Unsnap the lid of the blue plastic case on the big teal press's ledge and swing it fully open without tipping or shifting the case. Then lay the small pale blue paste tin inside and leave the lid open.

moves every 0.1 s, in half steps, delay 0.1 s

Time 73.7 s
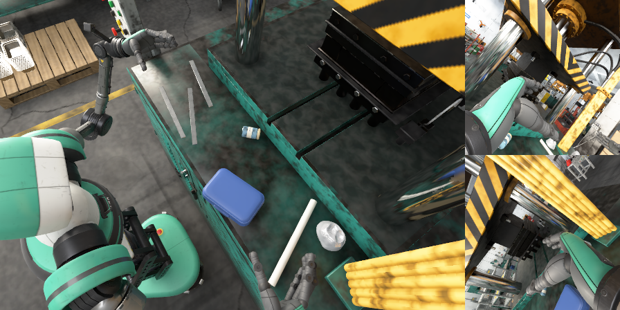C562 R525636264501500600599516499096t515488623i521606624m504606625r487607622l472604602e469713212 L445639409566498425430537438096t515512623i521394624m504394625r487393622l472396602e364723405

hold
Rt507504501i500503499m500501500
Rt537527501i501509496m500509499r500504499
Rt558557487i503525486m500522495r499513495l497504497
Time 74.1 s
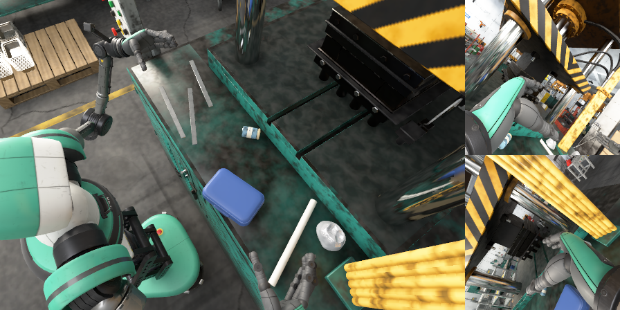C562 R525636264501500600599516499096t517489623i521606624m504606625r487607622l472604602e469713212 L445639409566498425430537438096t515512623i521394624m504394625r487393622l472396602e364723405

Rt550581467i505530479m500538482r497528485l494509493
Rt509587453i505527478m500535479r496531480l490516486
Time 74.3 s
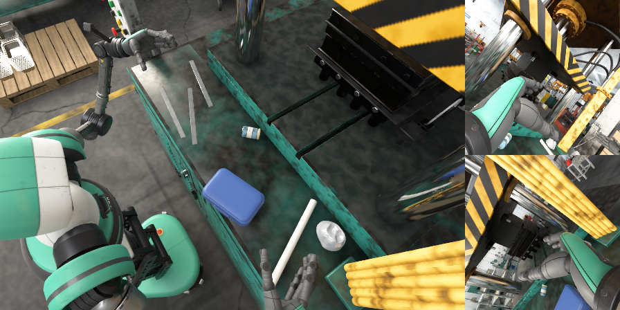C562 R525636264501500600599516499089t553513623i522615620m504617624r487612620l471605602e469713212 L445639410566498425430537438096t515512623i521394624m504394625r487393622l472396602e364723405

Rt485561464i503516485m501519487r496521484l491516485
Rt480531482i501508491m501509492r498511489l494511489
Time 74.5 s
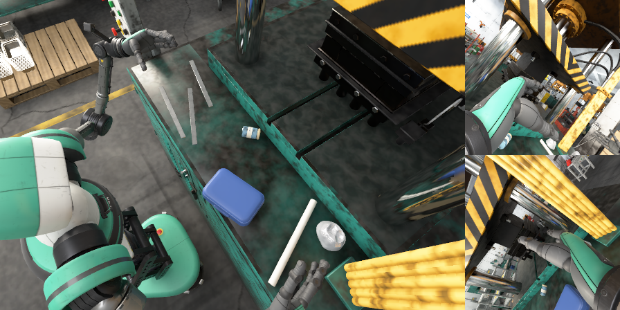C562 R525636264501500600599516499054t579571594i526634607m504644610r485634608l467611598e469713212 L445639410566498425430537438096t515512623i521394624m504394625r487393622l472396602e364723405

Rt488510495i500504495l497505494
Rt492504499i500502497m500503497l498503496
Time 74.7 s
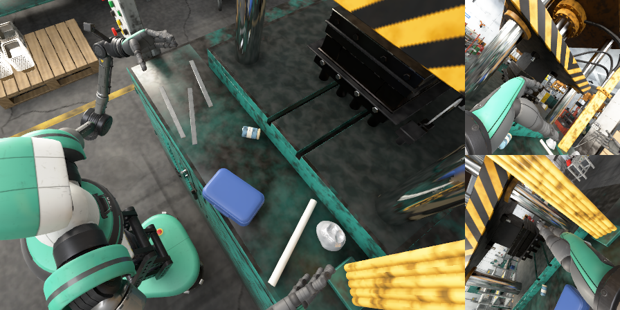C562 R525636264501500600599516499031t561600576i527642599m505652604r483644599l461621588e469713212 L445639410566498425430537438096t515512623i521394624m504394625r487393622l472396602e364723405

Rt495503498l499503497 Lt507496501i500497499m500499500
Lt537474501i501491496m500491499r500496499
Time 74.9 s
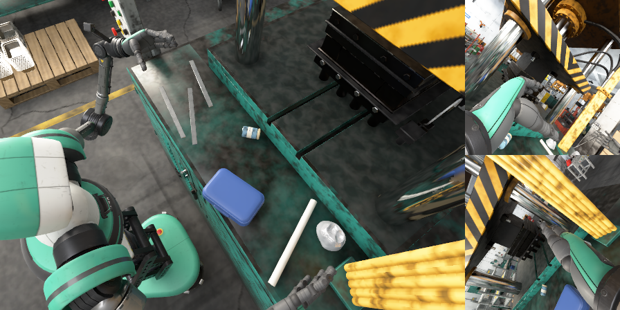C562 R525636264501500600599516499031t558602576i527643598m505653602r483645597l461621588e469713212 L445639410566498425430537438096t515512623i521394624m504394625r487393622l472396602e364723405

Lt558443487i503475486m500478495r499487495l497496497
Lt550418467i505470479m500461483r497472485l494491493
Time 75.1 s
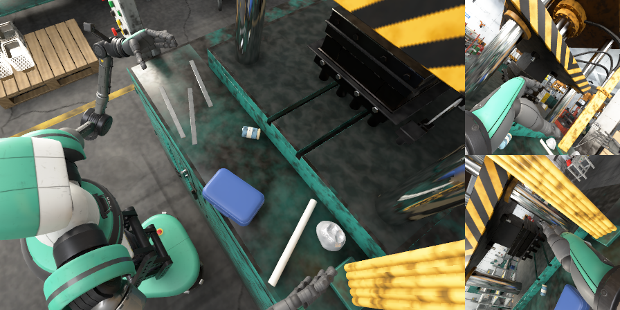C562 R525636264501500600599516499030t555604574i527644597m505654602r483645597l460623585e469713212 L445639410566498425430537438096t528505625i521391623m504391625r487392621l472396602e364723405

Rl500499501 Lt509413453i505473478m500465479r496470480l490484486
Rl500499501 Lt485439464i503484485r496479484l491484485
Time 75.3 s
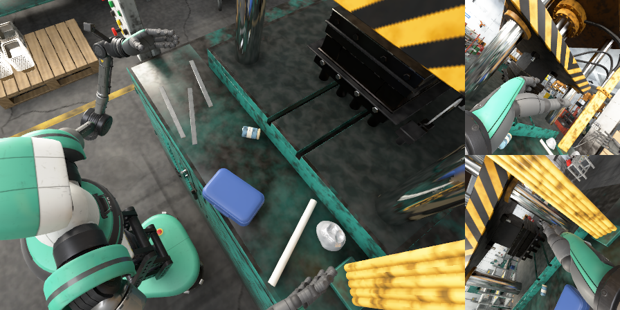C562 R525636264501500600599516499030t555604574i527644597m505654602r483645597l460624584e469713212 L445639409566498425430537438073t575459611i524373613m504369620r486378616l470393601e364723405

Lt480469481i501492491m501491491r498490491l494489489
Lt487488493i500496495r499495495l497495494
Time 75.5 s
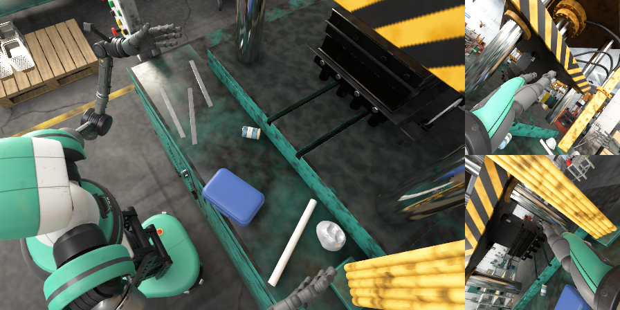C562 R525636264501500600599516499030t555604574i527644597m505654602r483645597l460623585e469713212 L445639410566498425430537438038t570408581i526361603m504350605r483360602l463383592e364723405

Lt492495498i500498497l498497496
R494504503498498496500 L505504487504500502500t496498499l499497497
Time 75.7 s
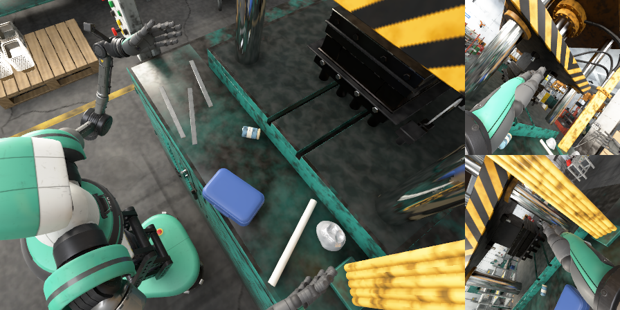C562 R525636264501500600599516499030t555604574i527644597m505654602r483645597l460623585e469713212 L445639410566498425430537438031t560398575i527358599m505347602r483356599l461379588e364723405

R487514510495494491500 L515512470509502507500t498499500
R476526517490490483500 L528522444516504512500t501500500
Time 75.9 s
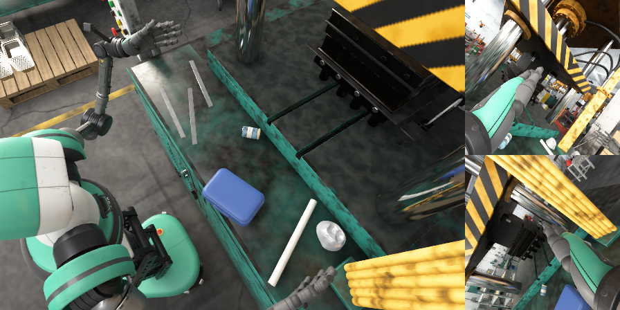C562 R525637264501501600599515499030t555604574i527644597m505654602r483645597l460623585e469713212 L445639409566499425430537439030t556396574i527357597m505346602r483355598l460378586e364723405

R464538522483486476500 L537532423522506518500t500500499l500501500
R455552527478482468500 L543542406529506521500t499500500l500501501
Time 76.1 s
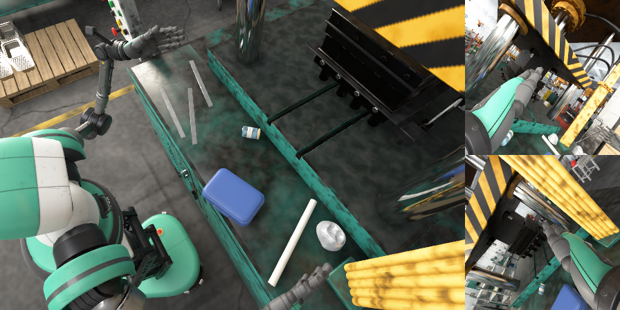C562 R523639266498504600600510502030t555604574i527644597m505654602r483645597l460623585e469716213 L448641404565505424428537441030t556396574i527356597m505346602r482355597l460376584e363722405

R449562532476480465500 L548550396533506524500
R445572533475478461500 L548556392537506526500e514468518
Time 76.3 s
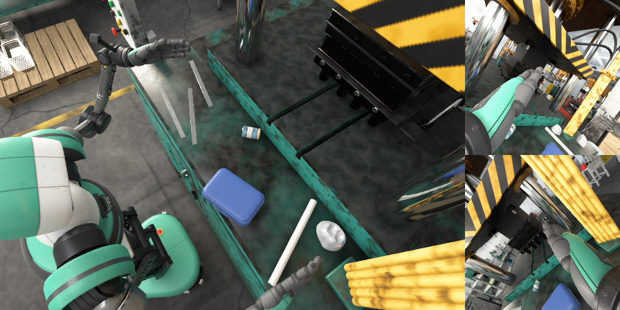C562 R518644268493511599600499507030t555604574i527644597m505654602r483645597l460623585e467720215 L452646395562517424424537447030t555396574i527356597m505346602r482355597l460377585e363721407

R445576531475476461500 L546560394537508526500
R445582529475476461500 L542562398537508526500
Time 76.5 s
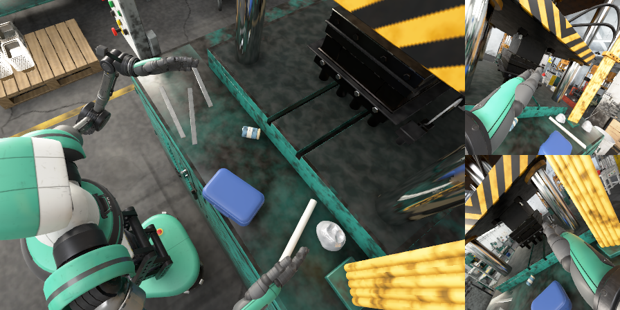C562 R512652271488521597598486515030t555604574i527644597m505654602r483645597l460623585e464726218 L457652384558532425419536453030t555396574i527356597m505346602r482355597l460377585e364717409

R447586528473476461500 L541562403538508528500
R447592526473476461500 L536564409538506528500
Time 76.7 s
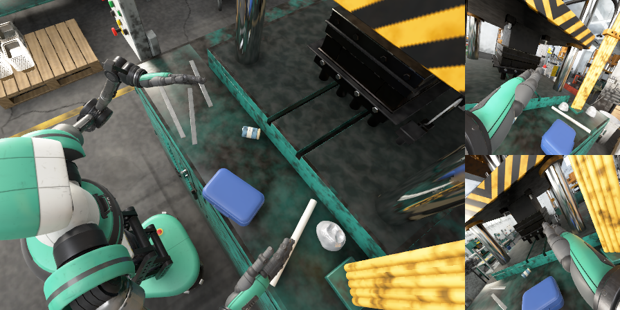C562 R507660274484531594594475524030t555604574i527644597m505654602r483645597l460623585e460732221 L461659374552546428415534460030t555396574i527356597m505346602r482355597l460377585e367714410

R448596522473476461500 L534564413537506526500
R452602518473476461500 L531566418537508526500
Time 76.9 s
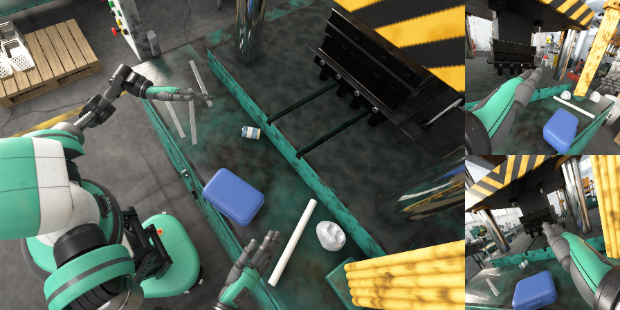C562 R500673277481544588585463537030t555604574i527644597m505654602r483645597l460623585e452740226 L466668362543563436410529468030t555396574i527356597m505346602r482355597l460377585e375708411

R454606518473476461500 L527566422537508526500
R459612513473476461500 L524566427537508526500
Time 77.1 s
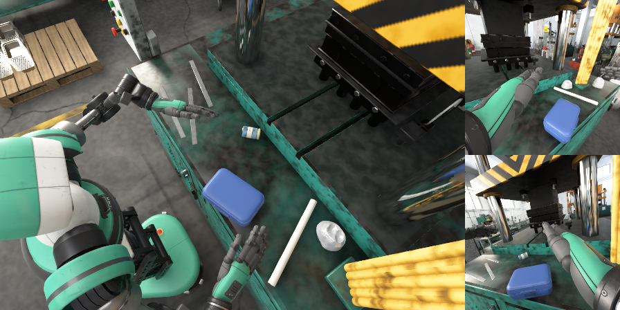C562 R495684279481554582576455547030t555604574i527644597m505654602r483645597l460623585e444745228 L469675355535575443406524474030t555396574i527356597m505346602r482355597l460377585e382704411

R465616510473478459500 L522566431537508526500e577470473
R472622505473478459500 L521564437538506528500
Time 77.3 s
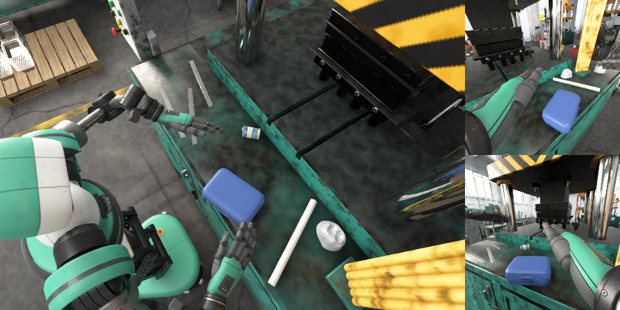C562 R491695280483564575565450557030t555604574i527644597m505654602r483645597l460623585e436748230 L471682348526584453404518479030t555396574i527356597m505346602r482355597l460377585e389701408

R476626503473476461500e409516501 L519564441537506526500
R476628501473476461500e402502471 L516562444539508526500
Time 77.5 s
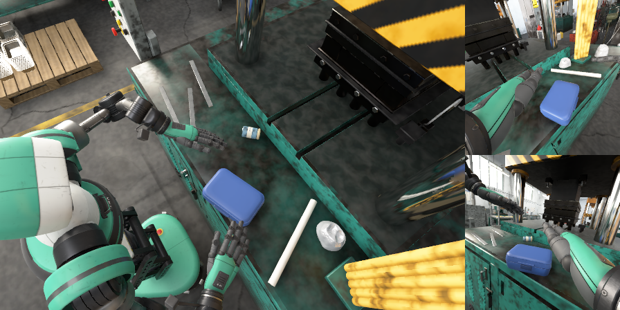C562 R489705280487570570556447564030t555604574i527644597m505654602r483645597l460623585e431750231 L472687343518590460402512483030t555396574i527356597m505346602r482355597l460377585e393700407

R472630501473476459500e395486450 L514558446537508526500
R470624502475478461500e403474443 L513550452535506524500
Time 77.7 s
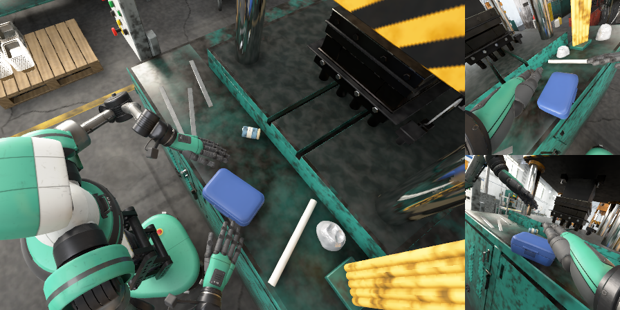C562 R487718280491578562543446573030t555604574i527644597m505654602r483645597l460623585e421750229 L474694338509596472401505486030t555396574i527356597m505346602r482355597l460377585e400696403

R470608502478480464500e417466443 L509542461531506523500
R472584503483484472500e437468457 L506534469526506517500
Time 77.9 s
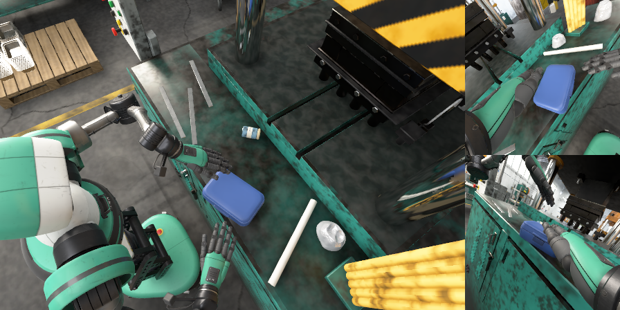C562 R484731280498583555530448580030t555604574i527644597m505654602r483645597l460623585e411748223 L475700333499599484401497489030t555396574i527356597m505346602r482355597l460377585e407693398

R474560503486488480500e451478480 L506524479520504512500e529472474
R482534504490494487500e469490496 L505514489513502507500e514476486
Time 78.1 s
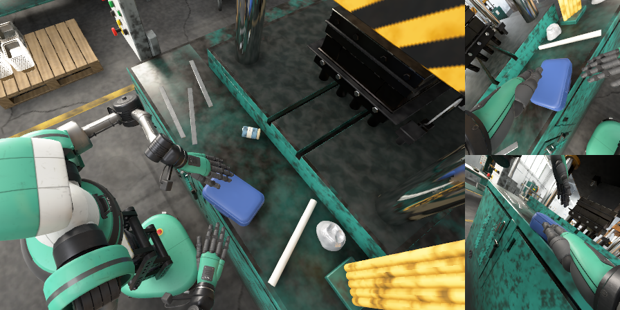C562 R481741280504587550519451585030t555604574i527644597m505654602r483645597l460623585e404744218 L475703330492599494401491491030t555396574i527356597m505346602r482355597l460377585e412690394

R490514503
hold
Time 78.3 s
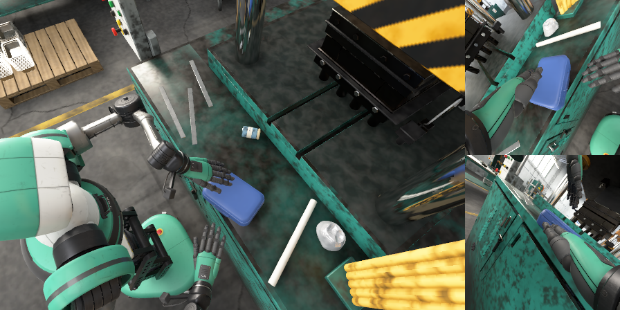C562 R479745280508588546514453587030t555604574i527644597m505654602r483645597l460623585e400743218 L476705329488599500401488491030t555396574i527356597m505346602r482355597l460377585e414687392

L498498500498500500500
hold
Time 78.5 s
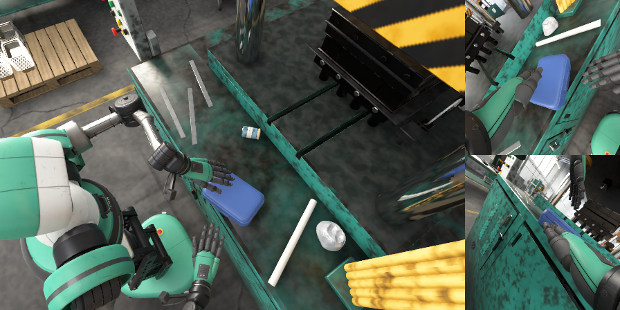C562 R479746280508588546514453587030t555604574i527644597m505654602r483645597l460623585e400743218 L476705329488599500401488491030t555396574i527356597m505346602r482355597l460377585e414687392

L500500498
R500500502 L504502502
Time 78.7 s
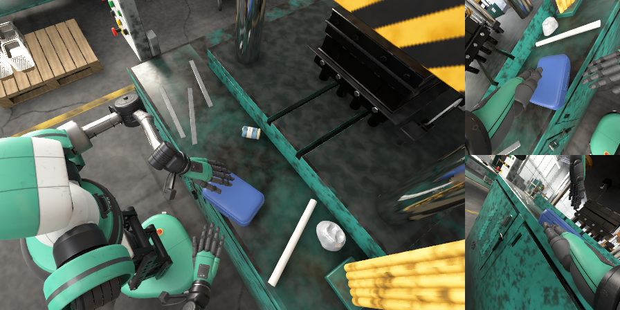C562 R479745280508588546514453587030t555604574i527644597m505654602r483645597l460623585e400743218 L476705329488599499401488491030t555396574i527356597m505346602r482355597l460377585e414687392

R499504508504506500500e486498502 L519514510500498498500
R498508518506514497500e466492504 L537528522501496494500
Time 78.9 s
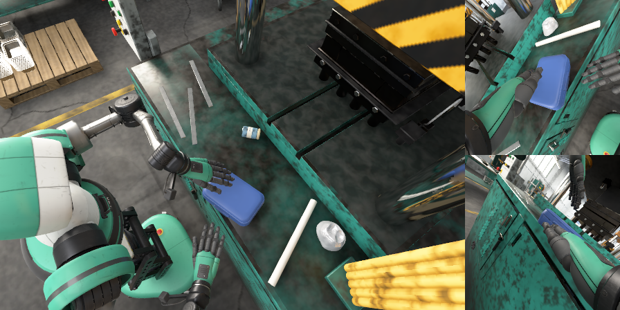C562 R479746280508588546514453587030t555604574i527644597m505654602r483645597l460623585e400743218 L476705329488599499401488491030t555396574i527356597m505346602r482355597l460377585e414687392

R495512529508524497500e446486506 L559548535501496492500
R494512537510530497500e440480507 L569558542501494490500
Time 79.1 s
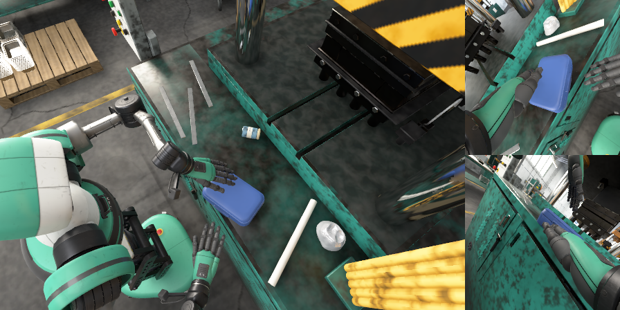C562 R479747283511587548519451585030t555604574i527644597m505654602r483645597l460623585e394742218 L481709331490600499401490490030t555396574i527356597m505346602r482355597l460377585e413689393

R498512534510528497500e450478500 L563562539501494490500
R502508530508520497500e471480491 L548556529501496490500
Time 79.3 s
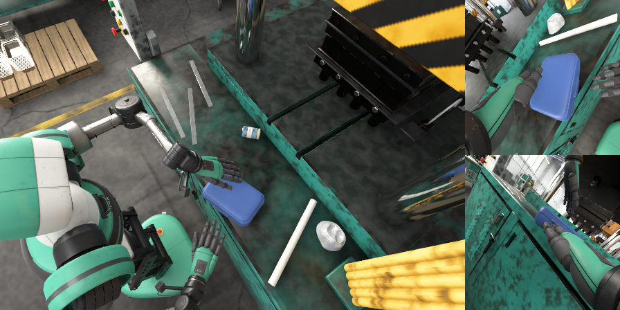C562 R479748287517585550528448580030t555604574i527644597m505654602r483645597l460623585e389739218 L488716336493600499401493487030t555396574i527356597m505346602r482355597l460377585e412692393

R505504522504510498500e494488487 L526548513
R508502515e510494483 L508540501
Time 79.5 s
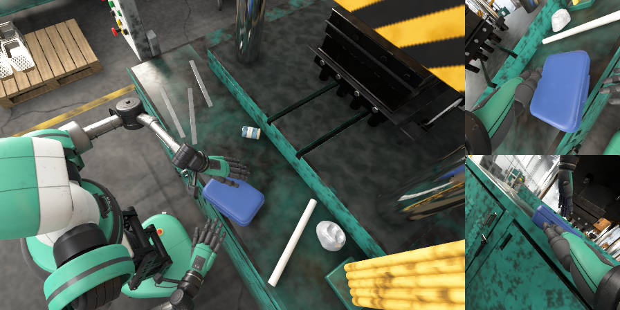C562 R479749290521584550533446577030t555604574i527644597m505654602r483645597l460623585e388738217 L493721338496600499401496486030t555396574i527356597m505346602r482355597l460377585e411695393

R510498513e520498480 L497534494
R509496511e520498482 L495528495
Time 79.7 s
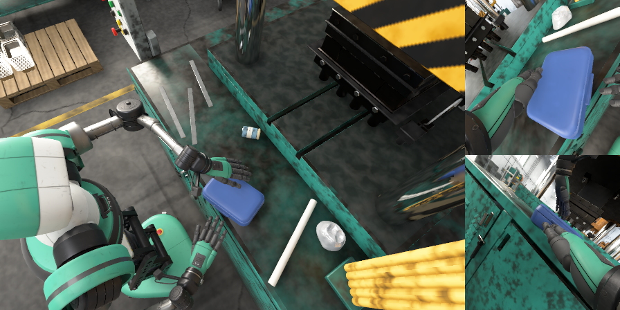C562 R480749291521584550533445577030t555604574i527644597m505654602r483645597l460623585e389738216 L493724338497600499401496486030t555396574i527356597m505346602r482355597l460377585e411696393

R507492509e519502488 L496522496
R507488509e516504496 L496516498
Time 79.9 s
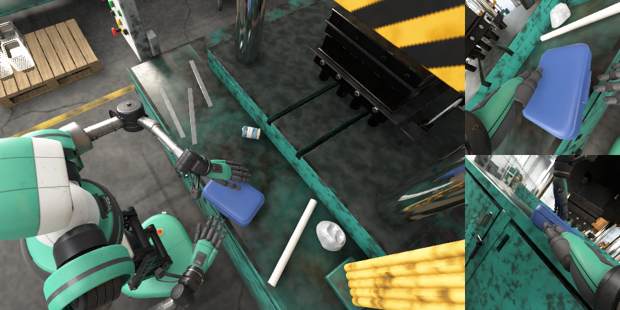C562 R481748292521584550533445577030t555604574i527644597m505654602r483645597l460623585e392738214 L493728338497600500401497486030t555396574i526355595m505346602r482355597l460377585e410697393

R507486507 L498510498i501502502
R504486504 Li501503504
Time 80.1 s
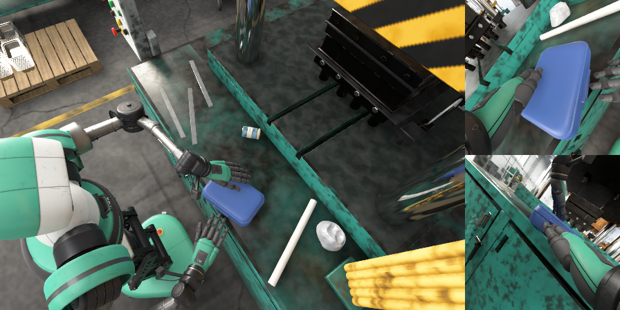C562 R482747293521584550533445577029t555604574i527644597m505652604r483645597l460623585e393738214 L492729338498600499401498486031t555396574i526354593m505346602r482355597l460377585e410698393

Li502503504
Li503504505
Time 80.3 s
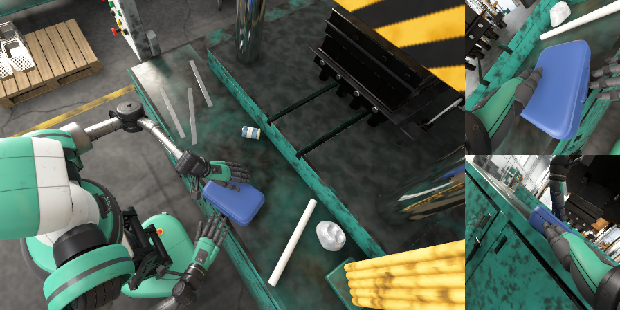C562 R482746293521584550533445577028t555604574i527644597m505651605r483645597l460623585e394738213 L493729338498600499401498486031t555396574i525353593m505346602r482355597l460377585e410698393

Rm499503496 Li503505506
Li503506507
Rm499505494 Li503506507
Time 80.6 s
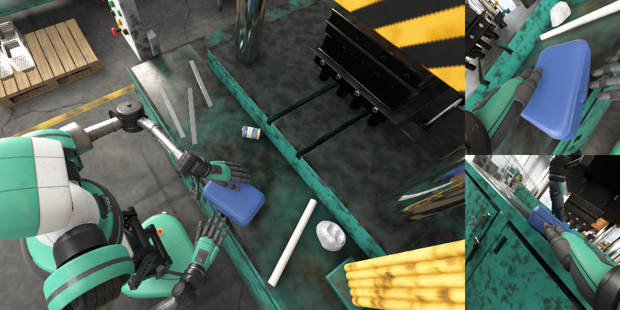C562 R482746293521584550533445577028t555604574i527644597m505650605r483645597l460623585e394738213 L493729338498600499401498485031t555396574i525354593m505346602r482355597l460377585e410698393

Li503507508
Li504507508
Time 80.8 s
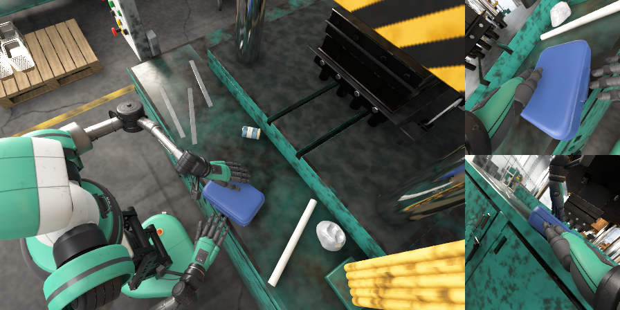C562 R482746293521584550533445577028t555604574i527644597m505651604r483645597l460623585e394738213 L493729338498600499401498485031t555396574i525354594m505346602r482355597l460377585e410698393

Rm498505494 Li504508508
R504496500500496500500 Li504508509
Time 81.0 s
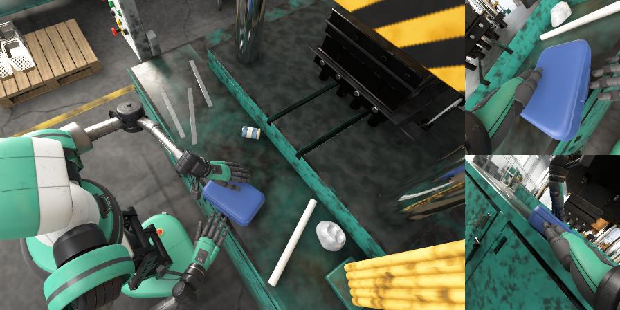C562 R482746293521584550532445577029t555604574i527644597m505651604r483645597l460623585e394738213 L493729338498600499401498485031t555396574i526355594m505346602r482355597l460377585e410698393

R506494499500494500500m498506493
R510492499500492500500
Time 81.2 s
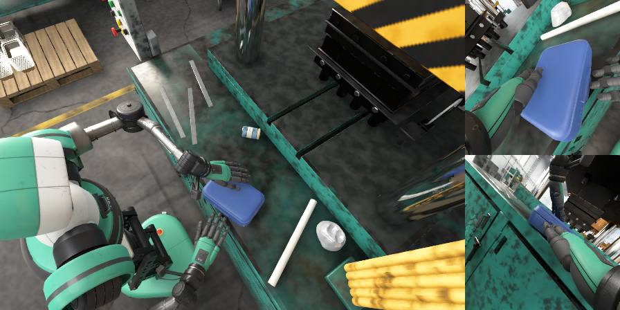C562 R482746293521584550532445578029t555604574i527644597m505652603r483645597l460623585e394738213 L493729338498600499401498485030t555396574i526356595m505346602r482355597l460377585e410698393

R510492499500492500500 Li504508509
R508494501502494500500
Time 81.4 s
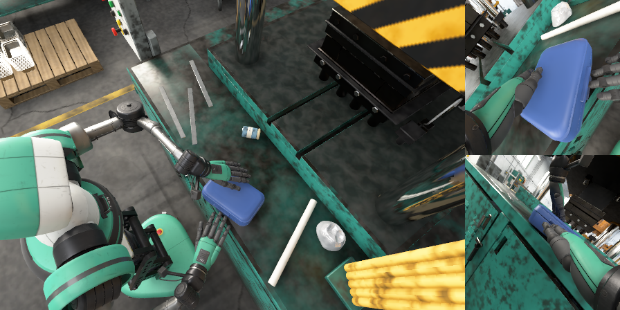C562 R483745293519584551530446578030t555604574i527644597m505653602r483645597l460623585e397739212 L493729338499600499401498485030t555396574i526355595m505346602r482355597l460377585e410698394

R506498503m498504495
R505502505 Li504508508
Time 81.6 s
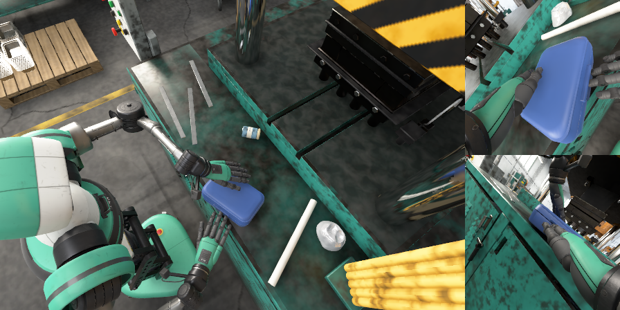C562 R484745293518584552528445579030t555604574i527644597m505654601r483645597l460623585e399739212 L493729338499600499401499485030t555396574i526356596m505346602r482355597l460377585e410698394

R503500506498500502500m498503496 Li505508508
R498496504500500514500m498503496
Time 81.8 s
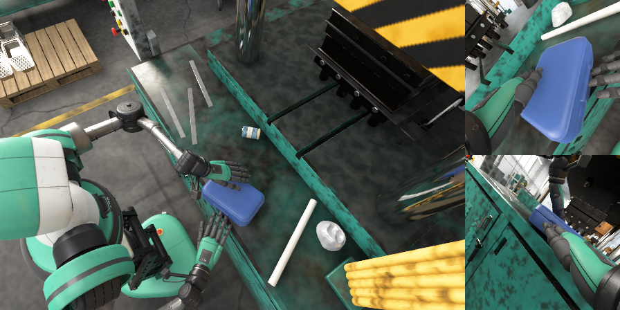C562 R484745293518583552527444579030t555604574i527644597m505655600r483645597l460623585e400740212 L493728338499600499401499484030t555396574i526356596m505346602r482355597l460377585e410698394

R493492505499498526500
R491490505500498532500m497502497 Li505509508
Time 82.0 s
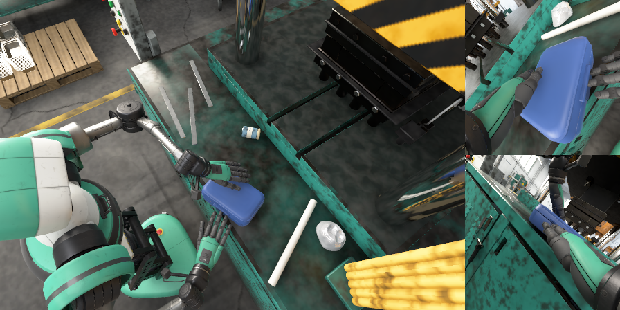C562 R483745294514584553530446578030t555604574i527644597m506655601r483645597l460623585e402740211 L493728338499600499401498484030t555396574i526356596m505346602r482355597l460377585e410698393

R489490505500500536500r499499501 Li506509509
R489488505500500538500m496502497 Li506509509
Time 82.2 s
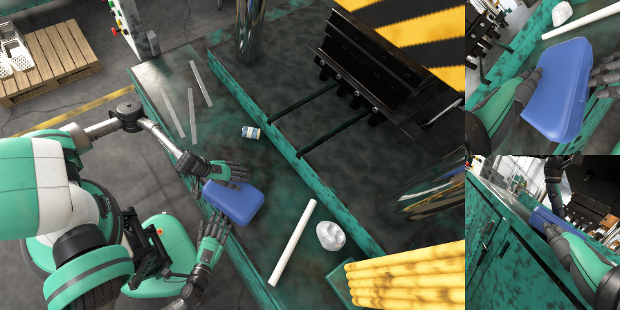C562 R482743294505584554535448578030t555604574i527644597m506654601r483646596l460623585e404740211 L493728338499600499401498484030t555396574i526356596m505346602r482355597l460377585e410698393

R489486505501500540500 Li506509509
R491484505501500540500
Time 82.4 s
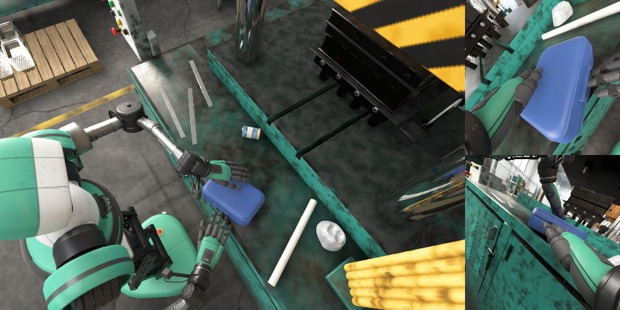C562 R480742294494584555540452578030t555604574i527644597m506655600r482645597l460623585e406740210 L493729338498600499401498484030t555396574i526356595m505346602r482355597l460377585e410698393

R491486505501500540500m494502498
R493486505500500536500m494502498 Li507510510
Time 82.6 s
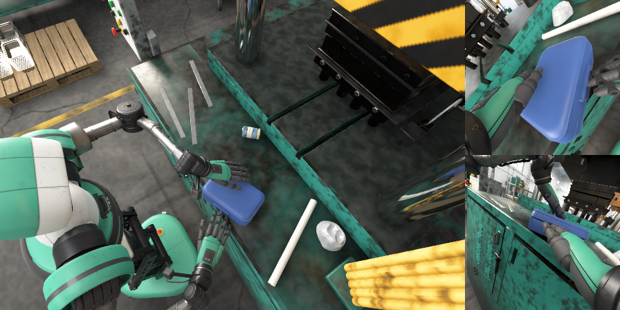C562 R478741294486582555545455577030t555604574i527644597m507653601r482645597l460623585e408740210 L493729338498600499401498484030t555396574i526356596m505346602r482355597l460377585e410698393

R493488505500500532500
R495490505499500524500m494504495 Li507510510
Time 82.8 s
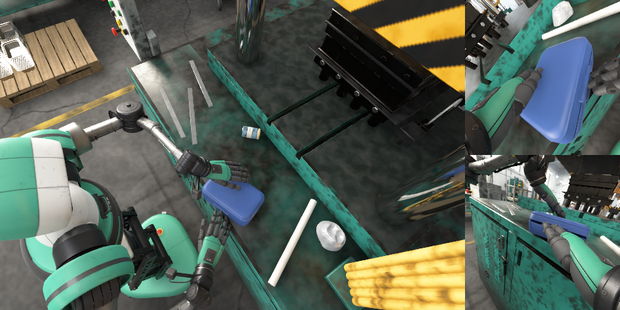C562 R477739294474579556551461577028t555604574i527644597m505650606r482644598l460623585e411739209 L493728338499600499401498484030t555396574i526356596m505346602r482355597l460377585e410698393

R498494504498502516500
hold
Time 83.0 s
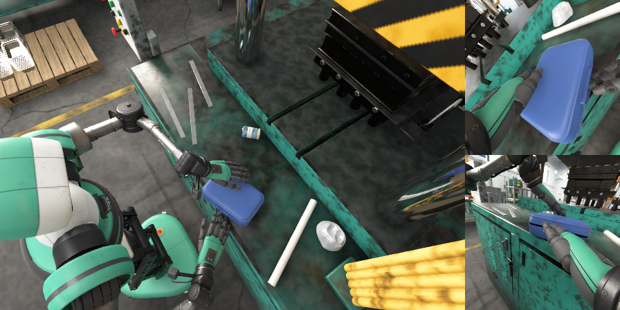C562 R475738295469577556554465577027t555604574i527644597m503648607r482644598l460623585e412739208 L493728338499600499401499484030t555396574i527357597m505346602r482355597l460377585e410698394

R502498504498500504500m498508491
Rm499509490
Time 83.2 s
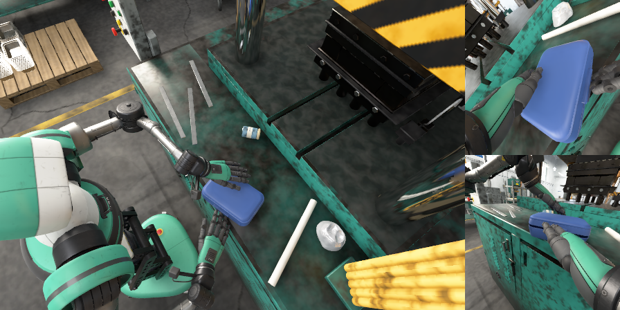C562 R475738295468576556555467577027t555604574i527644597m502648608r482644598l460623585e412739208 L493728338499600499401499484030t555396574i527357597m505346602r482355597l460377585e410698394

Rm500509489r501501499
Rm500509489 Li505509509
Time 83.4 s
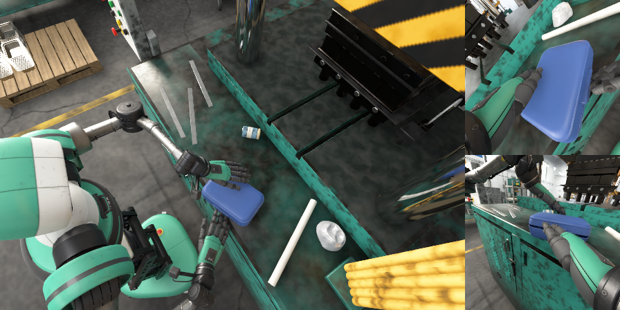C562 R475738295467576556555467577027t555604574i527644597m502648608r482644598l460623585e412739208 L493728338499600499401499484030t555396574i527357597m505346602r482355597l460377585e410698394

R504498502498498496500m500510488 L500500500
R506500499495498489500m500511487 L505486507501506508500
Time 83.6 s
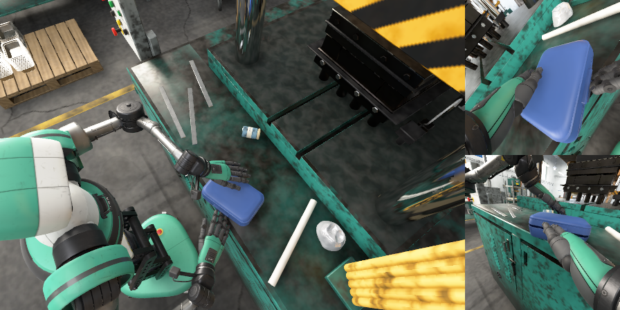C562 R475738295467576556555467577029t555604574i527644597m502651604r482644599l460623585e412739208 L493728338499600499401499484030t555396574i527357597m505346602r482355597l460377585e410698394

R507500495489496479500m501509489r501502498 L498468514
R509498491487494471500 L480452516
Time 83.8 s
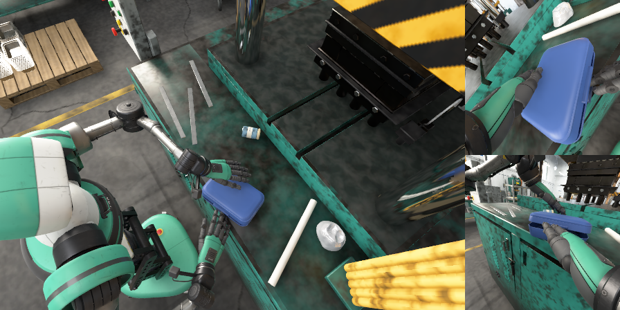C562 R476738294470578555554466577031t555604574i527644597m502656599r482643600l460623585e412739208 L493727339498600499401498485029t555396574i528359599m505346602r482355597l460377585e410697394

R513492488486490467500m502504494r501503497 L460446519i502503503
R517488488486484465500m502502497r500503497 L446452524500504500500i499498498
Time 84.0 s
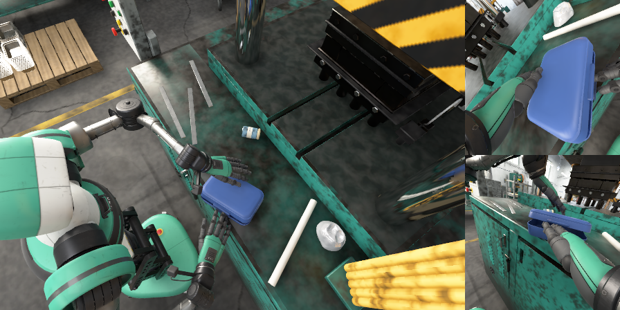C562 R478738293478584550548465580033t555604574i527644597m503660594r483644598l460623585e414738206 L491722341496600499401496486026t555396574i532365605m505346602r482355597l460377585e409694396

R523484491484482468500m502500500r499500500 L439462529500504500500i496494494
R530480495485482472500 L431470532500506500500i496494494
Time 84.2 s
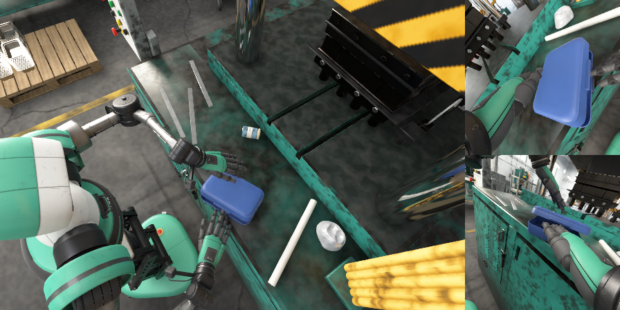C562 R479738292484587546541463584034t555604574i527644597m503661591r483646597l460623585e416737206 L487718343496600499401496487026t555396574i531364605m505346602r482355597l460377585e407693398

R532480498487484475500m501498502 L428476535i497494494e446502541
R532480502491484477500m501498502 L426482535500506500500e440506539
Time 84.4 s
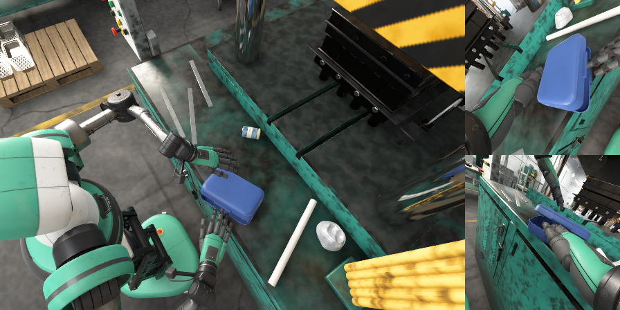C562 R482736291491591540532464588033t555604574i527644597m505660593r482645597l460623585e421736204 L480715346497600500401497489028t555396574i528360600m505346602r482355597l460377585e402692402

R531478508494488481500m500498502 L422484537
R528476513496492482500m500495506 L418486538500506500500
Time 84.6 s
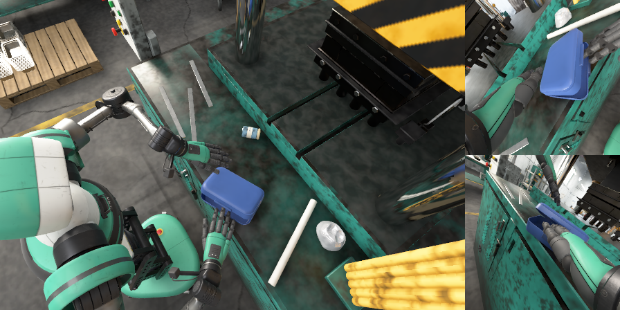C562 R487734291497593536522465591032t555604574i527644597m505658595r482645597l460623585e429734204 L471712350498600500400498491030t555396574i527356597m505346602r482355597l460377585e392693409

R526476515496494486500m500495506 L414492540500506500500
R528474517499496488500m499495506 L414494540500506500500
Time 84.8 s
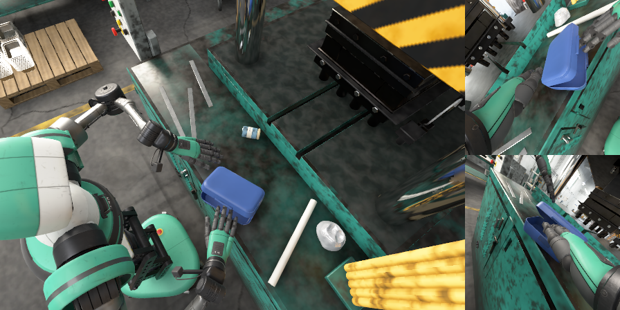C562 R489732292500594535519465592031t555604574i527644597m505656597r482645597l460623585e432733204 L465711353498600500400498492030t555396574i527356597m505346602r482355597l460377585e388693411

R527468521497500492500m499498502 L424494537498504500500
R525460525498504496500m499498502 L441496527
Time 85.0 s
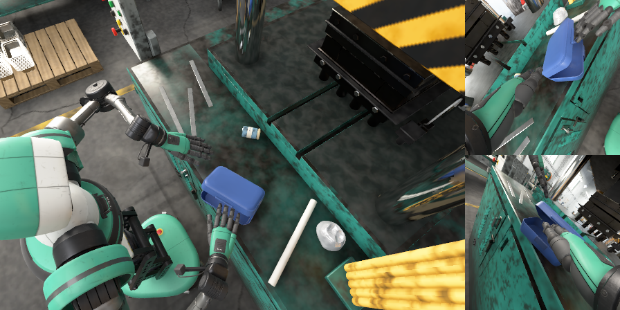C562 R492729294504594534516466593029t555604574i527644597m505653602r482645597l460623585e436732204 L456711357499600501400499494030t555396574i527356597m505346602r482355597l460377585e379693414

R524454531496506498500m500501500 L464498516500502500500
R523452538496508500500 L485498508
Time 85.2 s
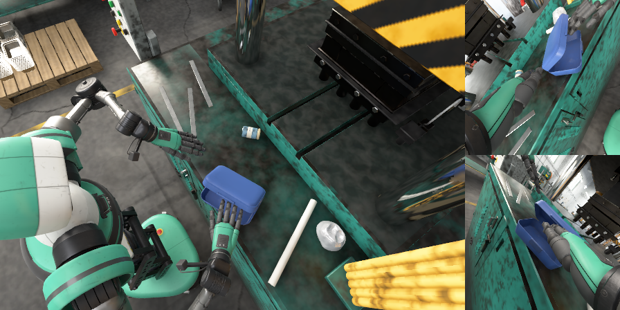C562 R494726297506594533516467593029t555604574i527644597m504651603r482645598l460623585e442730204 L449710360499600500400499495030t555396574i527356597m505346602r482355597l460377585e370692416

R523454544496508500500m500502499
R526460547500510500500
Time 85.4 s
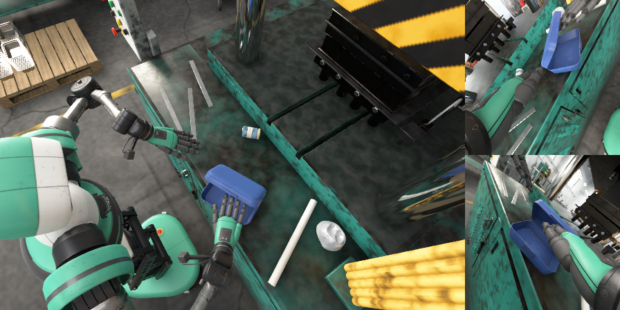C562 R497720301506595531519469593030t555604574i527644597m504653603r482645597l460623585e453724205 L447710361499600501400499496030t555396574i527356597m505346602r482355597l460377585e368692417

R528470547502510500500
R526476549502510500500 L500500500
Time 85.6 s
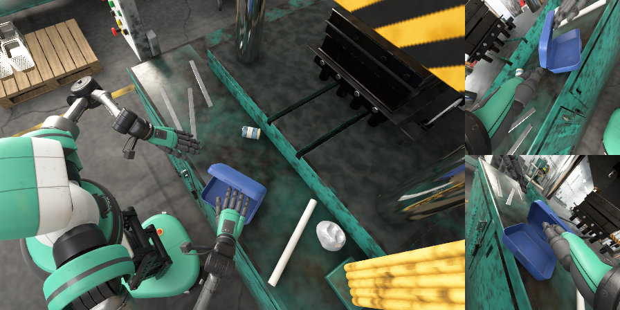C562 R500716306507595530522469592030t555604574i527644597m504654602r482645597l460623585e459720207 L447710361499600501400499496030t555396574i527356597m505346602r482355597l460377585e368692417

R526484549500510500500
R526492549502508500500
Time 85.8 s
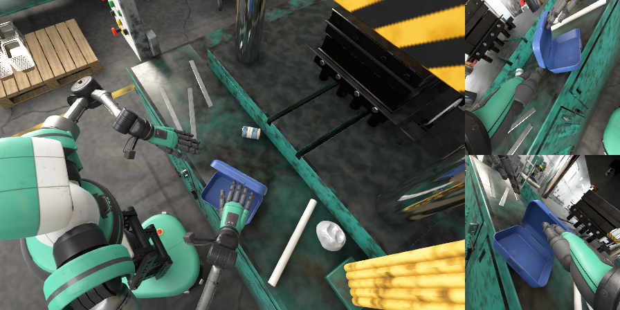C562 R502715309508595530525469592030t555604574i527644597m504654602r482645597l460623585e462719208 L447710361499600501400499496030t555396574i527356597m505346602r482355597l460377585e368692417

R526500549502506500500
R528504547502506500500
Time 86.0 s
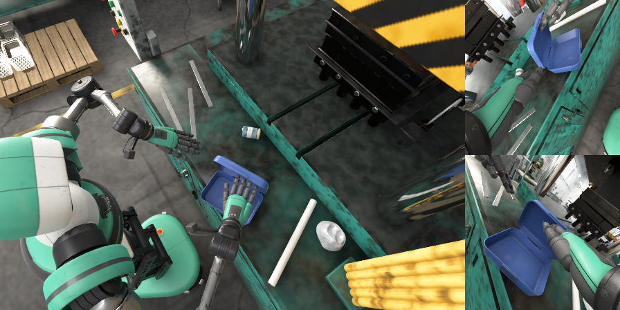C562 R505714316509595529528469591030t555604574i527644597m504654602r482645597l460623585e468718214 L447710361499600501400499496030t555396574i527356597m505346602r482355597l460377585e368692417

R525502539
R518500530500504498500
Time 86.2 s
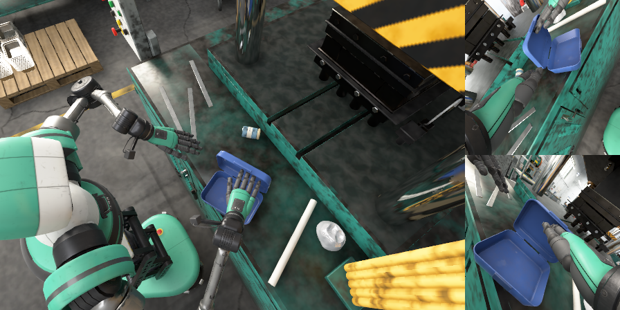C562 R508714320509595529530469590030t555604574i527644597m504654602r482645597l460623585e470718218 L447710361499600501400499496030t555396574i527356597m505346602r482355597l460377585e368692417

R508500519
R503500508
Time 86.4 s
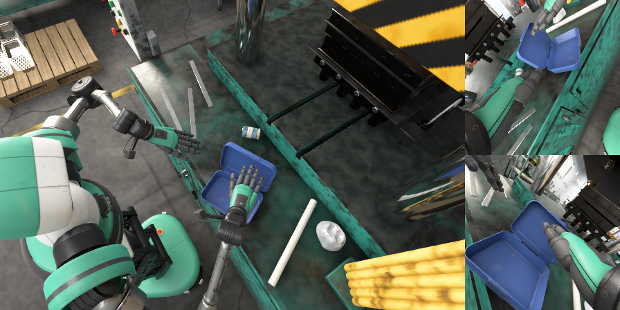C562 R510714323510595529531469590030t555604574i527644597m504654602r482645597l460623585e472719221 L447710361499600501400499496030t555396574i527356597m505346602r482355597l460377585e368692417

hold
R500500498502500500500
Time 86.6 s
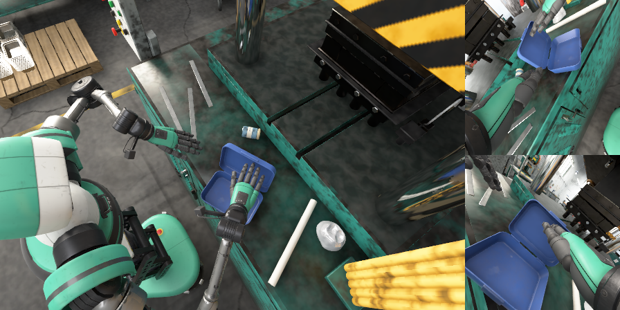C562 R510714324510595529531469590030t555604574i527644597m504654602r482645597l460623585e472719221 L447710361499600501400499496030t555396574i527356597m505346602r482355597l460377585e368692417

hold
hold
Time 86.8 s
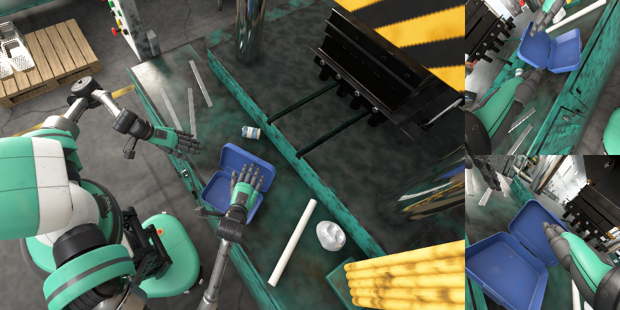C562 R510714324510595529531469590030t555604574i527644597m504654602r482645597l460623585e471719221 L447710361499600501400499496030t555396574i527356597m505346602r482355597l460377585e368692417

R500498500 Lt501500500i500501500
Lt511507504i499505505m500503502r500501500
Lt523532520i497513513m499513511r501506506l501501501
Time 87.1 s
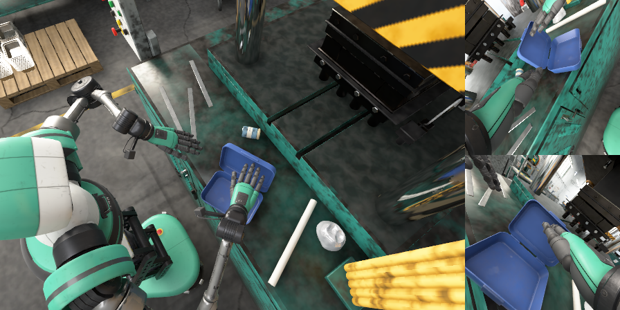C562 R510714324510595530531469590030t555604574i527644597m504654602r482645597l460623585e471719221 L447710361499600501400499496030t555396574i527357597m505346602r482355597l460377585e368692417

Lt513562538i495528522m499527518r502515514l504506507
Lt480585545i496530521m499537518r504522517l508512512
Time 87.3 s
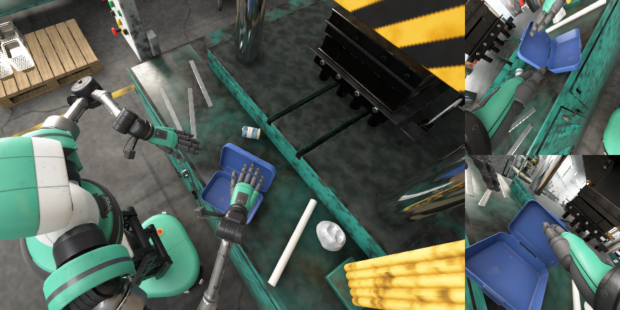C562 R510714324510595530531469590030t555604574i527644597m504654602r482645597l460623585e471719221 L447710361499600501400499496034t567405580i526362603m505351606r483357599l460378586e368692417

Lt442585530i497520512m500528511r504526516l509515513
Lt447557511i499512505m500520505l507509508
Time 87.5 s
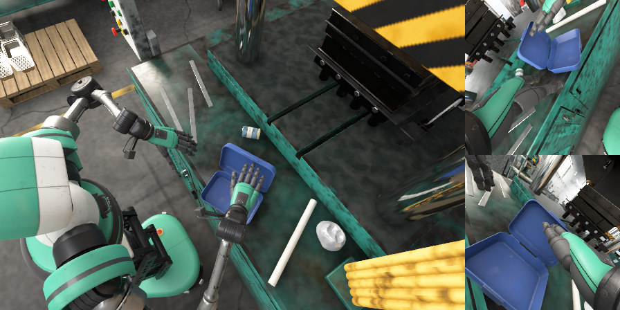C562 R510714324510595530531469590030t555604574i527644597m504654602r482645597l460623585e471719221 L447710361499600501400499496071t563469619i522386621m504380622r486374614l466386595e368692417

Lt471527499i499506502r501515506
Lt490511497l501501501
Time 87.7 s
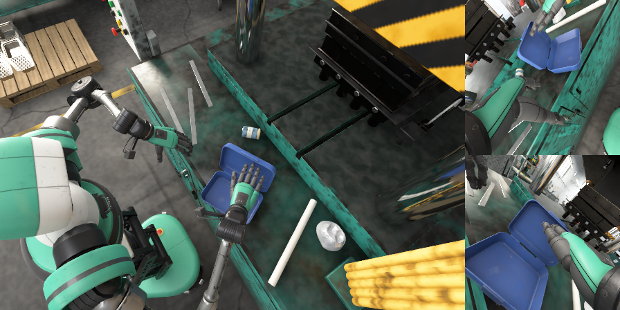C562 R510714324510595530531469590030t555604574i527644597m504654602r482645597l460623585e471719221 L447710361499600501400499496096t528502626i521391623m504389624r487385619l470392599e368692417

Lt494504499l501503502
R495498493 L507498505498496500500t495492501i500510502m500505501r500506500l502506504
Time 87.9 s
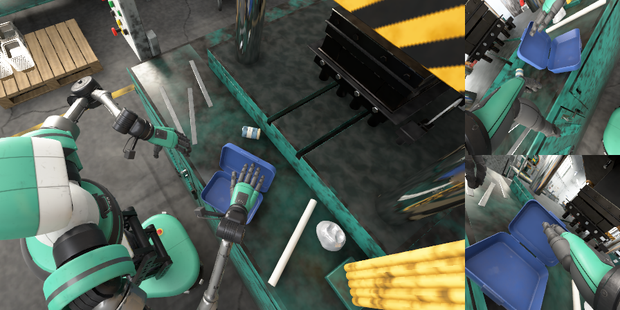C562 R510714324510595530531469590030t555604574i527644597m504654602r482645597l460623585e471719221 L447710361499600501400499496096t520510624i521394624m504393625r487392621l471393600e368692417

R483492476 L520496514498490498500t497485501i500516501m500511500r500511500l501510506
R475486457 L543490527496480496500t499488501i500514501m500512500r500511500l501509505
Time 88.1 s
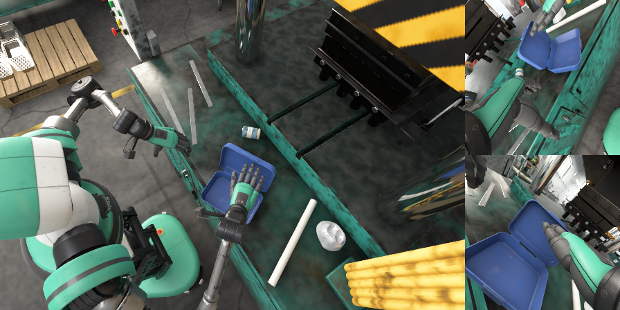C562 R509714323510595530531469590030t555604574i527644597m504654602r482645597l460623585e470718218 L448710362499600500400499494095t516508624i521400625m504396625r487397622l472397603e368692417

R475482443 L567486540491468493500t500492500i500505500m500511500r500511500l500508504
R489480439 L589484552489456491500t500496500i500502500m500505500r500505500
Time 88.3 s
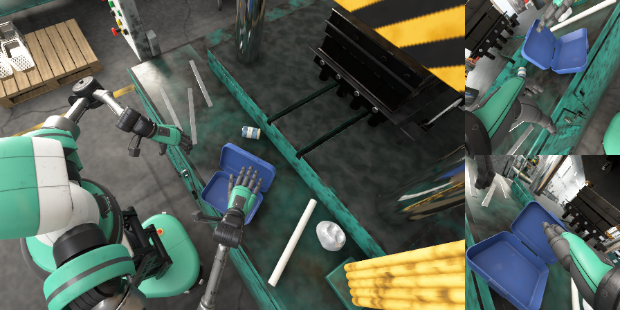C562 R507713319510595530531468590030t555604574i527644597m504654602r482645597l460623585e469718216 L451709364500600499401500489079t515500624i521409625m504404625r487403622l472402606e370692417

R509482441 L602484561489450489500t500501499i500502500m500501500r500504500l500504502
R527484438e481498476 L606484566489448489500t500493500i500510500m500504499
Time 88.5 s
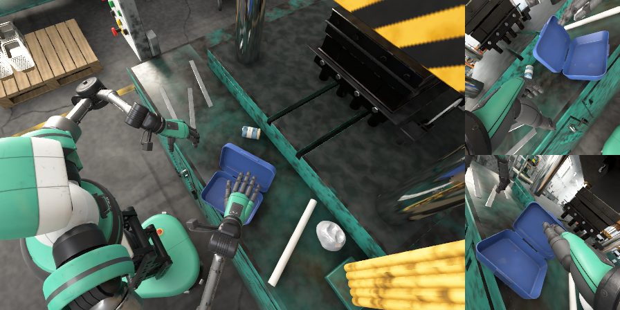C562 R505711313511595530531468590030t555604574i527644597m504654602r482645597l460623585e466716210 L460708369503600495403502475071t515495626i521410625m504409625r487408622l472406607e374692416

R540486431 L604488564489448489500t500502499i501500500m500502500
R547486422 L596494559491452491500t500501499i500497500
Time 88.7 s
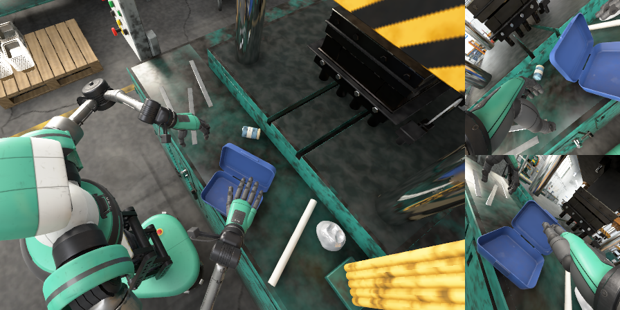C562 R508709307510595530531468590030t555604574i527644597m504654602r482645597l460623585e464715208 L471706375508599491410503458070t515496625i521413625m504409625r488409622l472408608e380692414

R550484416 L589500554491456491500t500502499i500495500
R550484414 L584508550491458489500
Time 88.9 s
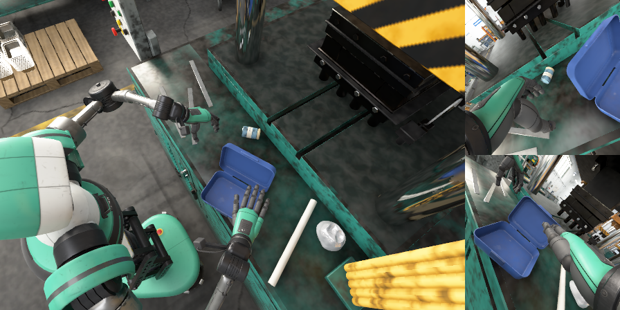C562 R513708300510595530531468590030t555604574i527644597m504654602r482645597l460623585e462716206 L481706381512599489418503443069t515496625i521412625m504411625r488410622l472408608e386692412

R550484416 L585512552491456489500
R547486422 L585516554491456489500
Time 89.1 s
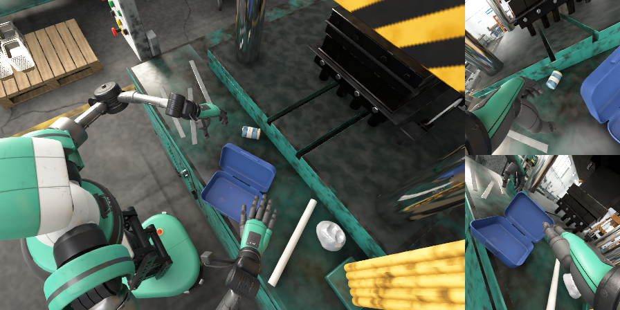C562 R518706291510595530531468590030t555604574i527644597m504654602r482645597l460623585e461716205 L489706387516598487427503431070t515496625i521411625m504410625r488410622l472408608e392691409

R542490431 L585520552493458491500e560502459
R536492443 L580520547493460491500
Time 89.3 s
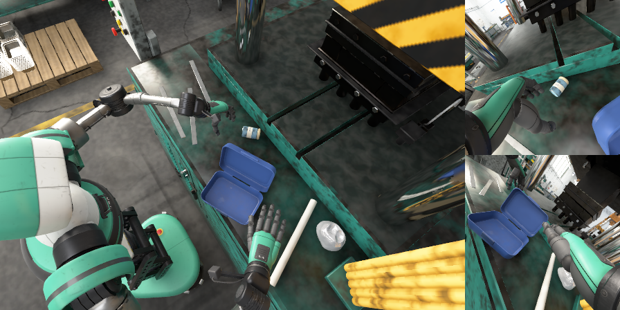C562 R524704281510595530531468590030t555604574i527644597m504654602r482645597l460623585e460716204 L500709393522597486442502419070t515496625i521411625m504410625r488410622l472408608e400691404

R525494459 L569518540493464491500
R513496476 L554514534495472493500
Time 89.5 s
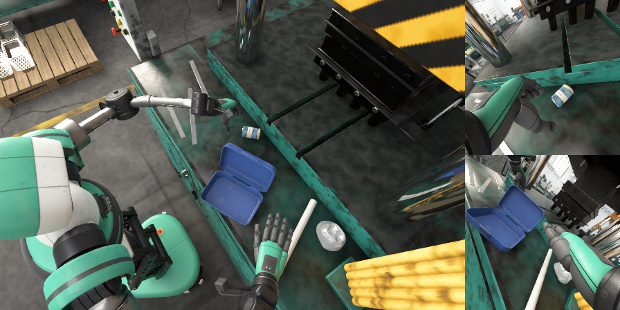C562 R528703275510595530531468590030t555604574i527644597m504654602r482645597l460623585e461715204 L508711398526596487453501411070t515495625i521411625m504410625r488410622l472408608e406691400

R505498489 L539510526497480494500
R500498498 L524506515498488496500
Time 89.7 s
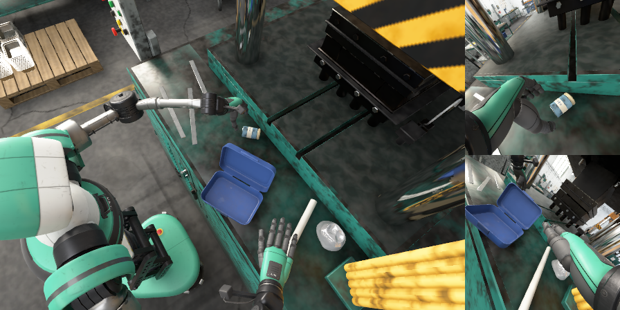C562 R529703273510595530531468590030t555604574i527644597m504654602r482645597l460623585e461714204 L514712401529595488461500408070t515495625i521411625m504410625r488410622l472408608e409690397

hold
L502500502500498498500
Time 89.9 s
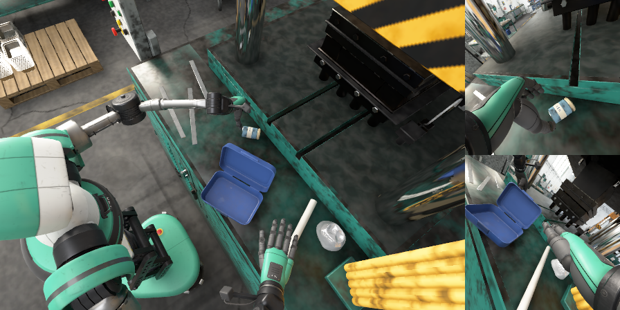C562 R529703273510595530531469590030t555604574i527644597m504654602r482645597l460623585e461714204 L516713403530595488465499406070t515495625i521411625m504410625r488410622l472408608e410690396

hold
hold
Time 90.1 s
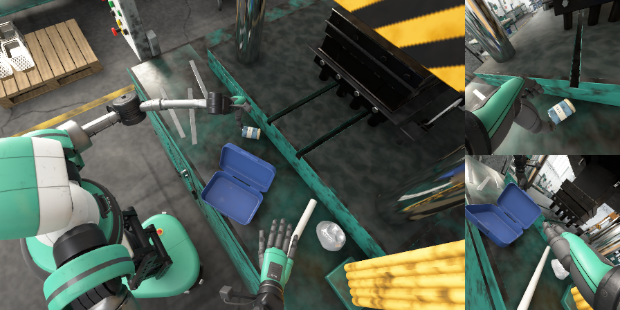C562 R529703273510595530531469590030t555604574i527644597m504654602r482645597l460623585e461714204 L516713403531594488465499406070t515495625i521411625m504410625r488410622l472408608e410690396

L504512496502498500500
L509526493
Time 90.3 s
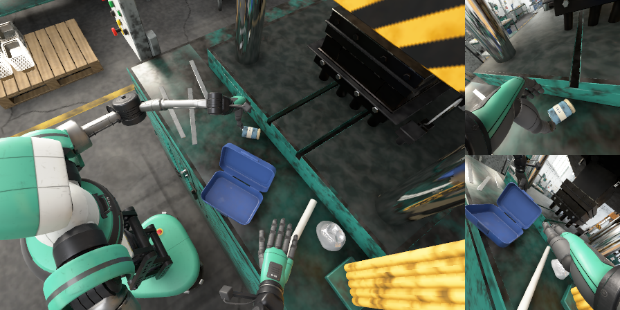C562 R529703273510595530531469590030t555604574i527644597m504654602r482645597l460623585e461714204 L516713403531594488465499406070t515495625i521411625m504410625r488410622l472408608e410690396

L517544490500498498500
L523554489500496496500
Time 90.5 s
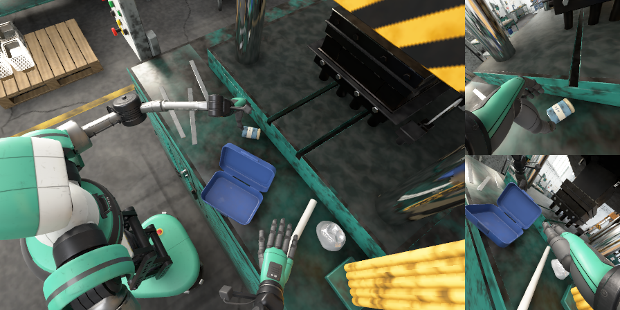C562 R529703273510595530531469590030t555604574i527644597m504654602r482645597l460623585e461714204 L517716402531594489466500406070t515495625i521411625m504410625r488410622l472408608e411690395

L523564491e512512484
L523564491e513500486
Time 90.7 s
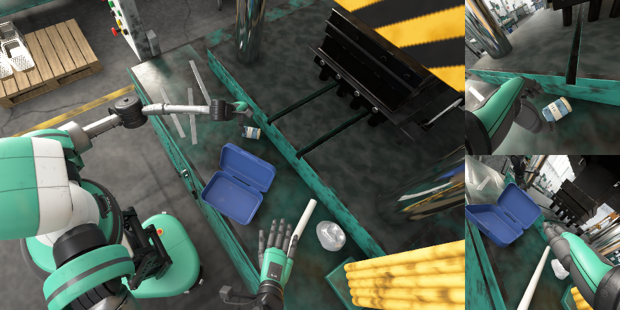C562 R529703273510595530531469590030t555604574i527644597m504654602r482645597l460623585e461714204 L520723401532594489468500405070t515495625i521411625m504410625r488410622l472408608e412693392

L518552496e511498489
L512534497e509500491
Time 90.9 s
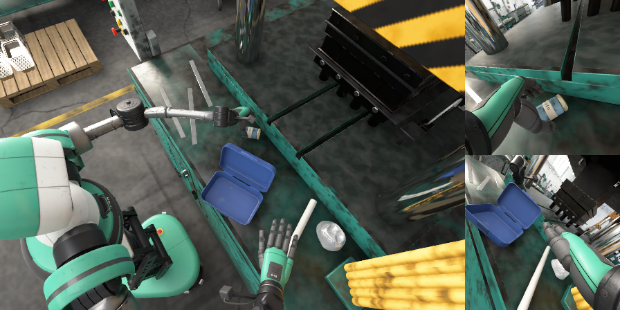C562 R529703273510595530531469590030t555604574i527644597m504654602r482645597l460623585e461714204 L521728400532594489468500405070t515495625i521411625m504410625r488410622l472408608e413693392

L504516498
hold
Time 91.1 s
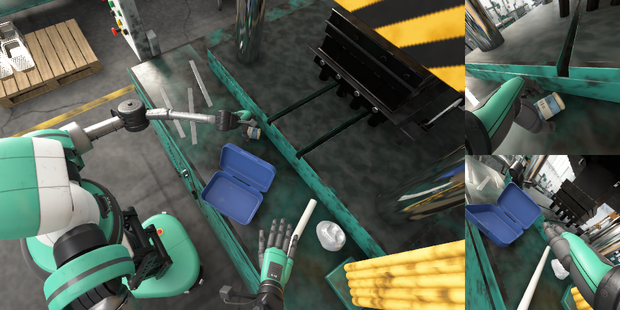C562 R529703273510595530531469590030t555604574i527644597m504654602r482645597l460623585e461714204 L523732400533594489468500405070t515495625i521411625m504410625r488410622l472408608e414693391

hold
hold
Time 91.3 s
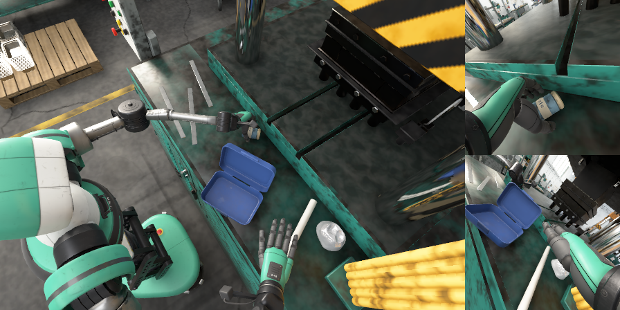C562 R529703273510595530531469590030t555604574i527644597m504654602r482645597l460623585e461714204 L523733399533594489468500405070t515495625i521411625m504410625r488410622l472408608e414693391

hold
Lt500496500i500505500m500505500r500505500l500507501
hold
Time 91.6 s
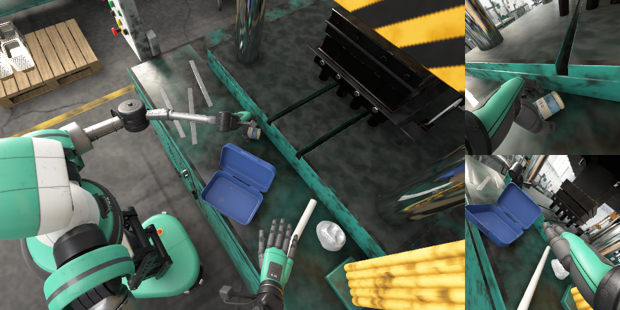C562 R529703273510595530531469590030t555604574i527644597m504654602r482645597l460623585e461714204 L523733399533594489468500405070t515495625i521411625m504411625r488410622l472409608e414693391

Lt500496500i500505500m500505500r500505500l500506500
Lt500496500i500505500m500505500r500505500l500504500
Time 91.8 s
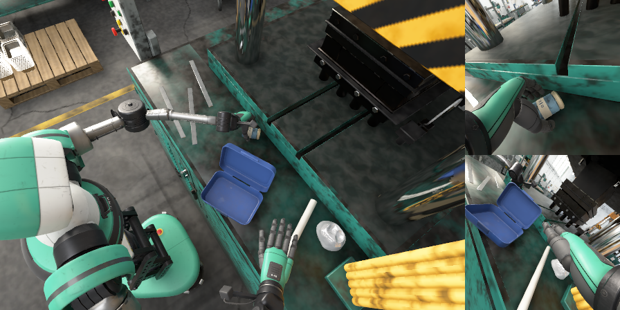C562 R529703273510595530531469590030t555604574i527644597m504654602r482645597l460623585e461714204 L523733399533594489468500405062t515492625i521415625m504415625r488414622l472415609e414693391

Li500505500m500505500r500505500l500505500
Lt499496500i500505500m500505500r500505500l500505500
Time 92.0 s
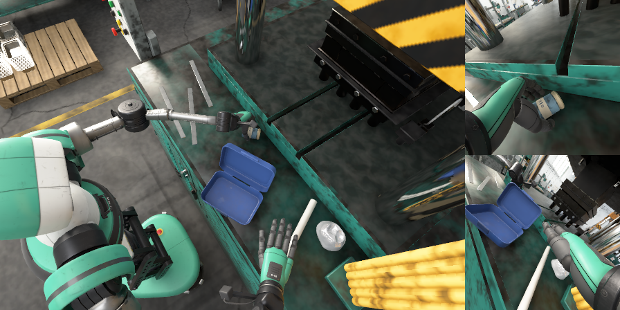C562 R529703273510595530531469590030t555604574i527644597m504654602r482645597l460623585e461714204 L523733399533594489468500405057t516490625i521418625m504418625r488417622l472417609e414693391

Lt499496500i500505500m500505500r500505500l500505500
Lt500496500i500505500m500505500r500505500l500505500
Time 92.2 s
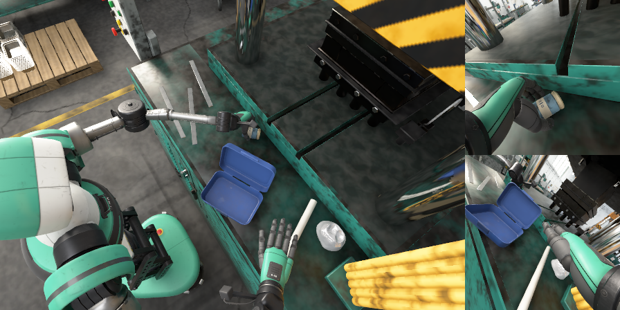C562 R529703273510595530531469590030t555604574i527644597m504654602r482645597l460623585e461714204 L523733399533594489468500405051t515487625i521422625m504421625r488421622l472422609e414693391

Lt500496500i500505500m500505500r500505500l500505500
Lt500496500i500505500m500505500r500505500l500505500
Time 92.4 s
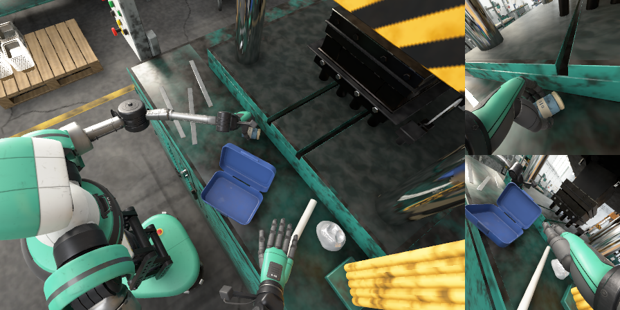C562 R529703273510595530531469590030t555604574i527644597m504654602r482645597l460623585e461714204 L523733399533594489468500405047t515486625i521424626m504424625r488423622l472424609e414693391

Lt500495500i500505500m500505500r500505500l500505500
Lt500495500i500505500m500505500r500505500l501505500
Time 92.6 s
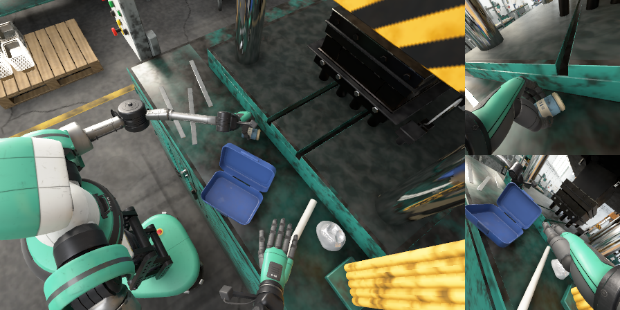C562 R529703273510595530531469590030t555604574i527644597m504654602r482645597l460623585e461714204 L523732400533594489468500405041t515484625i521427626m504427625r488427622l472428609e414693391

Lt500499500i500501500m500501500r500506500
Lt500492499i500504499m500501499
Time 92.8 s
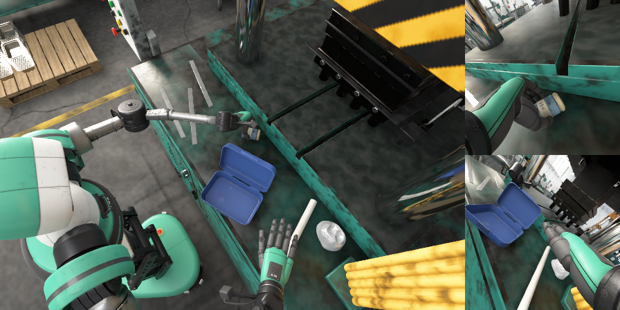C562 R529703273510595530531469590030t555604574i527644597m504654602r482645597l460623585e461714204 L523732399533594489468500405040t515484625i521428626m504428626r488430622l472430609e414693391

Lt501485497i500507498m500502498r500502499
Lt501480496i500509498m500504499r500503499
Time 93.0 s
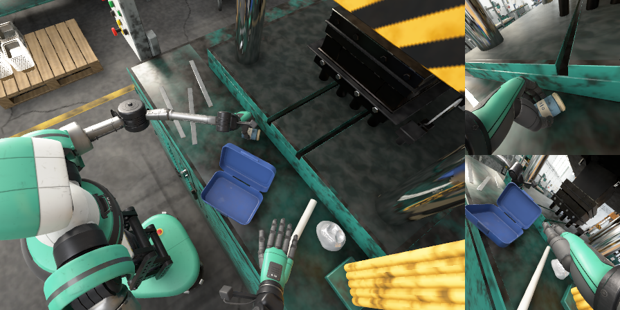C562 R529703273510595530531469590030t555604574i527644597m504654602r482645597l460623585e461714204 L523732399533594489468500405040t515483625i521428626m504428625r487431622l473431609e414693391

L498490502m500504499
L494472503i500511498m500506499r500503499l500501500e497474510
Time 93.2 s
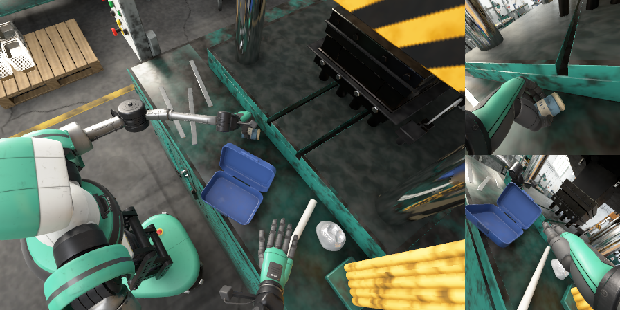C562 R529703273510595530531469590030t555604574i527644597m504654602r482645597l460623585e461714204 L523732399533594489468500405038t516481624i521428625m504428625r487430622l473431609e414693391

L491454505m500507499l500502500e494464515
L485444506t499491498i500508499m500507499l500503500
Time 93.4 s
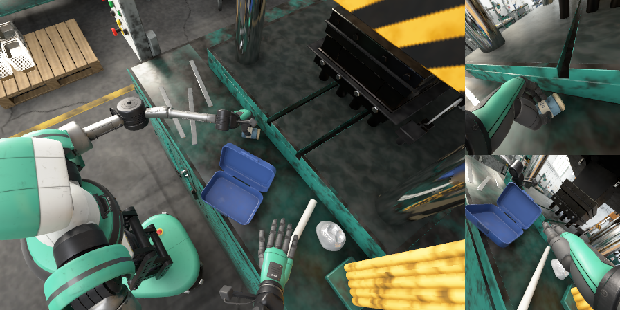C562 R529703273510595530531469590030t555604574i527644597m504654602r482645597l460623585e461714204 L522728400533594489468501405017t516467622i521438624m504433624r487433621l473432609e413689393

L475444507t500496500l500505500
L463456512t500496500i500503500m500503500l500505500
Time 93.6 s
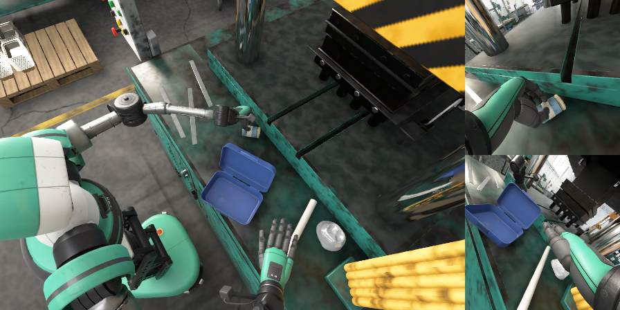C562 R529703273510595530531469590030t555604574i527644597m504654602r482645597l460623585e461714204 L520722401533594489468501405012t516465621i521440624m504436624r487433621l473435609e411686395

L463472514t499505503i500499502m500501502r500503501
L477488511t499504503i500500502m500502502l500505500
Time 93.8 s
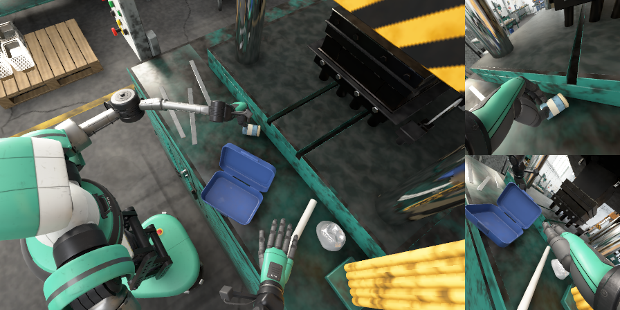C562 R529703273510595530531469590030t555604574i527644597m504654602r482645597l460623585e461714204 L516718402533594490468501405010t516464622i521441624m504437624r487434621l473438609e408686398

Lt499502502i500501501m500503501r500504500l500505500
Lt500497501i500505500m500506500r500505500l500505500
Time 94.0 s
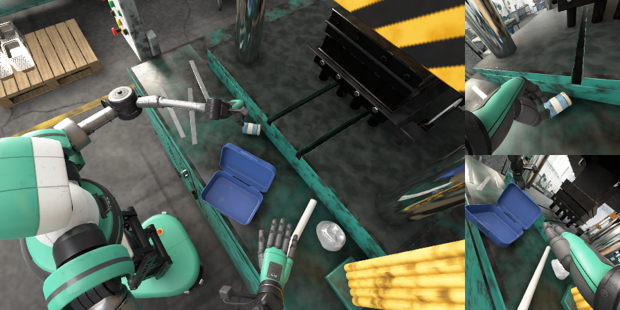C562 R529703273510595530531469590030t555604574i527644597m504654602r482645597l460623585e461714204 L515718403533594490468501405014t515468624i521440626m504438626r487436622l472440609e407686399

Lt500495500i500506500m500506500r500505500l500505500
Lt500495500i500505500m500506500r500505500l500505500
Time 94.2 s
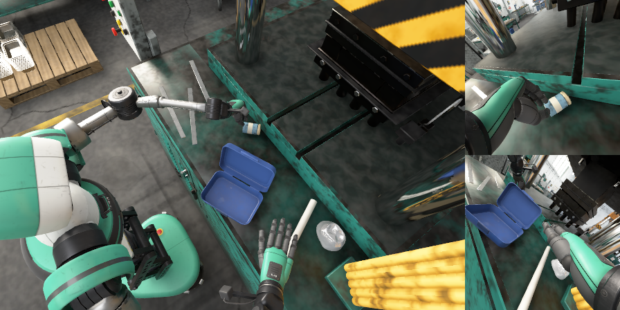C562 R529703273510595530531469590030t555604574i527644597m504654602r482645597l460623585e461714204 L515718403533594489468501405009t515466625i521443626m504442626r487439622l472443609e407686399

L498498500t500495500i500506500m500506500r500505500
Lt500505500i500493500m500494500r500497500l500494500
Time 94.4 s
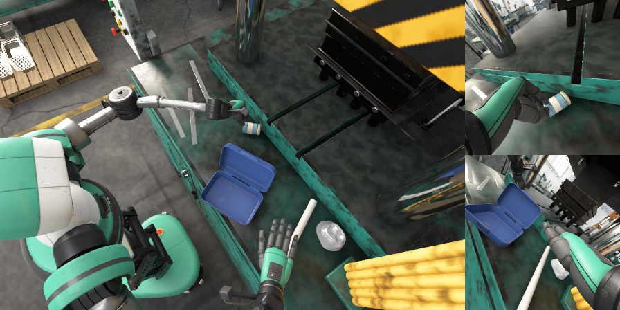C562 R529703273510595530531469590030t555604574i527644597m504654602r482645597l460623585e461714204 L515718403533594489468501405002t515463624i521446626m504445626r487442622l472446609e407686399

Lt500512500i500484501m500487500r500490500l500487500
Lt500517500i500481500m500482500r500485500l500482500
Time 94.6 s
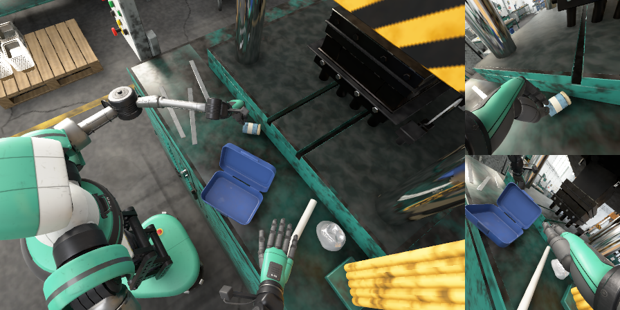C562 R529703273510595530531469590030t555604574i527644597m504654602r482645597l460623585e461714204 L515718403533594489468501405006t515464625i521444626m504443626r487441622l472443609e407686399

Lt500518500i500481499m500483500r500483500l500484500
Lt500518500i500483499m500482500r500482500l500482500
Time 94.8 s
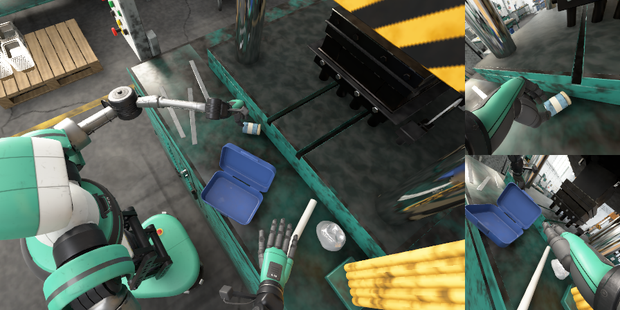C562 R529703273510595530531469590030t555604574i527644597m504654602r482645597l460623585e461714204 L515718403533594489468501405029t515475625i521430626m504431626r487431622l472431610e407686399

Lt500515499i500486499m500485499r500486500l500483500
Lt500509500r500491500
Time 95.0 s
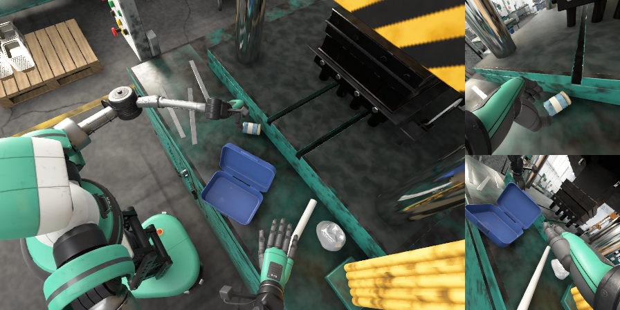C562 R529703273510595530531469590030t555604574i527644597m504654602r482645597l460623585e461714204 L515718403533594489468501405056t515488625i521417626m504418626r487417622l472417610e407686399

Ll501495499
L500500500m500499500
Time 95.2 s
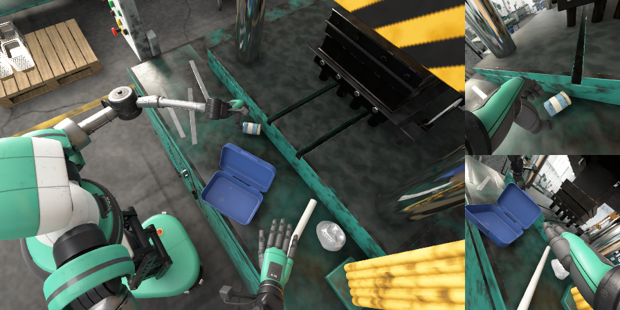C562 R529703273510595530531469590030t555604574i527644597m504654602r482645597l460623585e461714204 L515718403533594489468501405063t515492625i521414625m504414625r487414622l472412610e407686399

Ll500499500
L502500502500498500500l500499500
L508502503500492504500
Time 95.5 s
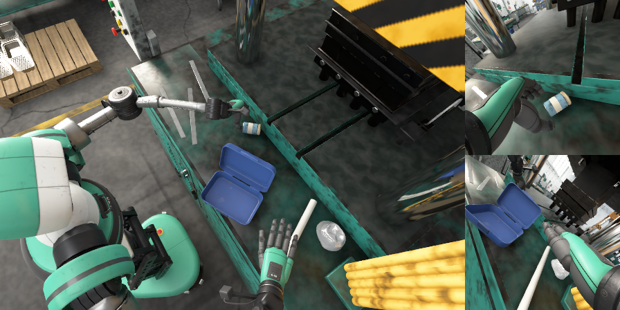C562 R529703273510595530531469590030t555604574i527644597m504654602r482645597l460623585e461714204 L515718403533594489468501405064t515493625i521414625m504414625r487413622l472411609e408686399

L515506506503486506500
L523508507503480510500
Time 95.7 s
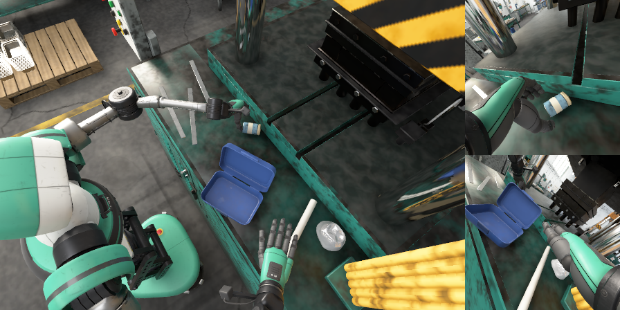C562 R529703273510595530531469590030t555604574i527644597m504654602r482645597l460623585e461714204 L515718403532594490470500405064t515493625i521414625m504414625r487413622l472411609e409685398

L527512509503478510500
L527514507503480508500
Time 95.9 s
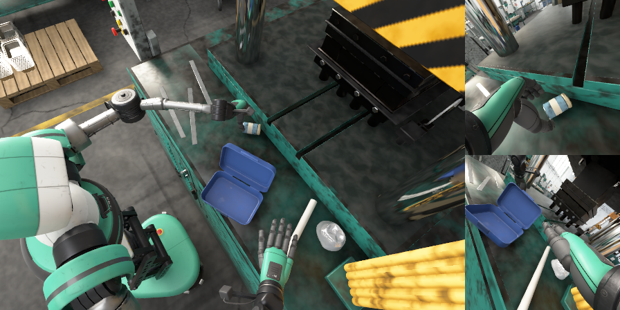C562 R529703273510595529531469590030t555604574i527644597m504654602r482645597l460623585e461714204 L517720404530595493476500403064t515492625i521414625m504414625r487413622l473411609e413684394

L523522505503486506500
L516530502
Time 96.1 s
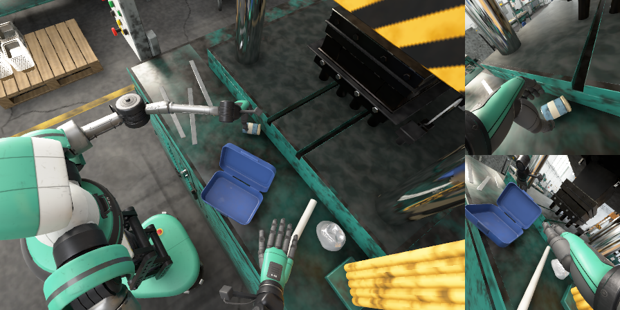C562 R529703273510595529531469590030t555604574i527644597m504654602r482645597l460623585e461714204 L520721405527596495483500401064t515492625i521414625m504414625r487413622l473411609e418683387

L512538501
L510544501
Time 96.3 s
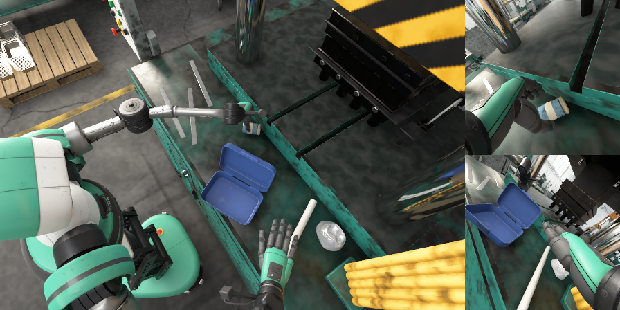C562 R529703273510595530531469590030t555604574i527644597m504654602r482645597l460623585e461714204 L522724405525597496486500401064t515492625i521414625m504414625r487413622l473411609e420683383

L512544499
L510538499
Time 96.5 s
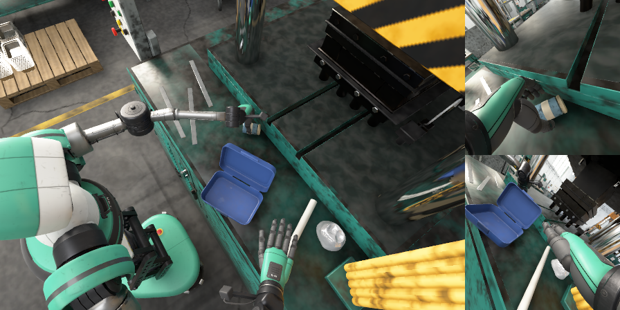C562 R529703273510595529531469590030t555604574i527644597m504654602r482645597l460623585e461714204 L523729405525597496486500401064t515492625i521414625m504414625r487413622l473411609e421685381

L508528497
L504514500
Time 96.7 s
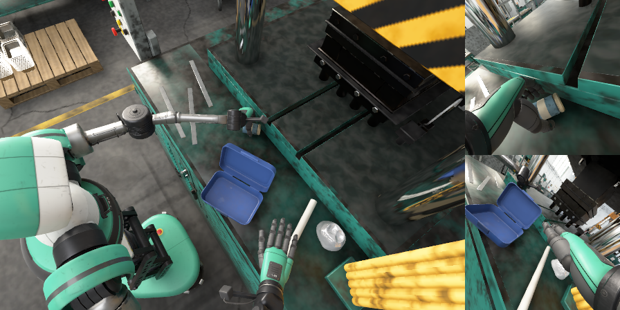C562 R529703273510595529531469590030t555604574i527644597m504654602r482645597l460623585e461714204 L524734405525597496486500401064t515492625i521414625m504414625r487413622l473411609e423687378

hold
hold
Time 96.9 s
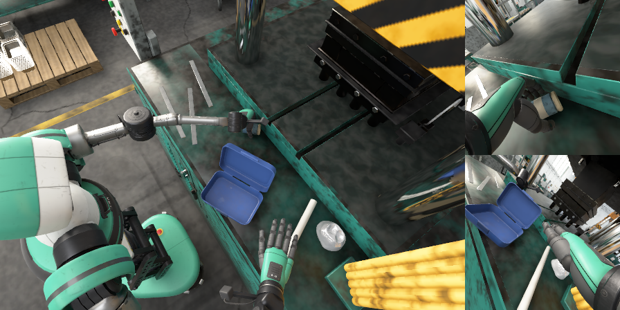C562 R529703273510595530531469590030t555604574i527644597m504654602r482645597l460623585e461714204 L525735404525597496486500401064t515492625i521414625m504414625r487413622l473411609e423687378

hold
hold
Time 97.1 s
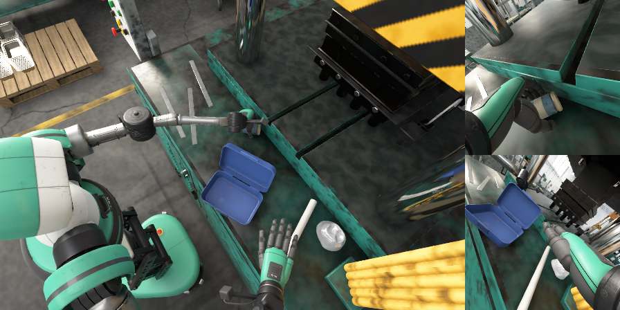C562 R529703273510595530531469590030t555604574i527644597m504654602r482645597l460623585e461714204 L525735405525597497486500401064t515492625i521414625m504414625r487413622l473411609e423687378

Lt500499499i500503500m500502500r500502500l500502500
Lt500496499i500506500m500505500r500505500l500504500
Lt500496500l500504500
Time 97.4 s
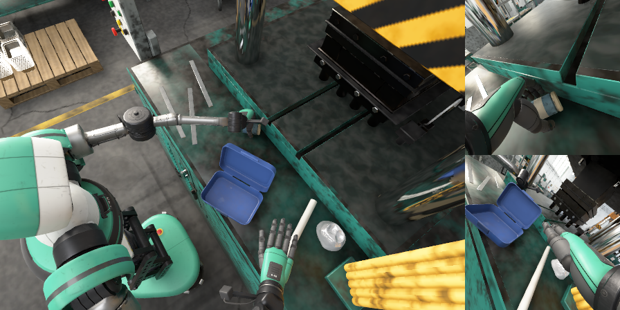C562 R529703273510595530531469590030t555604574i527644597m504654602r482645597l460623585e461714204 L525735405525597497486500401063t515492625i521415625m504414625r487414622l473412609e423687378

Lt500495500i500505500m500505500r500505500l500504500
Lt500495500i500505500m500505500r500505500l500504500
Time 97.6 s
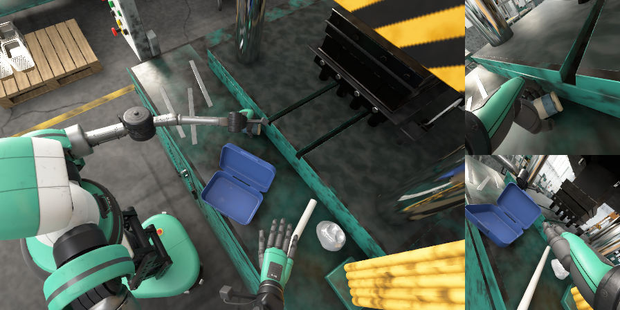C562 R529703273510595530531469590030t555604574i527644597m504654602r482645597l460623585e461714204 L525735405525597497486500401056t515489624i521419625m504418625r487417622l473415609e423687378

Lt500496500i500505500m500505500r500505500l500504500
Lt500496500i500505500m500505500r500505500l500504500
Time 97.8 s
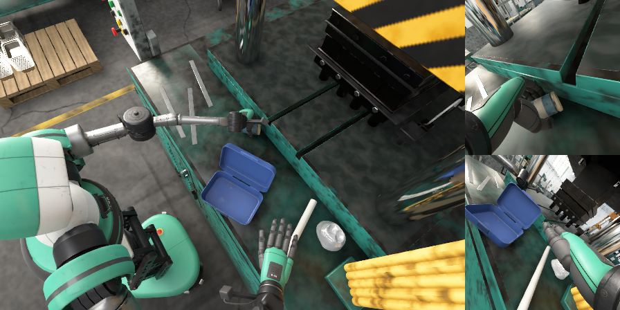C562 R529703273510595530531469590030t555604574i527644597m504654602r482645597l460623585e461714204 L525735405525597497486500401050t515487624i521422625m504421625r487420622l473418609e423687378

Lt500496500i500505500m500505500r500505500l500504500
Lt500496500i500504500m500505500r500505500l500504500
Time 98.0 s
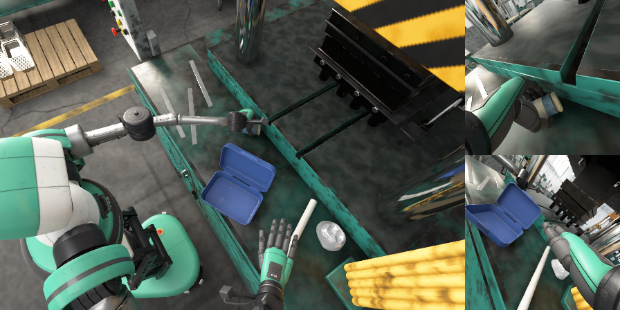C562 R529703273510595530531469590030t555604574i527644597m504654602r482645597l460623585e461714204 L525735405525597497486500401045t515485624i521425625m504424625r487423622l473420609e423687378

Lt499500500i500499500m500499500r500506500l500504500
Lt500491499i500503500m500501500r500504500l500505500
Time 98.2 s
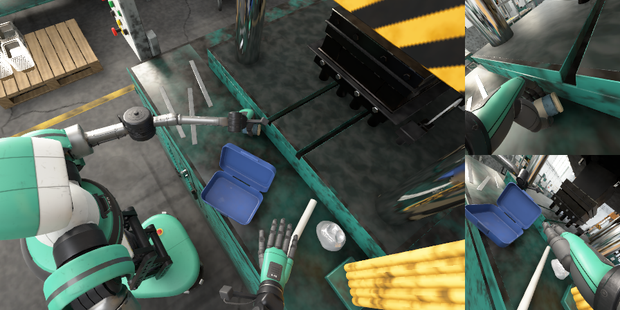C562 R529703273510595530531469590030t555604574i527644597m504654602r482645597l460623585e461714204 L525735405525597497486500401043t515485624i521427625m504426625r487427622l473424609e423687378

Lt501482497i500507499m500503499r500502499
L498498500t501476495i500512498m500506499r501505499
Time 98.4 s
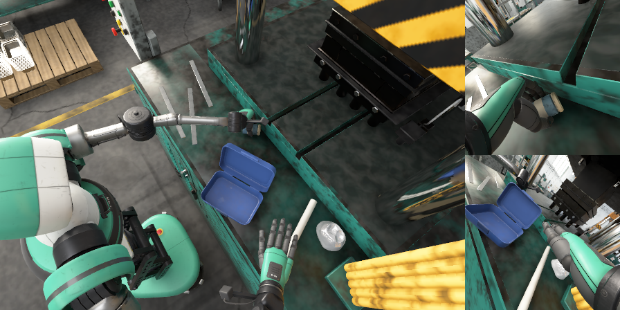C562 R529703273510595530531469590030t555604574i527644597m504654602r482645597l460623585e461714204 L525735405525597497486500401043t516484624i521426625m504426625r487428622l472427609e423687378

L496484500m500505498
L492466501t501477495i499514497m500507498r501505499l500503500
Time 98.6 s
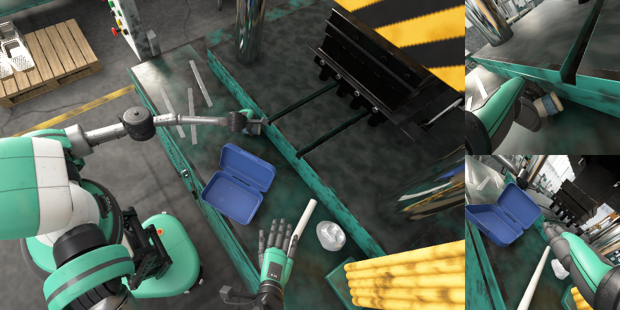C562 R529703273510595530531469590030t555604574i527644597m504654602r482645597l460623585e461714204 L525735405525597497486500401041t516482624i521426626m504426625r487427622l472428609e423687379

L486446500
L480440502
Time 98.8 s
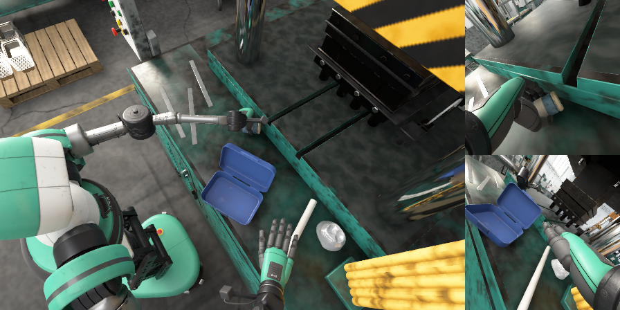C562 R529703273510595530531469590030t555604574i527644597m504654602r482645597l460623585e461714204 L524731405526597497486500401041t516482624i521427625m504427625r488428622l472429609e421685381

L471444507t500476495r500504499
L459456513
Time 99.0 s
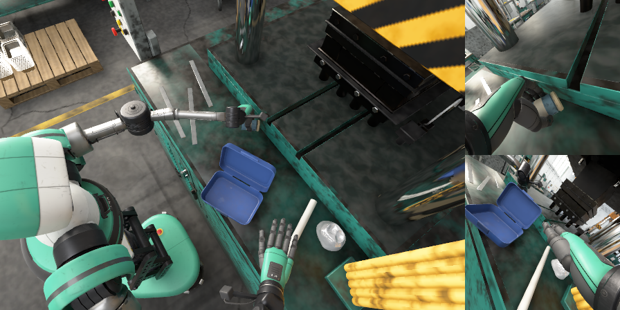C562 R529703273510595530531469590030t555604574i527644597m504654602r482645597l460623585e461714204 L522725405526597497486501401041t516482624i521427625m504427625r488428622l472430609e419683385

L446466518
L436470522498502500500
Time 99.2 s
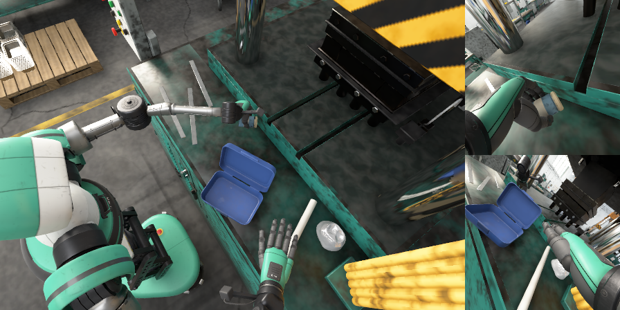C562 R529703273510595530531469590030t555604574i527644597m504654602r482645597l460623585e461714204 L517720407526597497486501401040t516482624i520427625m504427625r487428622l472430609e415682391

L433474514
L434480502e448508550
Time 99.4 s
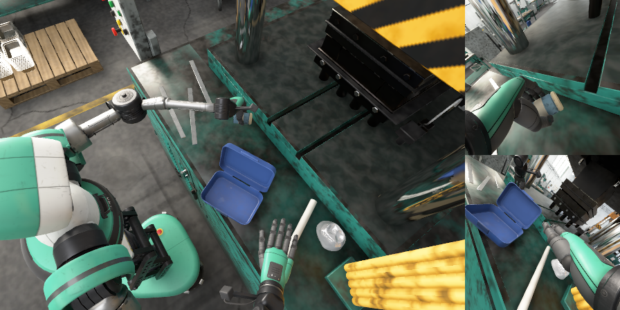C562 R529703273510595530531469590030t555604574i527644597m504654602r482645597l460623585e461714204 L511717409526596497485501401040t516482624i520427625m504427625r487428622l472430609e409682398

L437484479
L437488461498502502500
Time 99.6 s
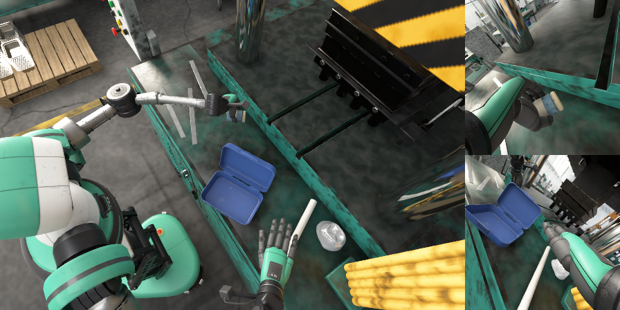C562 R529703274510595530531469590030t555604574i527644597m504654602r482645597l460623585e461714204 L504715409526596497485501401040t516482624i520427625m504427625r487428622l472430609e404683402

L433492441t499476495
L427494430
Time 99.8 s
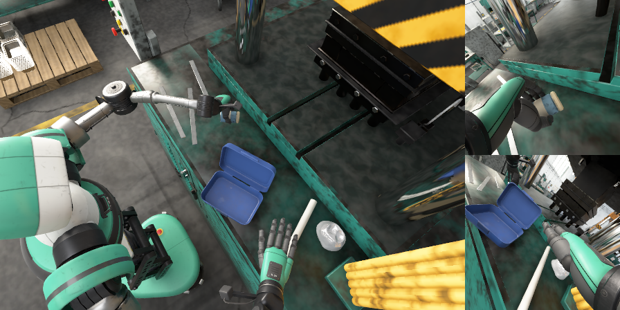C562 R529703273510595530531469590030t555604574i527644597m504654602r482645597l460623585e461714204 L500714405526596496485501401040t516482624i520427625m504427625r487428622l472430609e402683404

L424494418
L421494413e474476517
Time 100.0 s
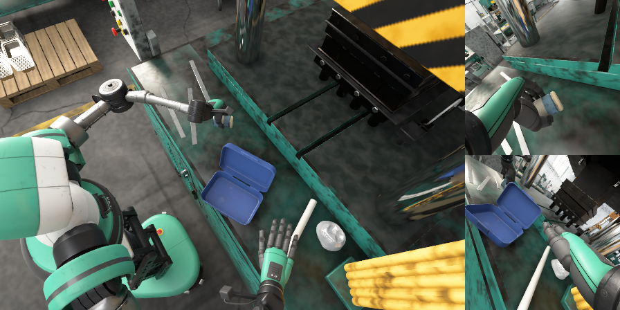C562 R529703273510595530531469590030t555604574i527644597m504654602r482645597l460623585e461714204 L492713399526596496484501401040t516482625i520427625m504427625r487428622l472430609e398684406

L425496412e481452512
Re500502500 L431494413e491436505
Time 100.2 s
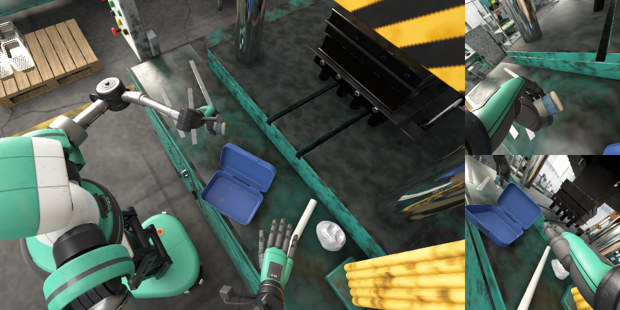C562 R529703273510595530531469590030t555604574i527644597m504654602r482645597l460623585e461714204 L485713390526596496484501401040t516482625i520427625m504427625r487428622l472430609e395683408

L444498414t498476494m501506499l501501500e503440494
L458494418e514442484
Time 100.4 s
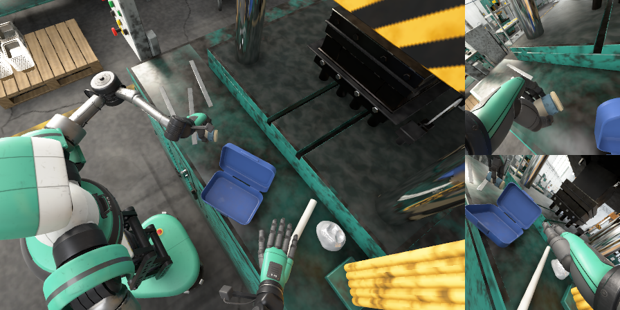C562 R529703273510595530531469590030t555604574i527644597m504654602r482645597l460623585e461714204 L476712379526596497484501401040t516482625i520427625m504427625r487428622l472430609e394673409

L474496418498502502500e525444475
L486496417e536440462
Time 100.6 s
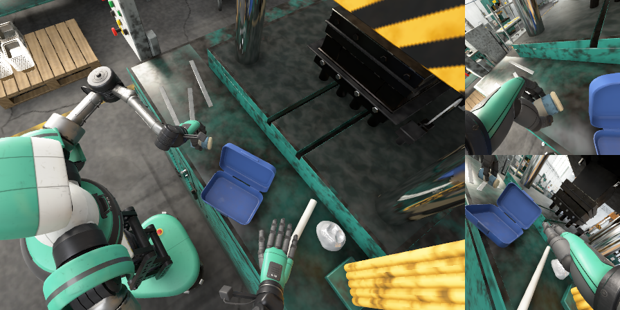C562 R529703273510595530531469590030t555604574i527644597m504654602r482645597l460623585e461714204 L472711371526596496484501401040t515482624i520427625m504427625r487428622l472430610e396668406

L501494409e544428446
L513494404e550422430
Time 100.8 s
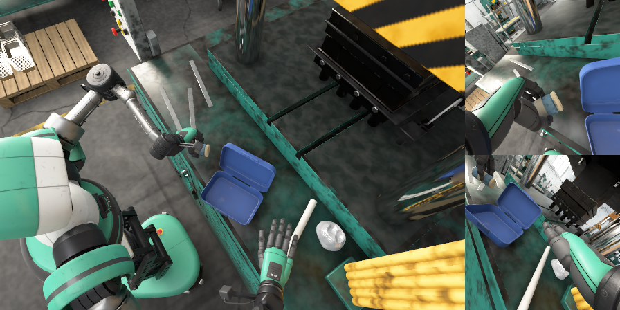C562 R529703273510595529531469590030t555604574i527644597m504654602r482645597l460623585e461714204 L472711365526596496483500401040t515482624i520427625m504427625r487428622l472430610e398665404

L523494403500502500500e551424418
L534494409e548442414
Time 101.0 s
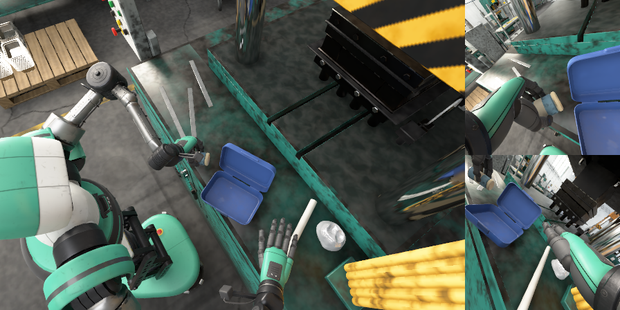C562 R529703274510595529531469590030t555604574i527644597m504654602r482645597l460623585e461714204 L473711355526597496483500401040t515482624i520427625m504427625r487428622l472430610e404657397

L551500418500502500500e553474417
L568508424e559506419
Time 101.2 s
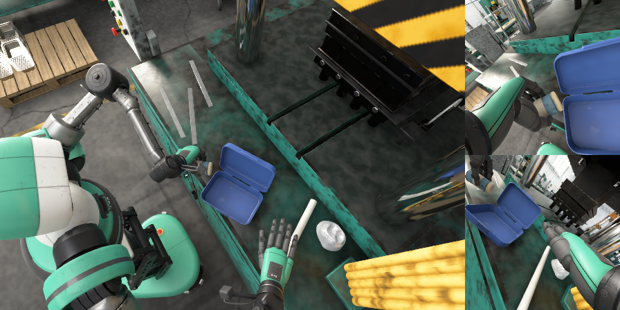C562 R529703273510595529531469590030t555604574i527644597m504654602r482645597l460623585e461714204 L477710343526597496482500402040t515482624i520427625m504427625r487428622l472430610e411650384

L582516430500502500500e561532422
L589522437500504498500e562560428
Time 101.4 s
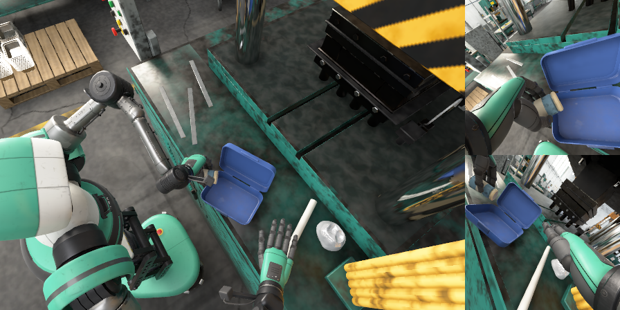C562 R529703273510595529531469590030t555604574i527644597m504654602r482645597l460623585e461714204 L482711337525597496482500402040t515482624i520427625m504427625r487428622l472430610e415650380

L579520450e552570442
L558516465e533556458
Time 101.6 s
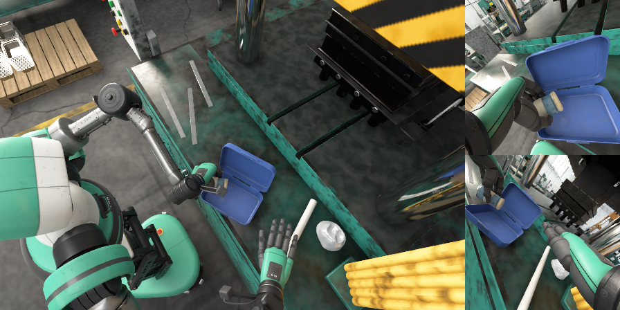C562 R529703273510595529531469590030t555604574i527644597m504654602r482645597l460623585e461714204 L493714329525597495481500402040t515482624i520427625m504427625r487428622l472430610e423659370

L530510484e518536478
L510502497e505516495
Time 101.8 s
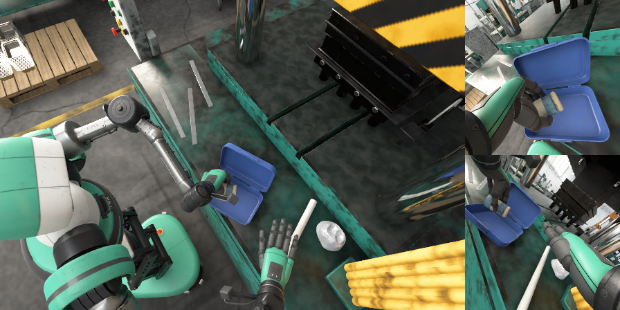C562 R529703273510595529531469590030t555604574i527644597m504654602r482645597l460623585e461714204 L498715326525597495481500402040t515482624i520427625m504427625r487428622l472430610e425662367

Le500502502
hold
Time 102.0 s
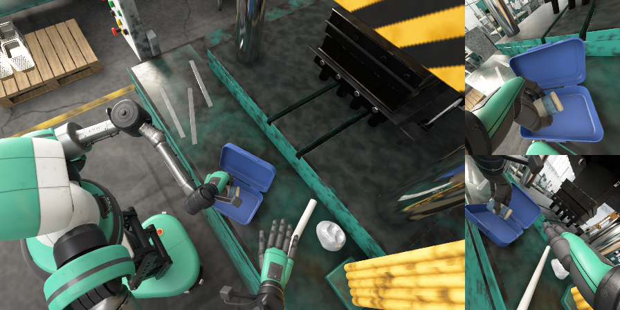C562 R529703273510595530531469590030t555604574i527644597m504654602r482645597l460623585e461714204 L499716326525597495481500402040t515482624i520427625m504427625r487428622l472430610e426664366

hold
L504526504
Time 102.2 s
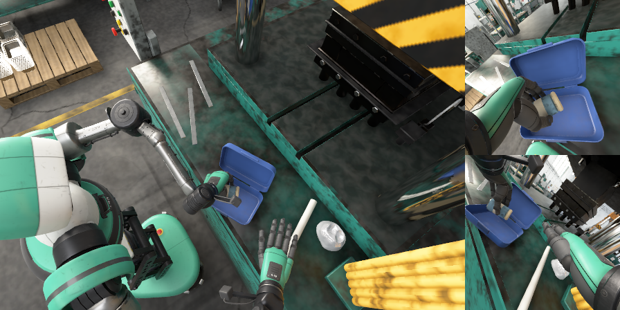C562 R529703273510595530531469590030t555604574i527644597m504654602r482645597l460623585e461714204 L499716326526597495481500402040t515482624i520427625m504427625r487428622l472430610e426663367

L507552505e507540505
L507572507e511564505
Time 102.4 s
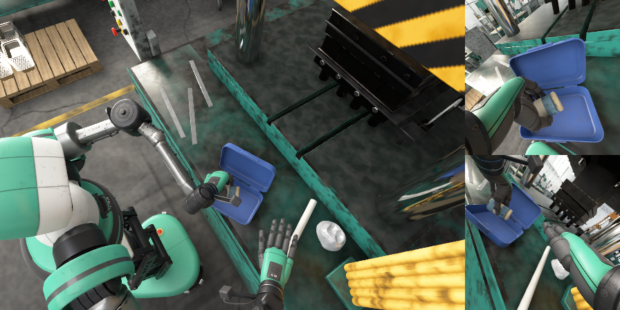C562 R529703273510595530531469590030t555604574i527644597m504654602r482645597l460623585e461714204 L499717326526597495480500402040t515482624i520427625m504427625r487428622l472430610e426664367

L505574507e509570507
L503558508e504552504
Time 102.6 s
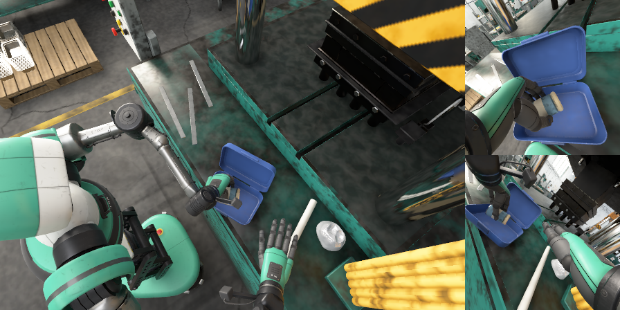C562 R529703273510595530531469590030t555604574i527644597m504654602r482645597l460623585e461714204 L500724327525597495481500402040t515482624i520427625m504427625r487428622l472430610e427670367

L500532504e500526504
L498516500e500514502
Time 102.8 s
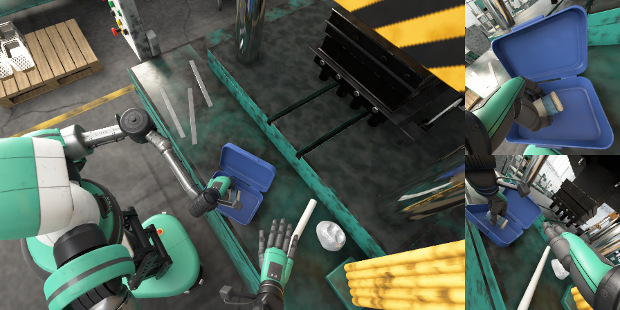C562 R529703273510595530531469590030t555604574i527644597m504654602r482645597l460623585e461714204 L501732328525597495481500402040t515482624i520427625m504427625r487428622l472430610e427677368

L498512498e502510498
L498508498
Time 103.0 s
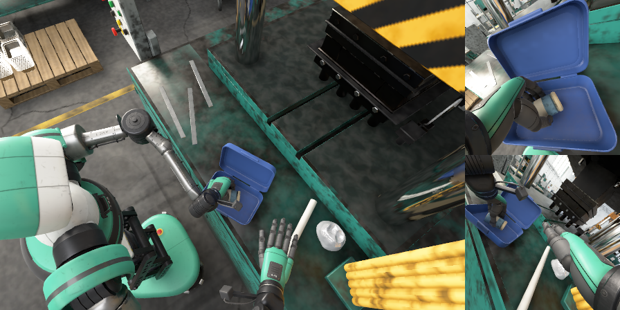C562 R529703273510595530531469590030t555604574i527644597m504654602r482645597l460623585e461715204 L501733328526596495481500402040t515482624i521427625m504427625r487428622l472430610e427678368

hold
hold
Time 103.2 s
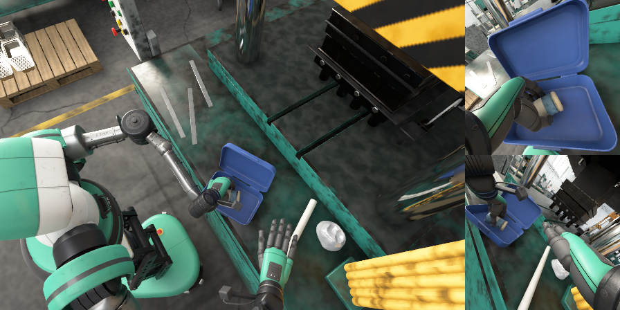C562 R529703273511595530531469590030t555604574i527644597m504654602r482645597l460623585e461714204 L501733328526596495481500402040t515482624i521427625m504427625r487428622l472430610e427678368

hold
hold
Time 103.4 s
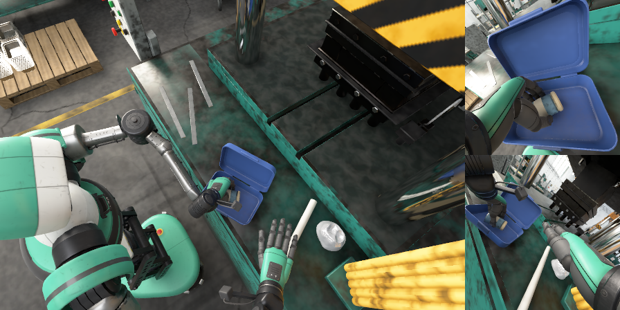C562 R529703273510595530531469590030t555604574i527644597m504654602r482645597l460623585e461714204 L501733328526596495481500402040t516482624i521427625m504427625r487428622l472430610e427678368

Lt499488498i500507499m500503499r500502500l500501500
Lt501500500i500501500m500501500r500501500l501500500
Lt500501500i500499500m500499500r500499500l500499500
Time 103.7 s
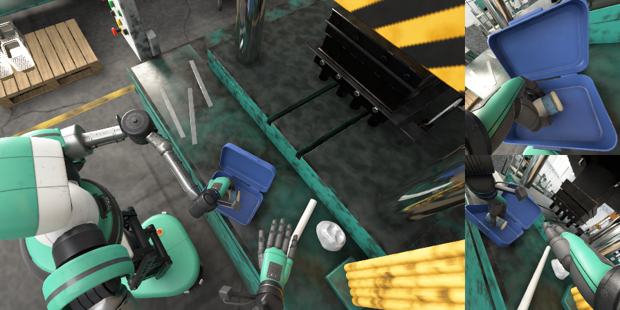C562 R529703273510595530531469590030t555604574i527644597m504654602r482645597l460623585e461714204 L501733328526596495481500402041t516483624i521427625m504427625r487428622l472430610e427678368

Lt500501500i500498500m500498500r500498500l500498500
Lt499501500i500497500m500497500r500497500l500497500
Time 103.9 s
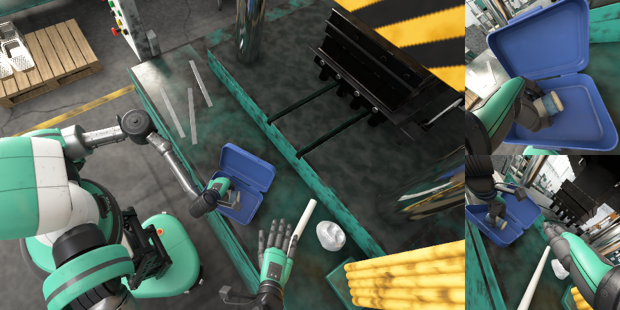C562 R529703273510595530531469590030t555604574i527644597m504654602r482645597l460623585e461714204 L500734328526597495481500402043t516485624i521426626m504427625r487428622l473430610e427678368

Lt499502500i500497500m500497500r500497500l500496500
L500498500t499507500i500492500m500492500r500490500l500487500
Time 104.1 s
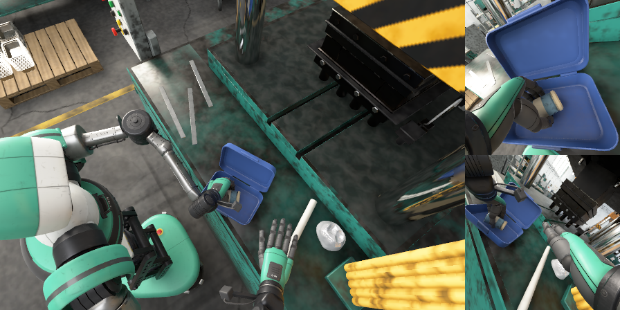C562 R529703273510595530531469590030t555604574i527644597m504654602r482645597l460623585e461714204 L501734328526597495481500402046t516485624i521424626m504424625r487425622l472427610e427678368

Lt500505500l500490500
Lt500503500l501493499
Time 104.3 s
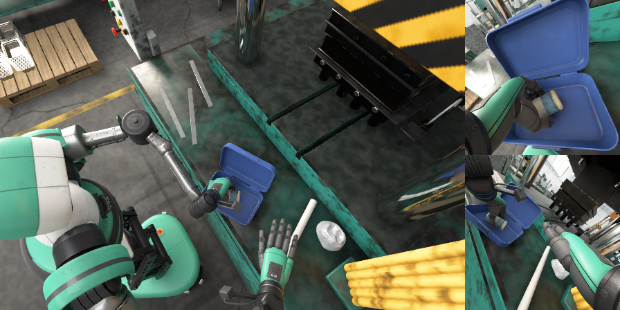C562 R529703273510595530531469590030t555604574i527644597m504654602r482645597l460623585e461714204 L501734328526597495481500402051t515487624i521421626m504422625r487423622l472423610e427678368

Lm500498500l500497499
L500488498
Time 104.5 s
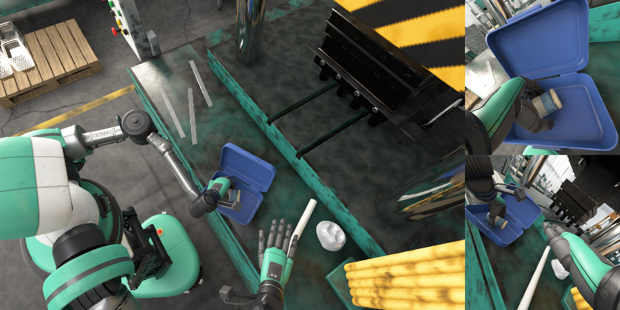C562 R529703273510595530531469590030t555604574i527644597m504654602r482645597l460623585e461714204 L501734328526597495481500402058t515490624i521417626m504417625r487416622l473416609e427678368

L498470496l500498500
L497448494t500499500
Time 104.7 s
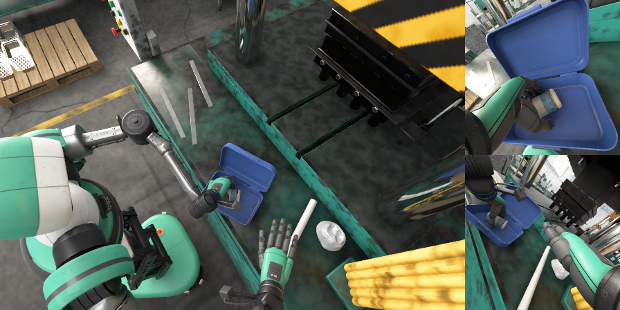C562 R529703273510595530531469590030t555604574i527644597m504654602r482645597l460623585e461714204 L501733328526597495481500402059t515490624i521417626m504417625r487416622l472415609e427678368

L495432495
L485428490
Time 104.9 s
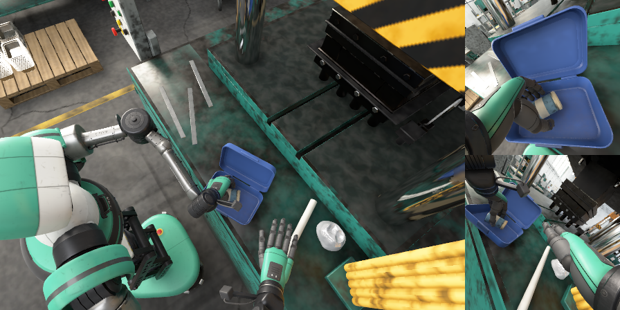C562 R529703273510595530531469590030t555604574i527644597m504654602r482645597l460623585e461714204 L500729327526597495481500402059t515490624i521417626m504417625r487416622l472414609e427675368

L468434486
L449440480e487448510
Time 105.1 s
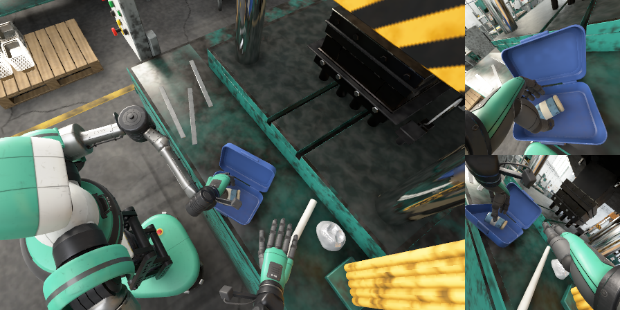C562 R529703273510595530531469590030t555604574i527644597m504654602r482645597l460623585e461714204 L499720326526596495481500402058t515490624i521417626m504417625r487416622l473414609e427670368

L428442474e481422506
L416446472e474412503
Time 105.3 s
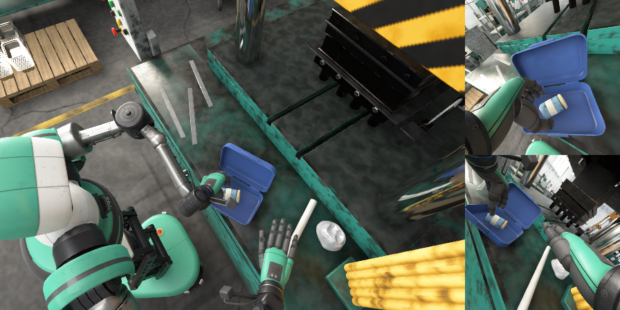C562 R529703273510595530531469590030t555604574i527644597m504654602r482645597l460623585e461714204 L495715324526596495480500402058t515490624i521417626m504417625r487416622l473414609e426667369

L410450468e471416497
L420460473e471426493
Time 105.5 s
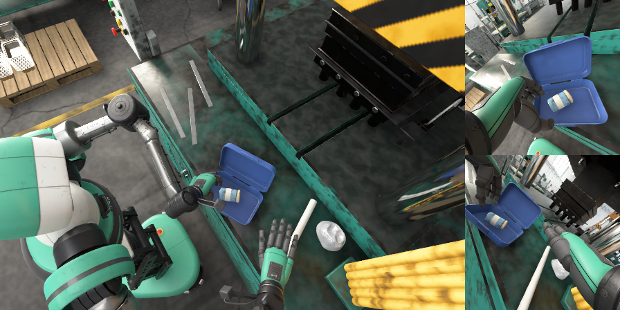C562 R529703273510595530531469590030t555604574i527644597m504654602r482645597l460623585e461714204 L487709321526596495480500402058t515490624i521417626m504417625r487416622l473414609e423658369

L439470479e475438491
L464482488e483458490
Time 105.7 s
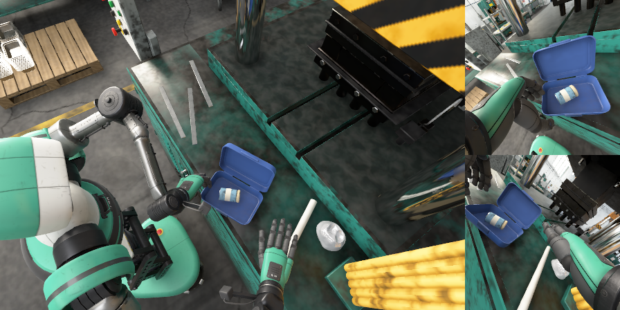C562 R529703273510595530531469590030t555604574i527644597m504654602r482645597l460623585e461714204 L476704318527596495480501402058t515490624i521417626m504417625r487416622l473414609e419648368

L485494496e491480495
hold
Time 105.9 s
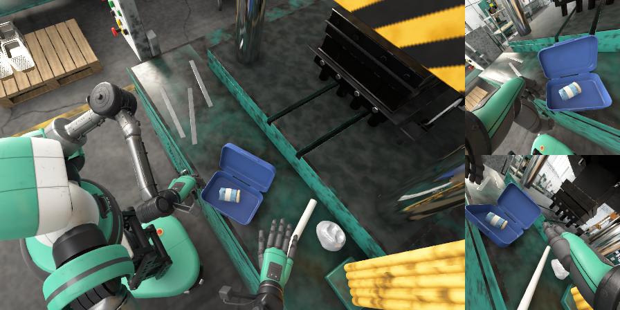C562 R529703273510595530531469590030t555604574i527644597m504654602r482645597l460623585e461714204 L473702316526596495480501402058t515490624i521417626m504417625r487416622l473414609e418645368

hold
hold
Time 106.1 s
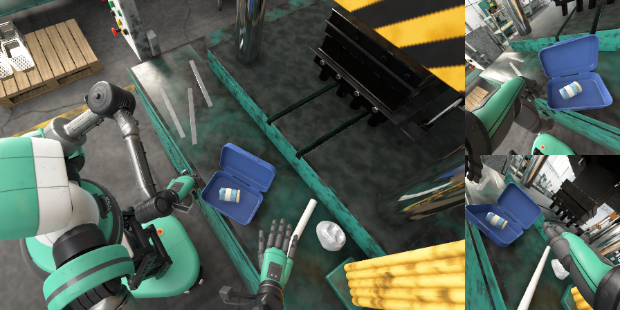C562 R529703273510595530531469590030t555604574i527644597m504654602r482645597l460623585e461714204 L473703317526596495480501402058t515490624i521417626m504417625r487416622l473414609e418645368

hold
hold
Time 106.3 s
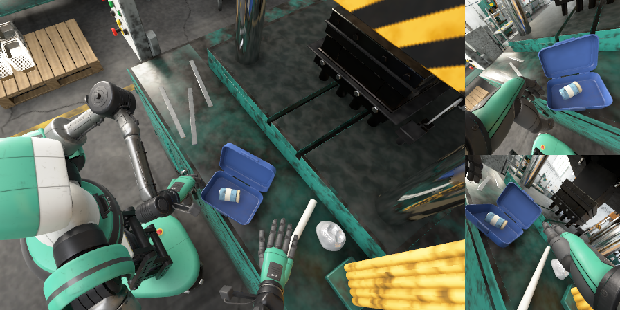C562 R529703273510595530531469590030t555604574i527644597m504654602r482645597l460623585e461714204 L474703317526596495480500402058t515490624i521417626m504417625r487416622l473414609e418645368

hold
hold
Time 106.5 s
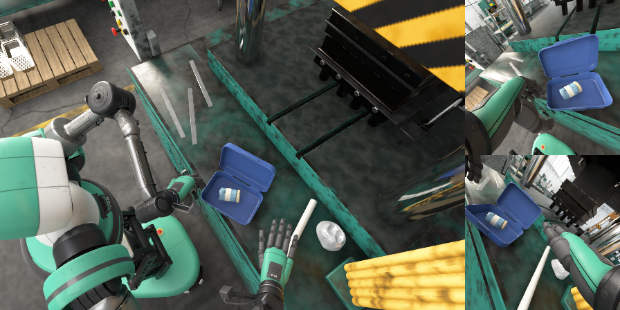C562 R529703273510595530531469590030t555604574i527644597m504654602r482645597l460623585e461714204 L473703317526597495480500402058t515490624i521417626m504417625r487416622l473414609e418645368

hold
hold
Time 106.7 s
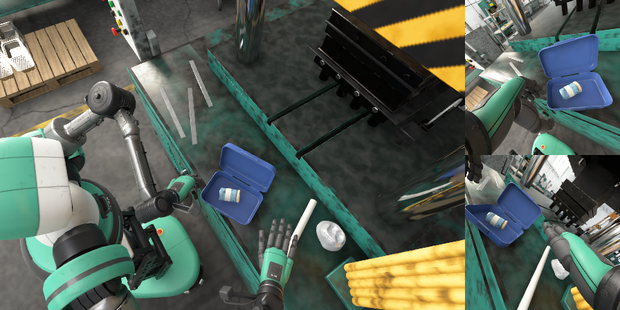C562 R529703273510595530531469590030t555604574i527644597m504654602r482645597l460623585e461714204 L473703317526597495480500402058t515490624i521417626m504417625r487416622l473414609e418645368

hold
hold
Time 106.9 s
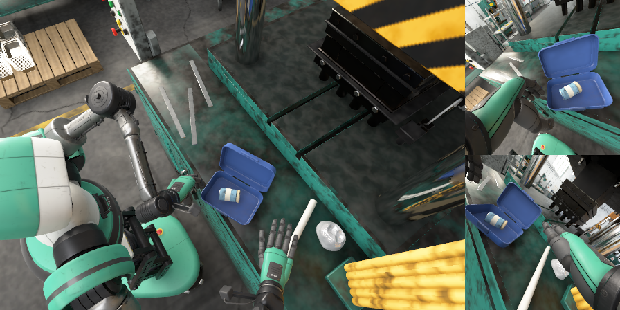C562 R529703273510595530531469590030t555604574i527644597m504654602r482645597l460623585e461714204 L473703317526597495480500402058t515490624i521417626m504417625r487416622l473414609e418645368

done
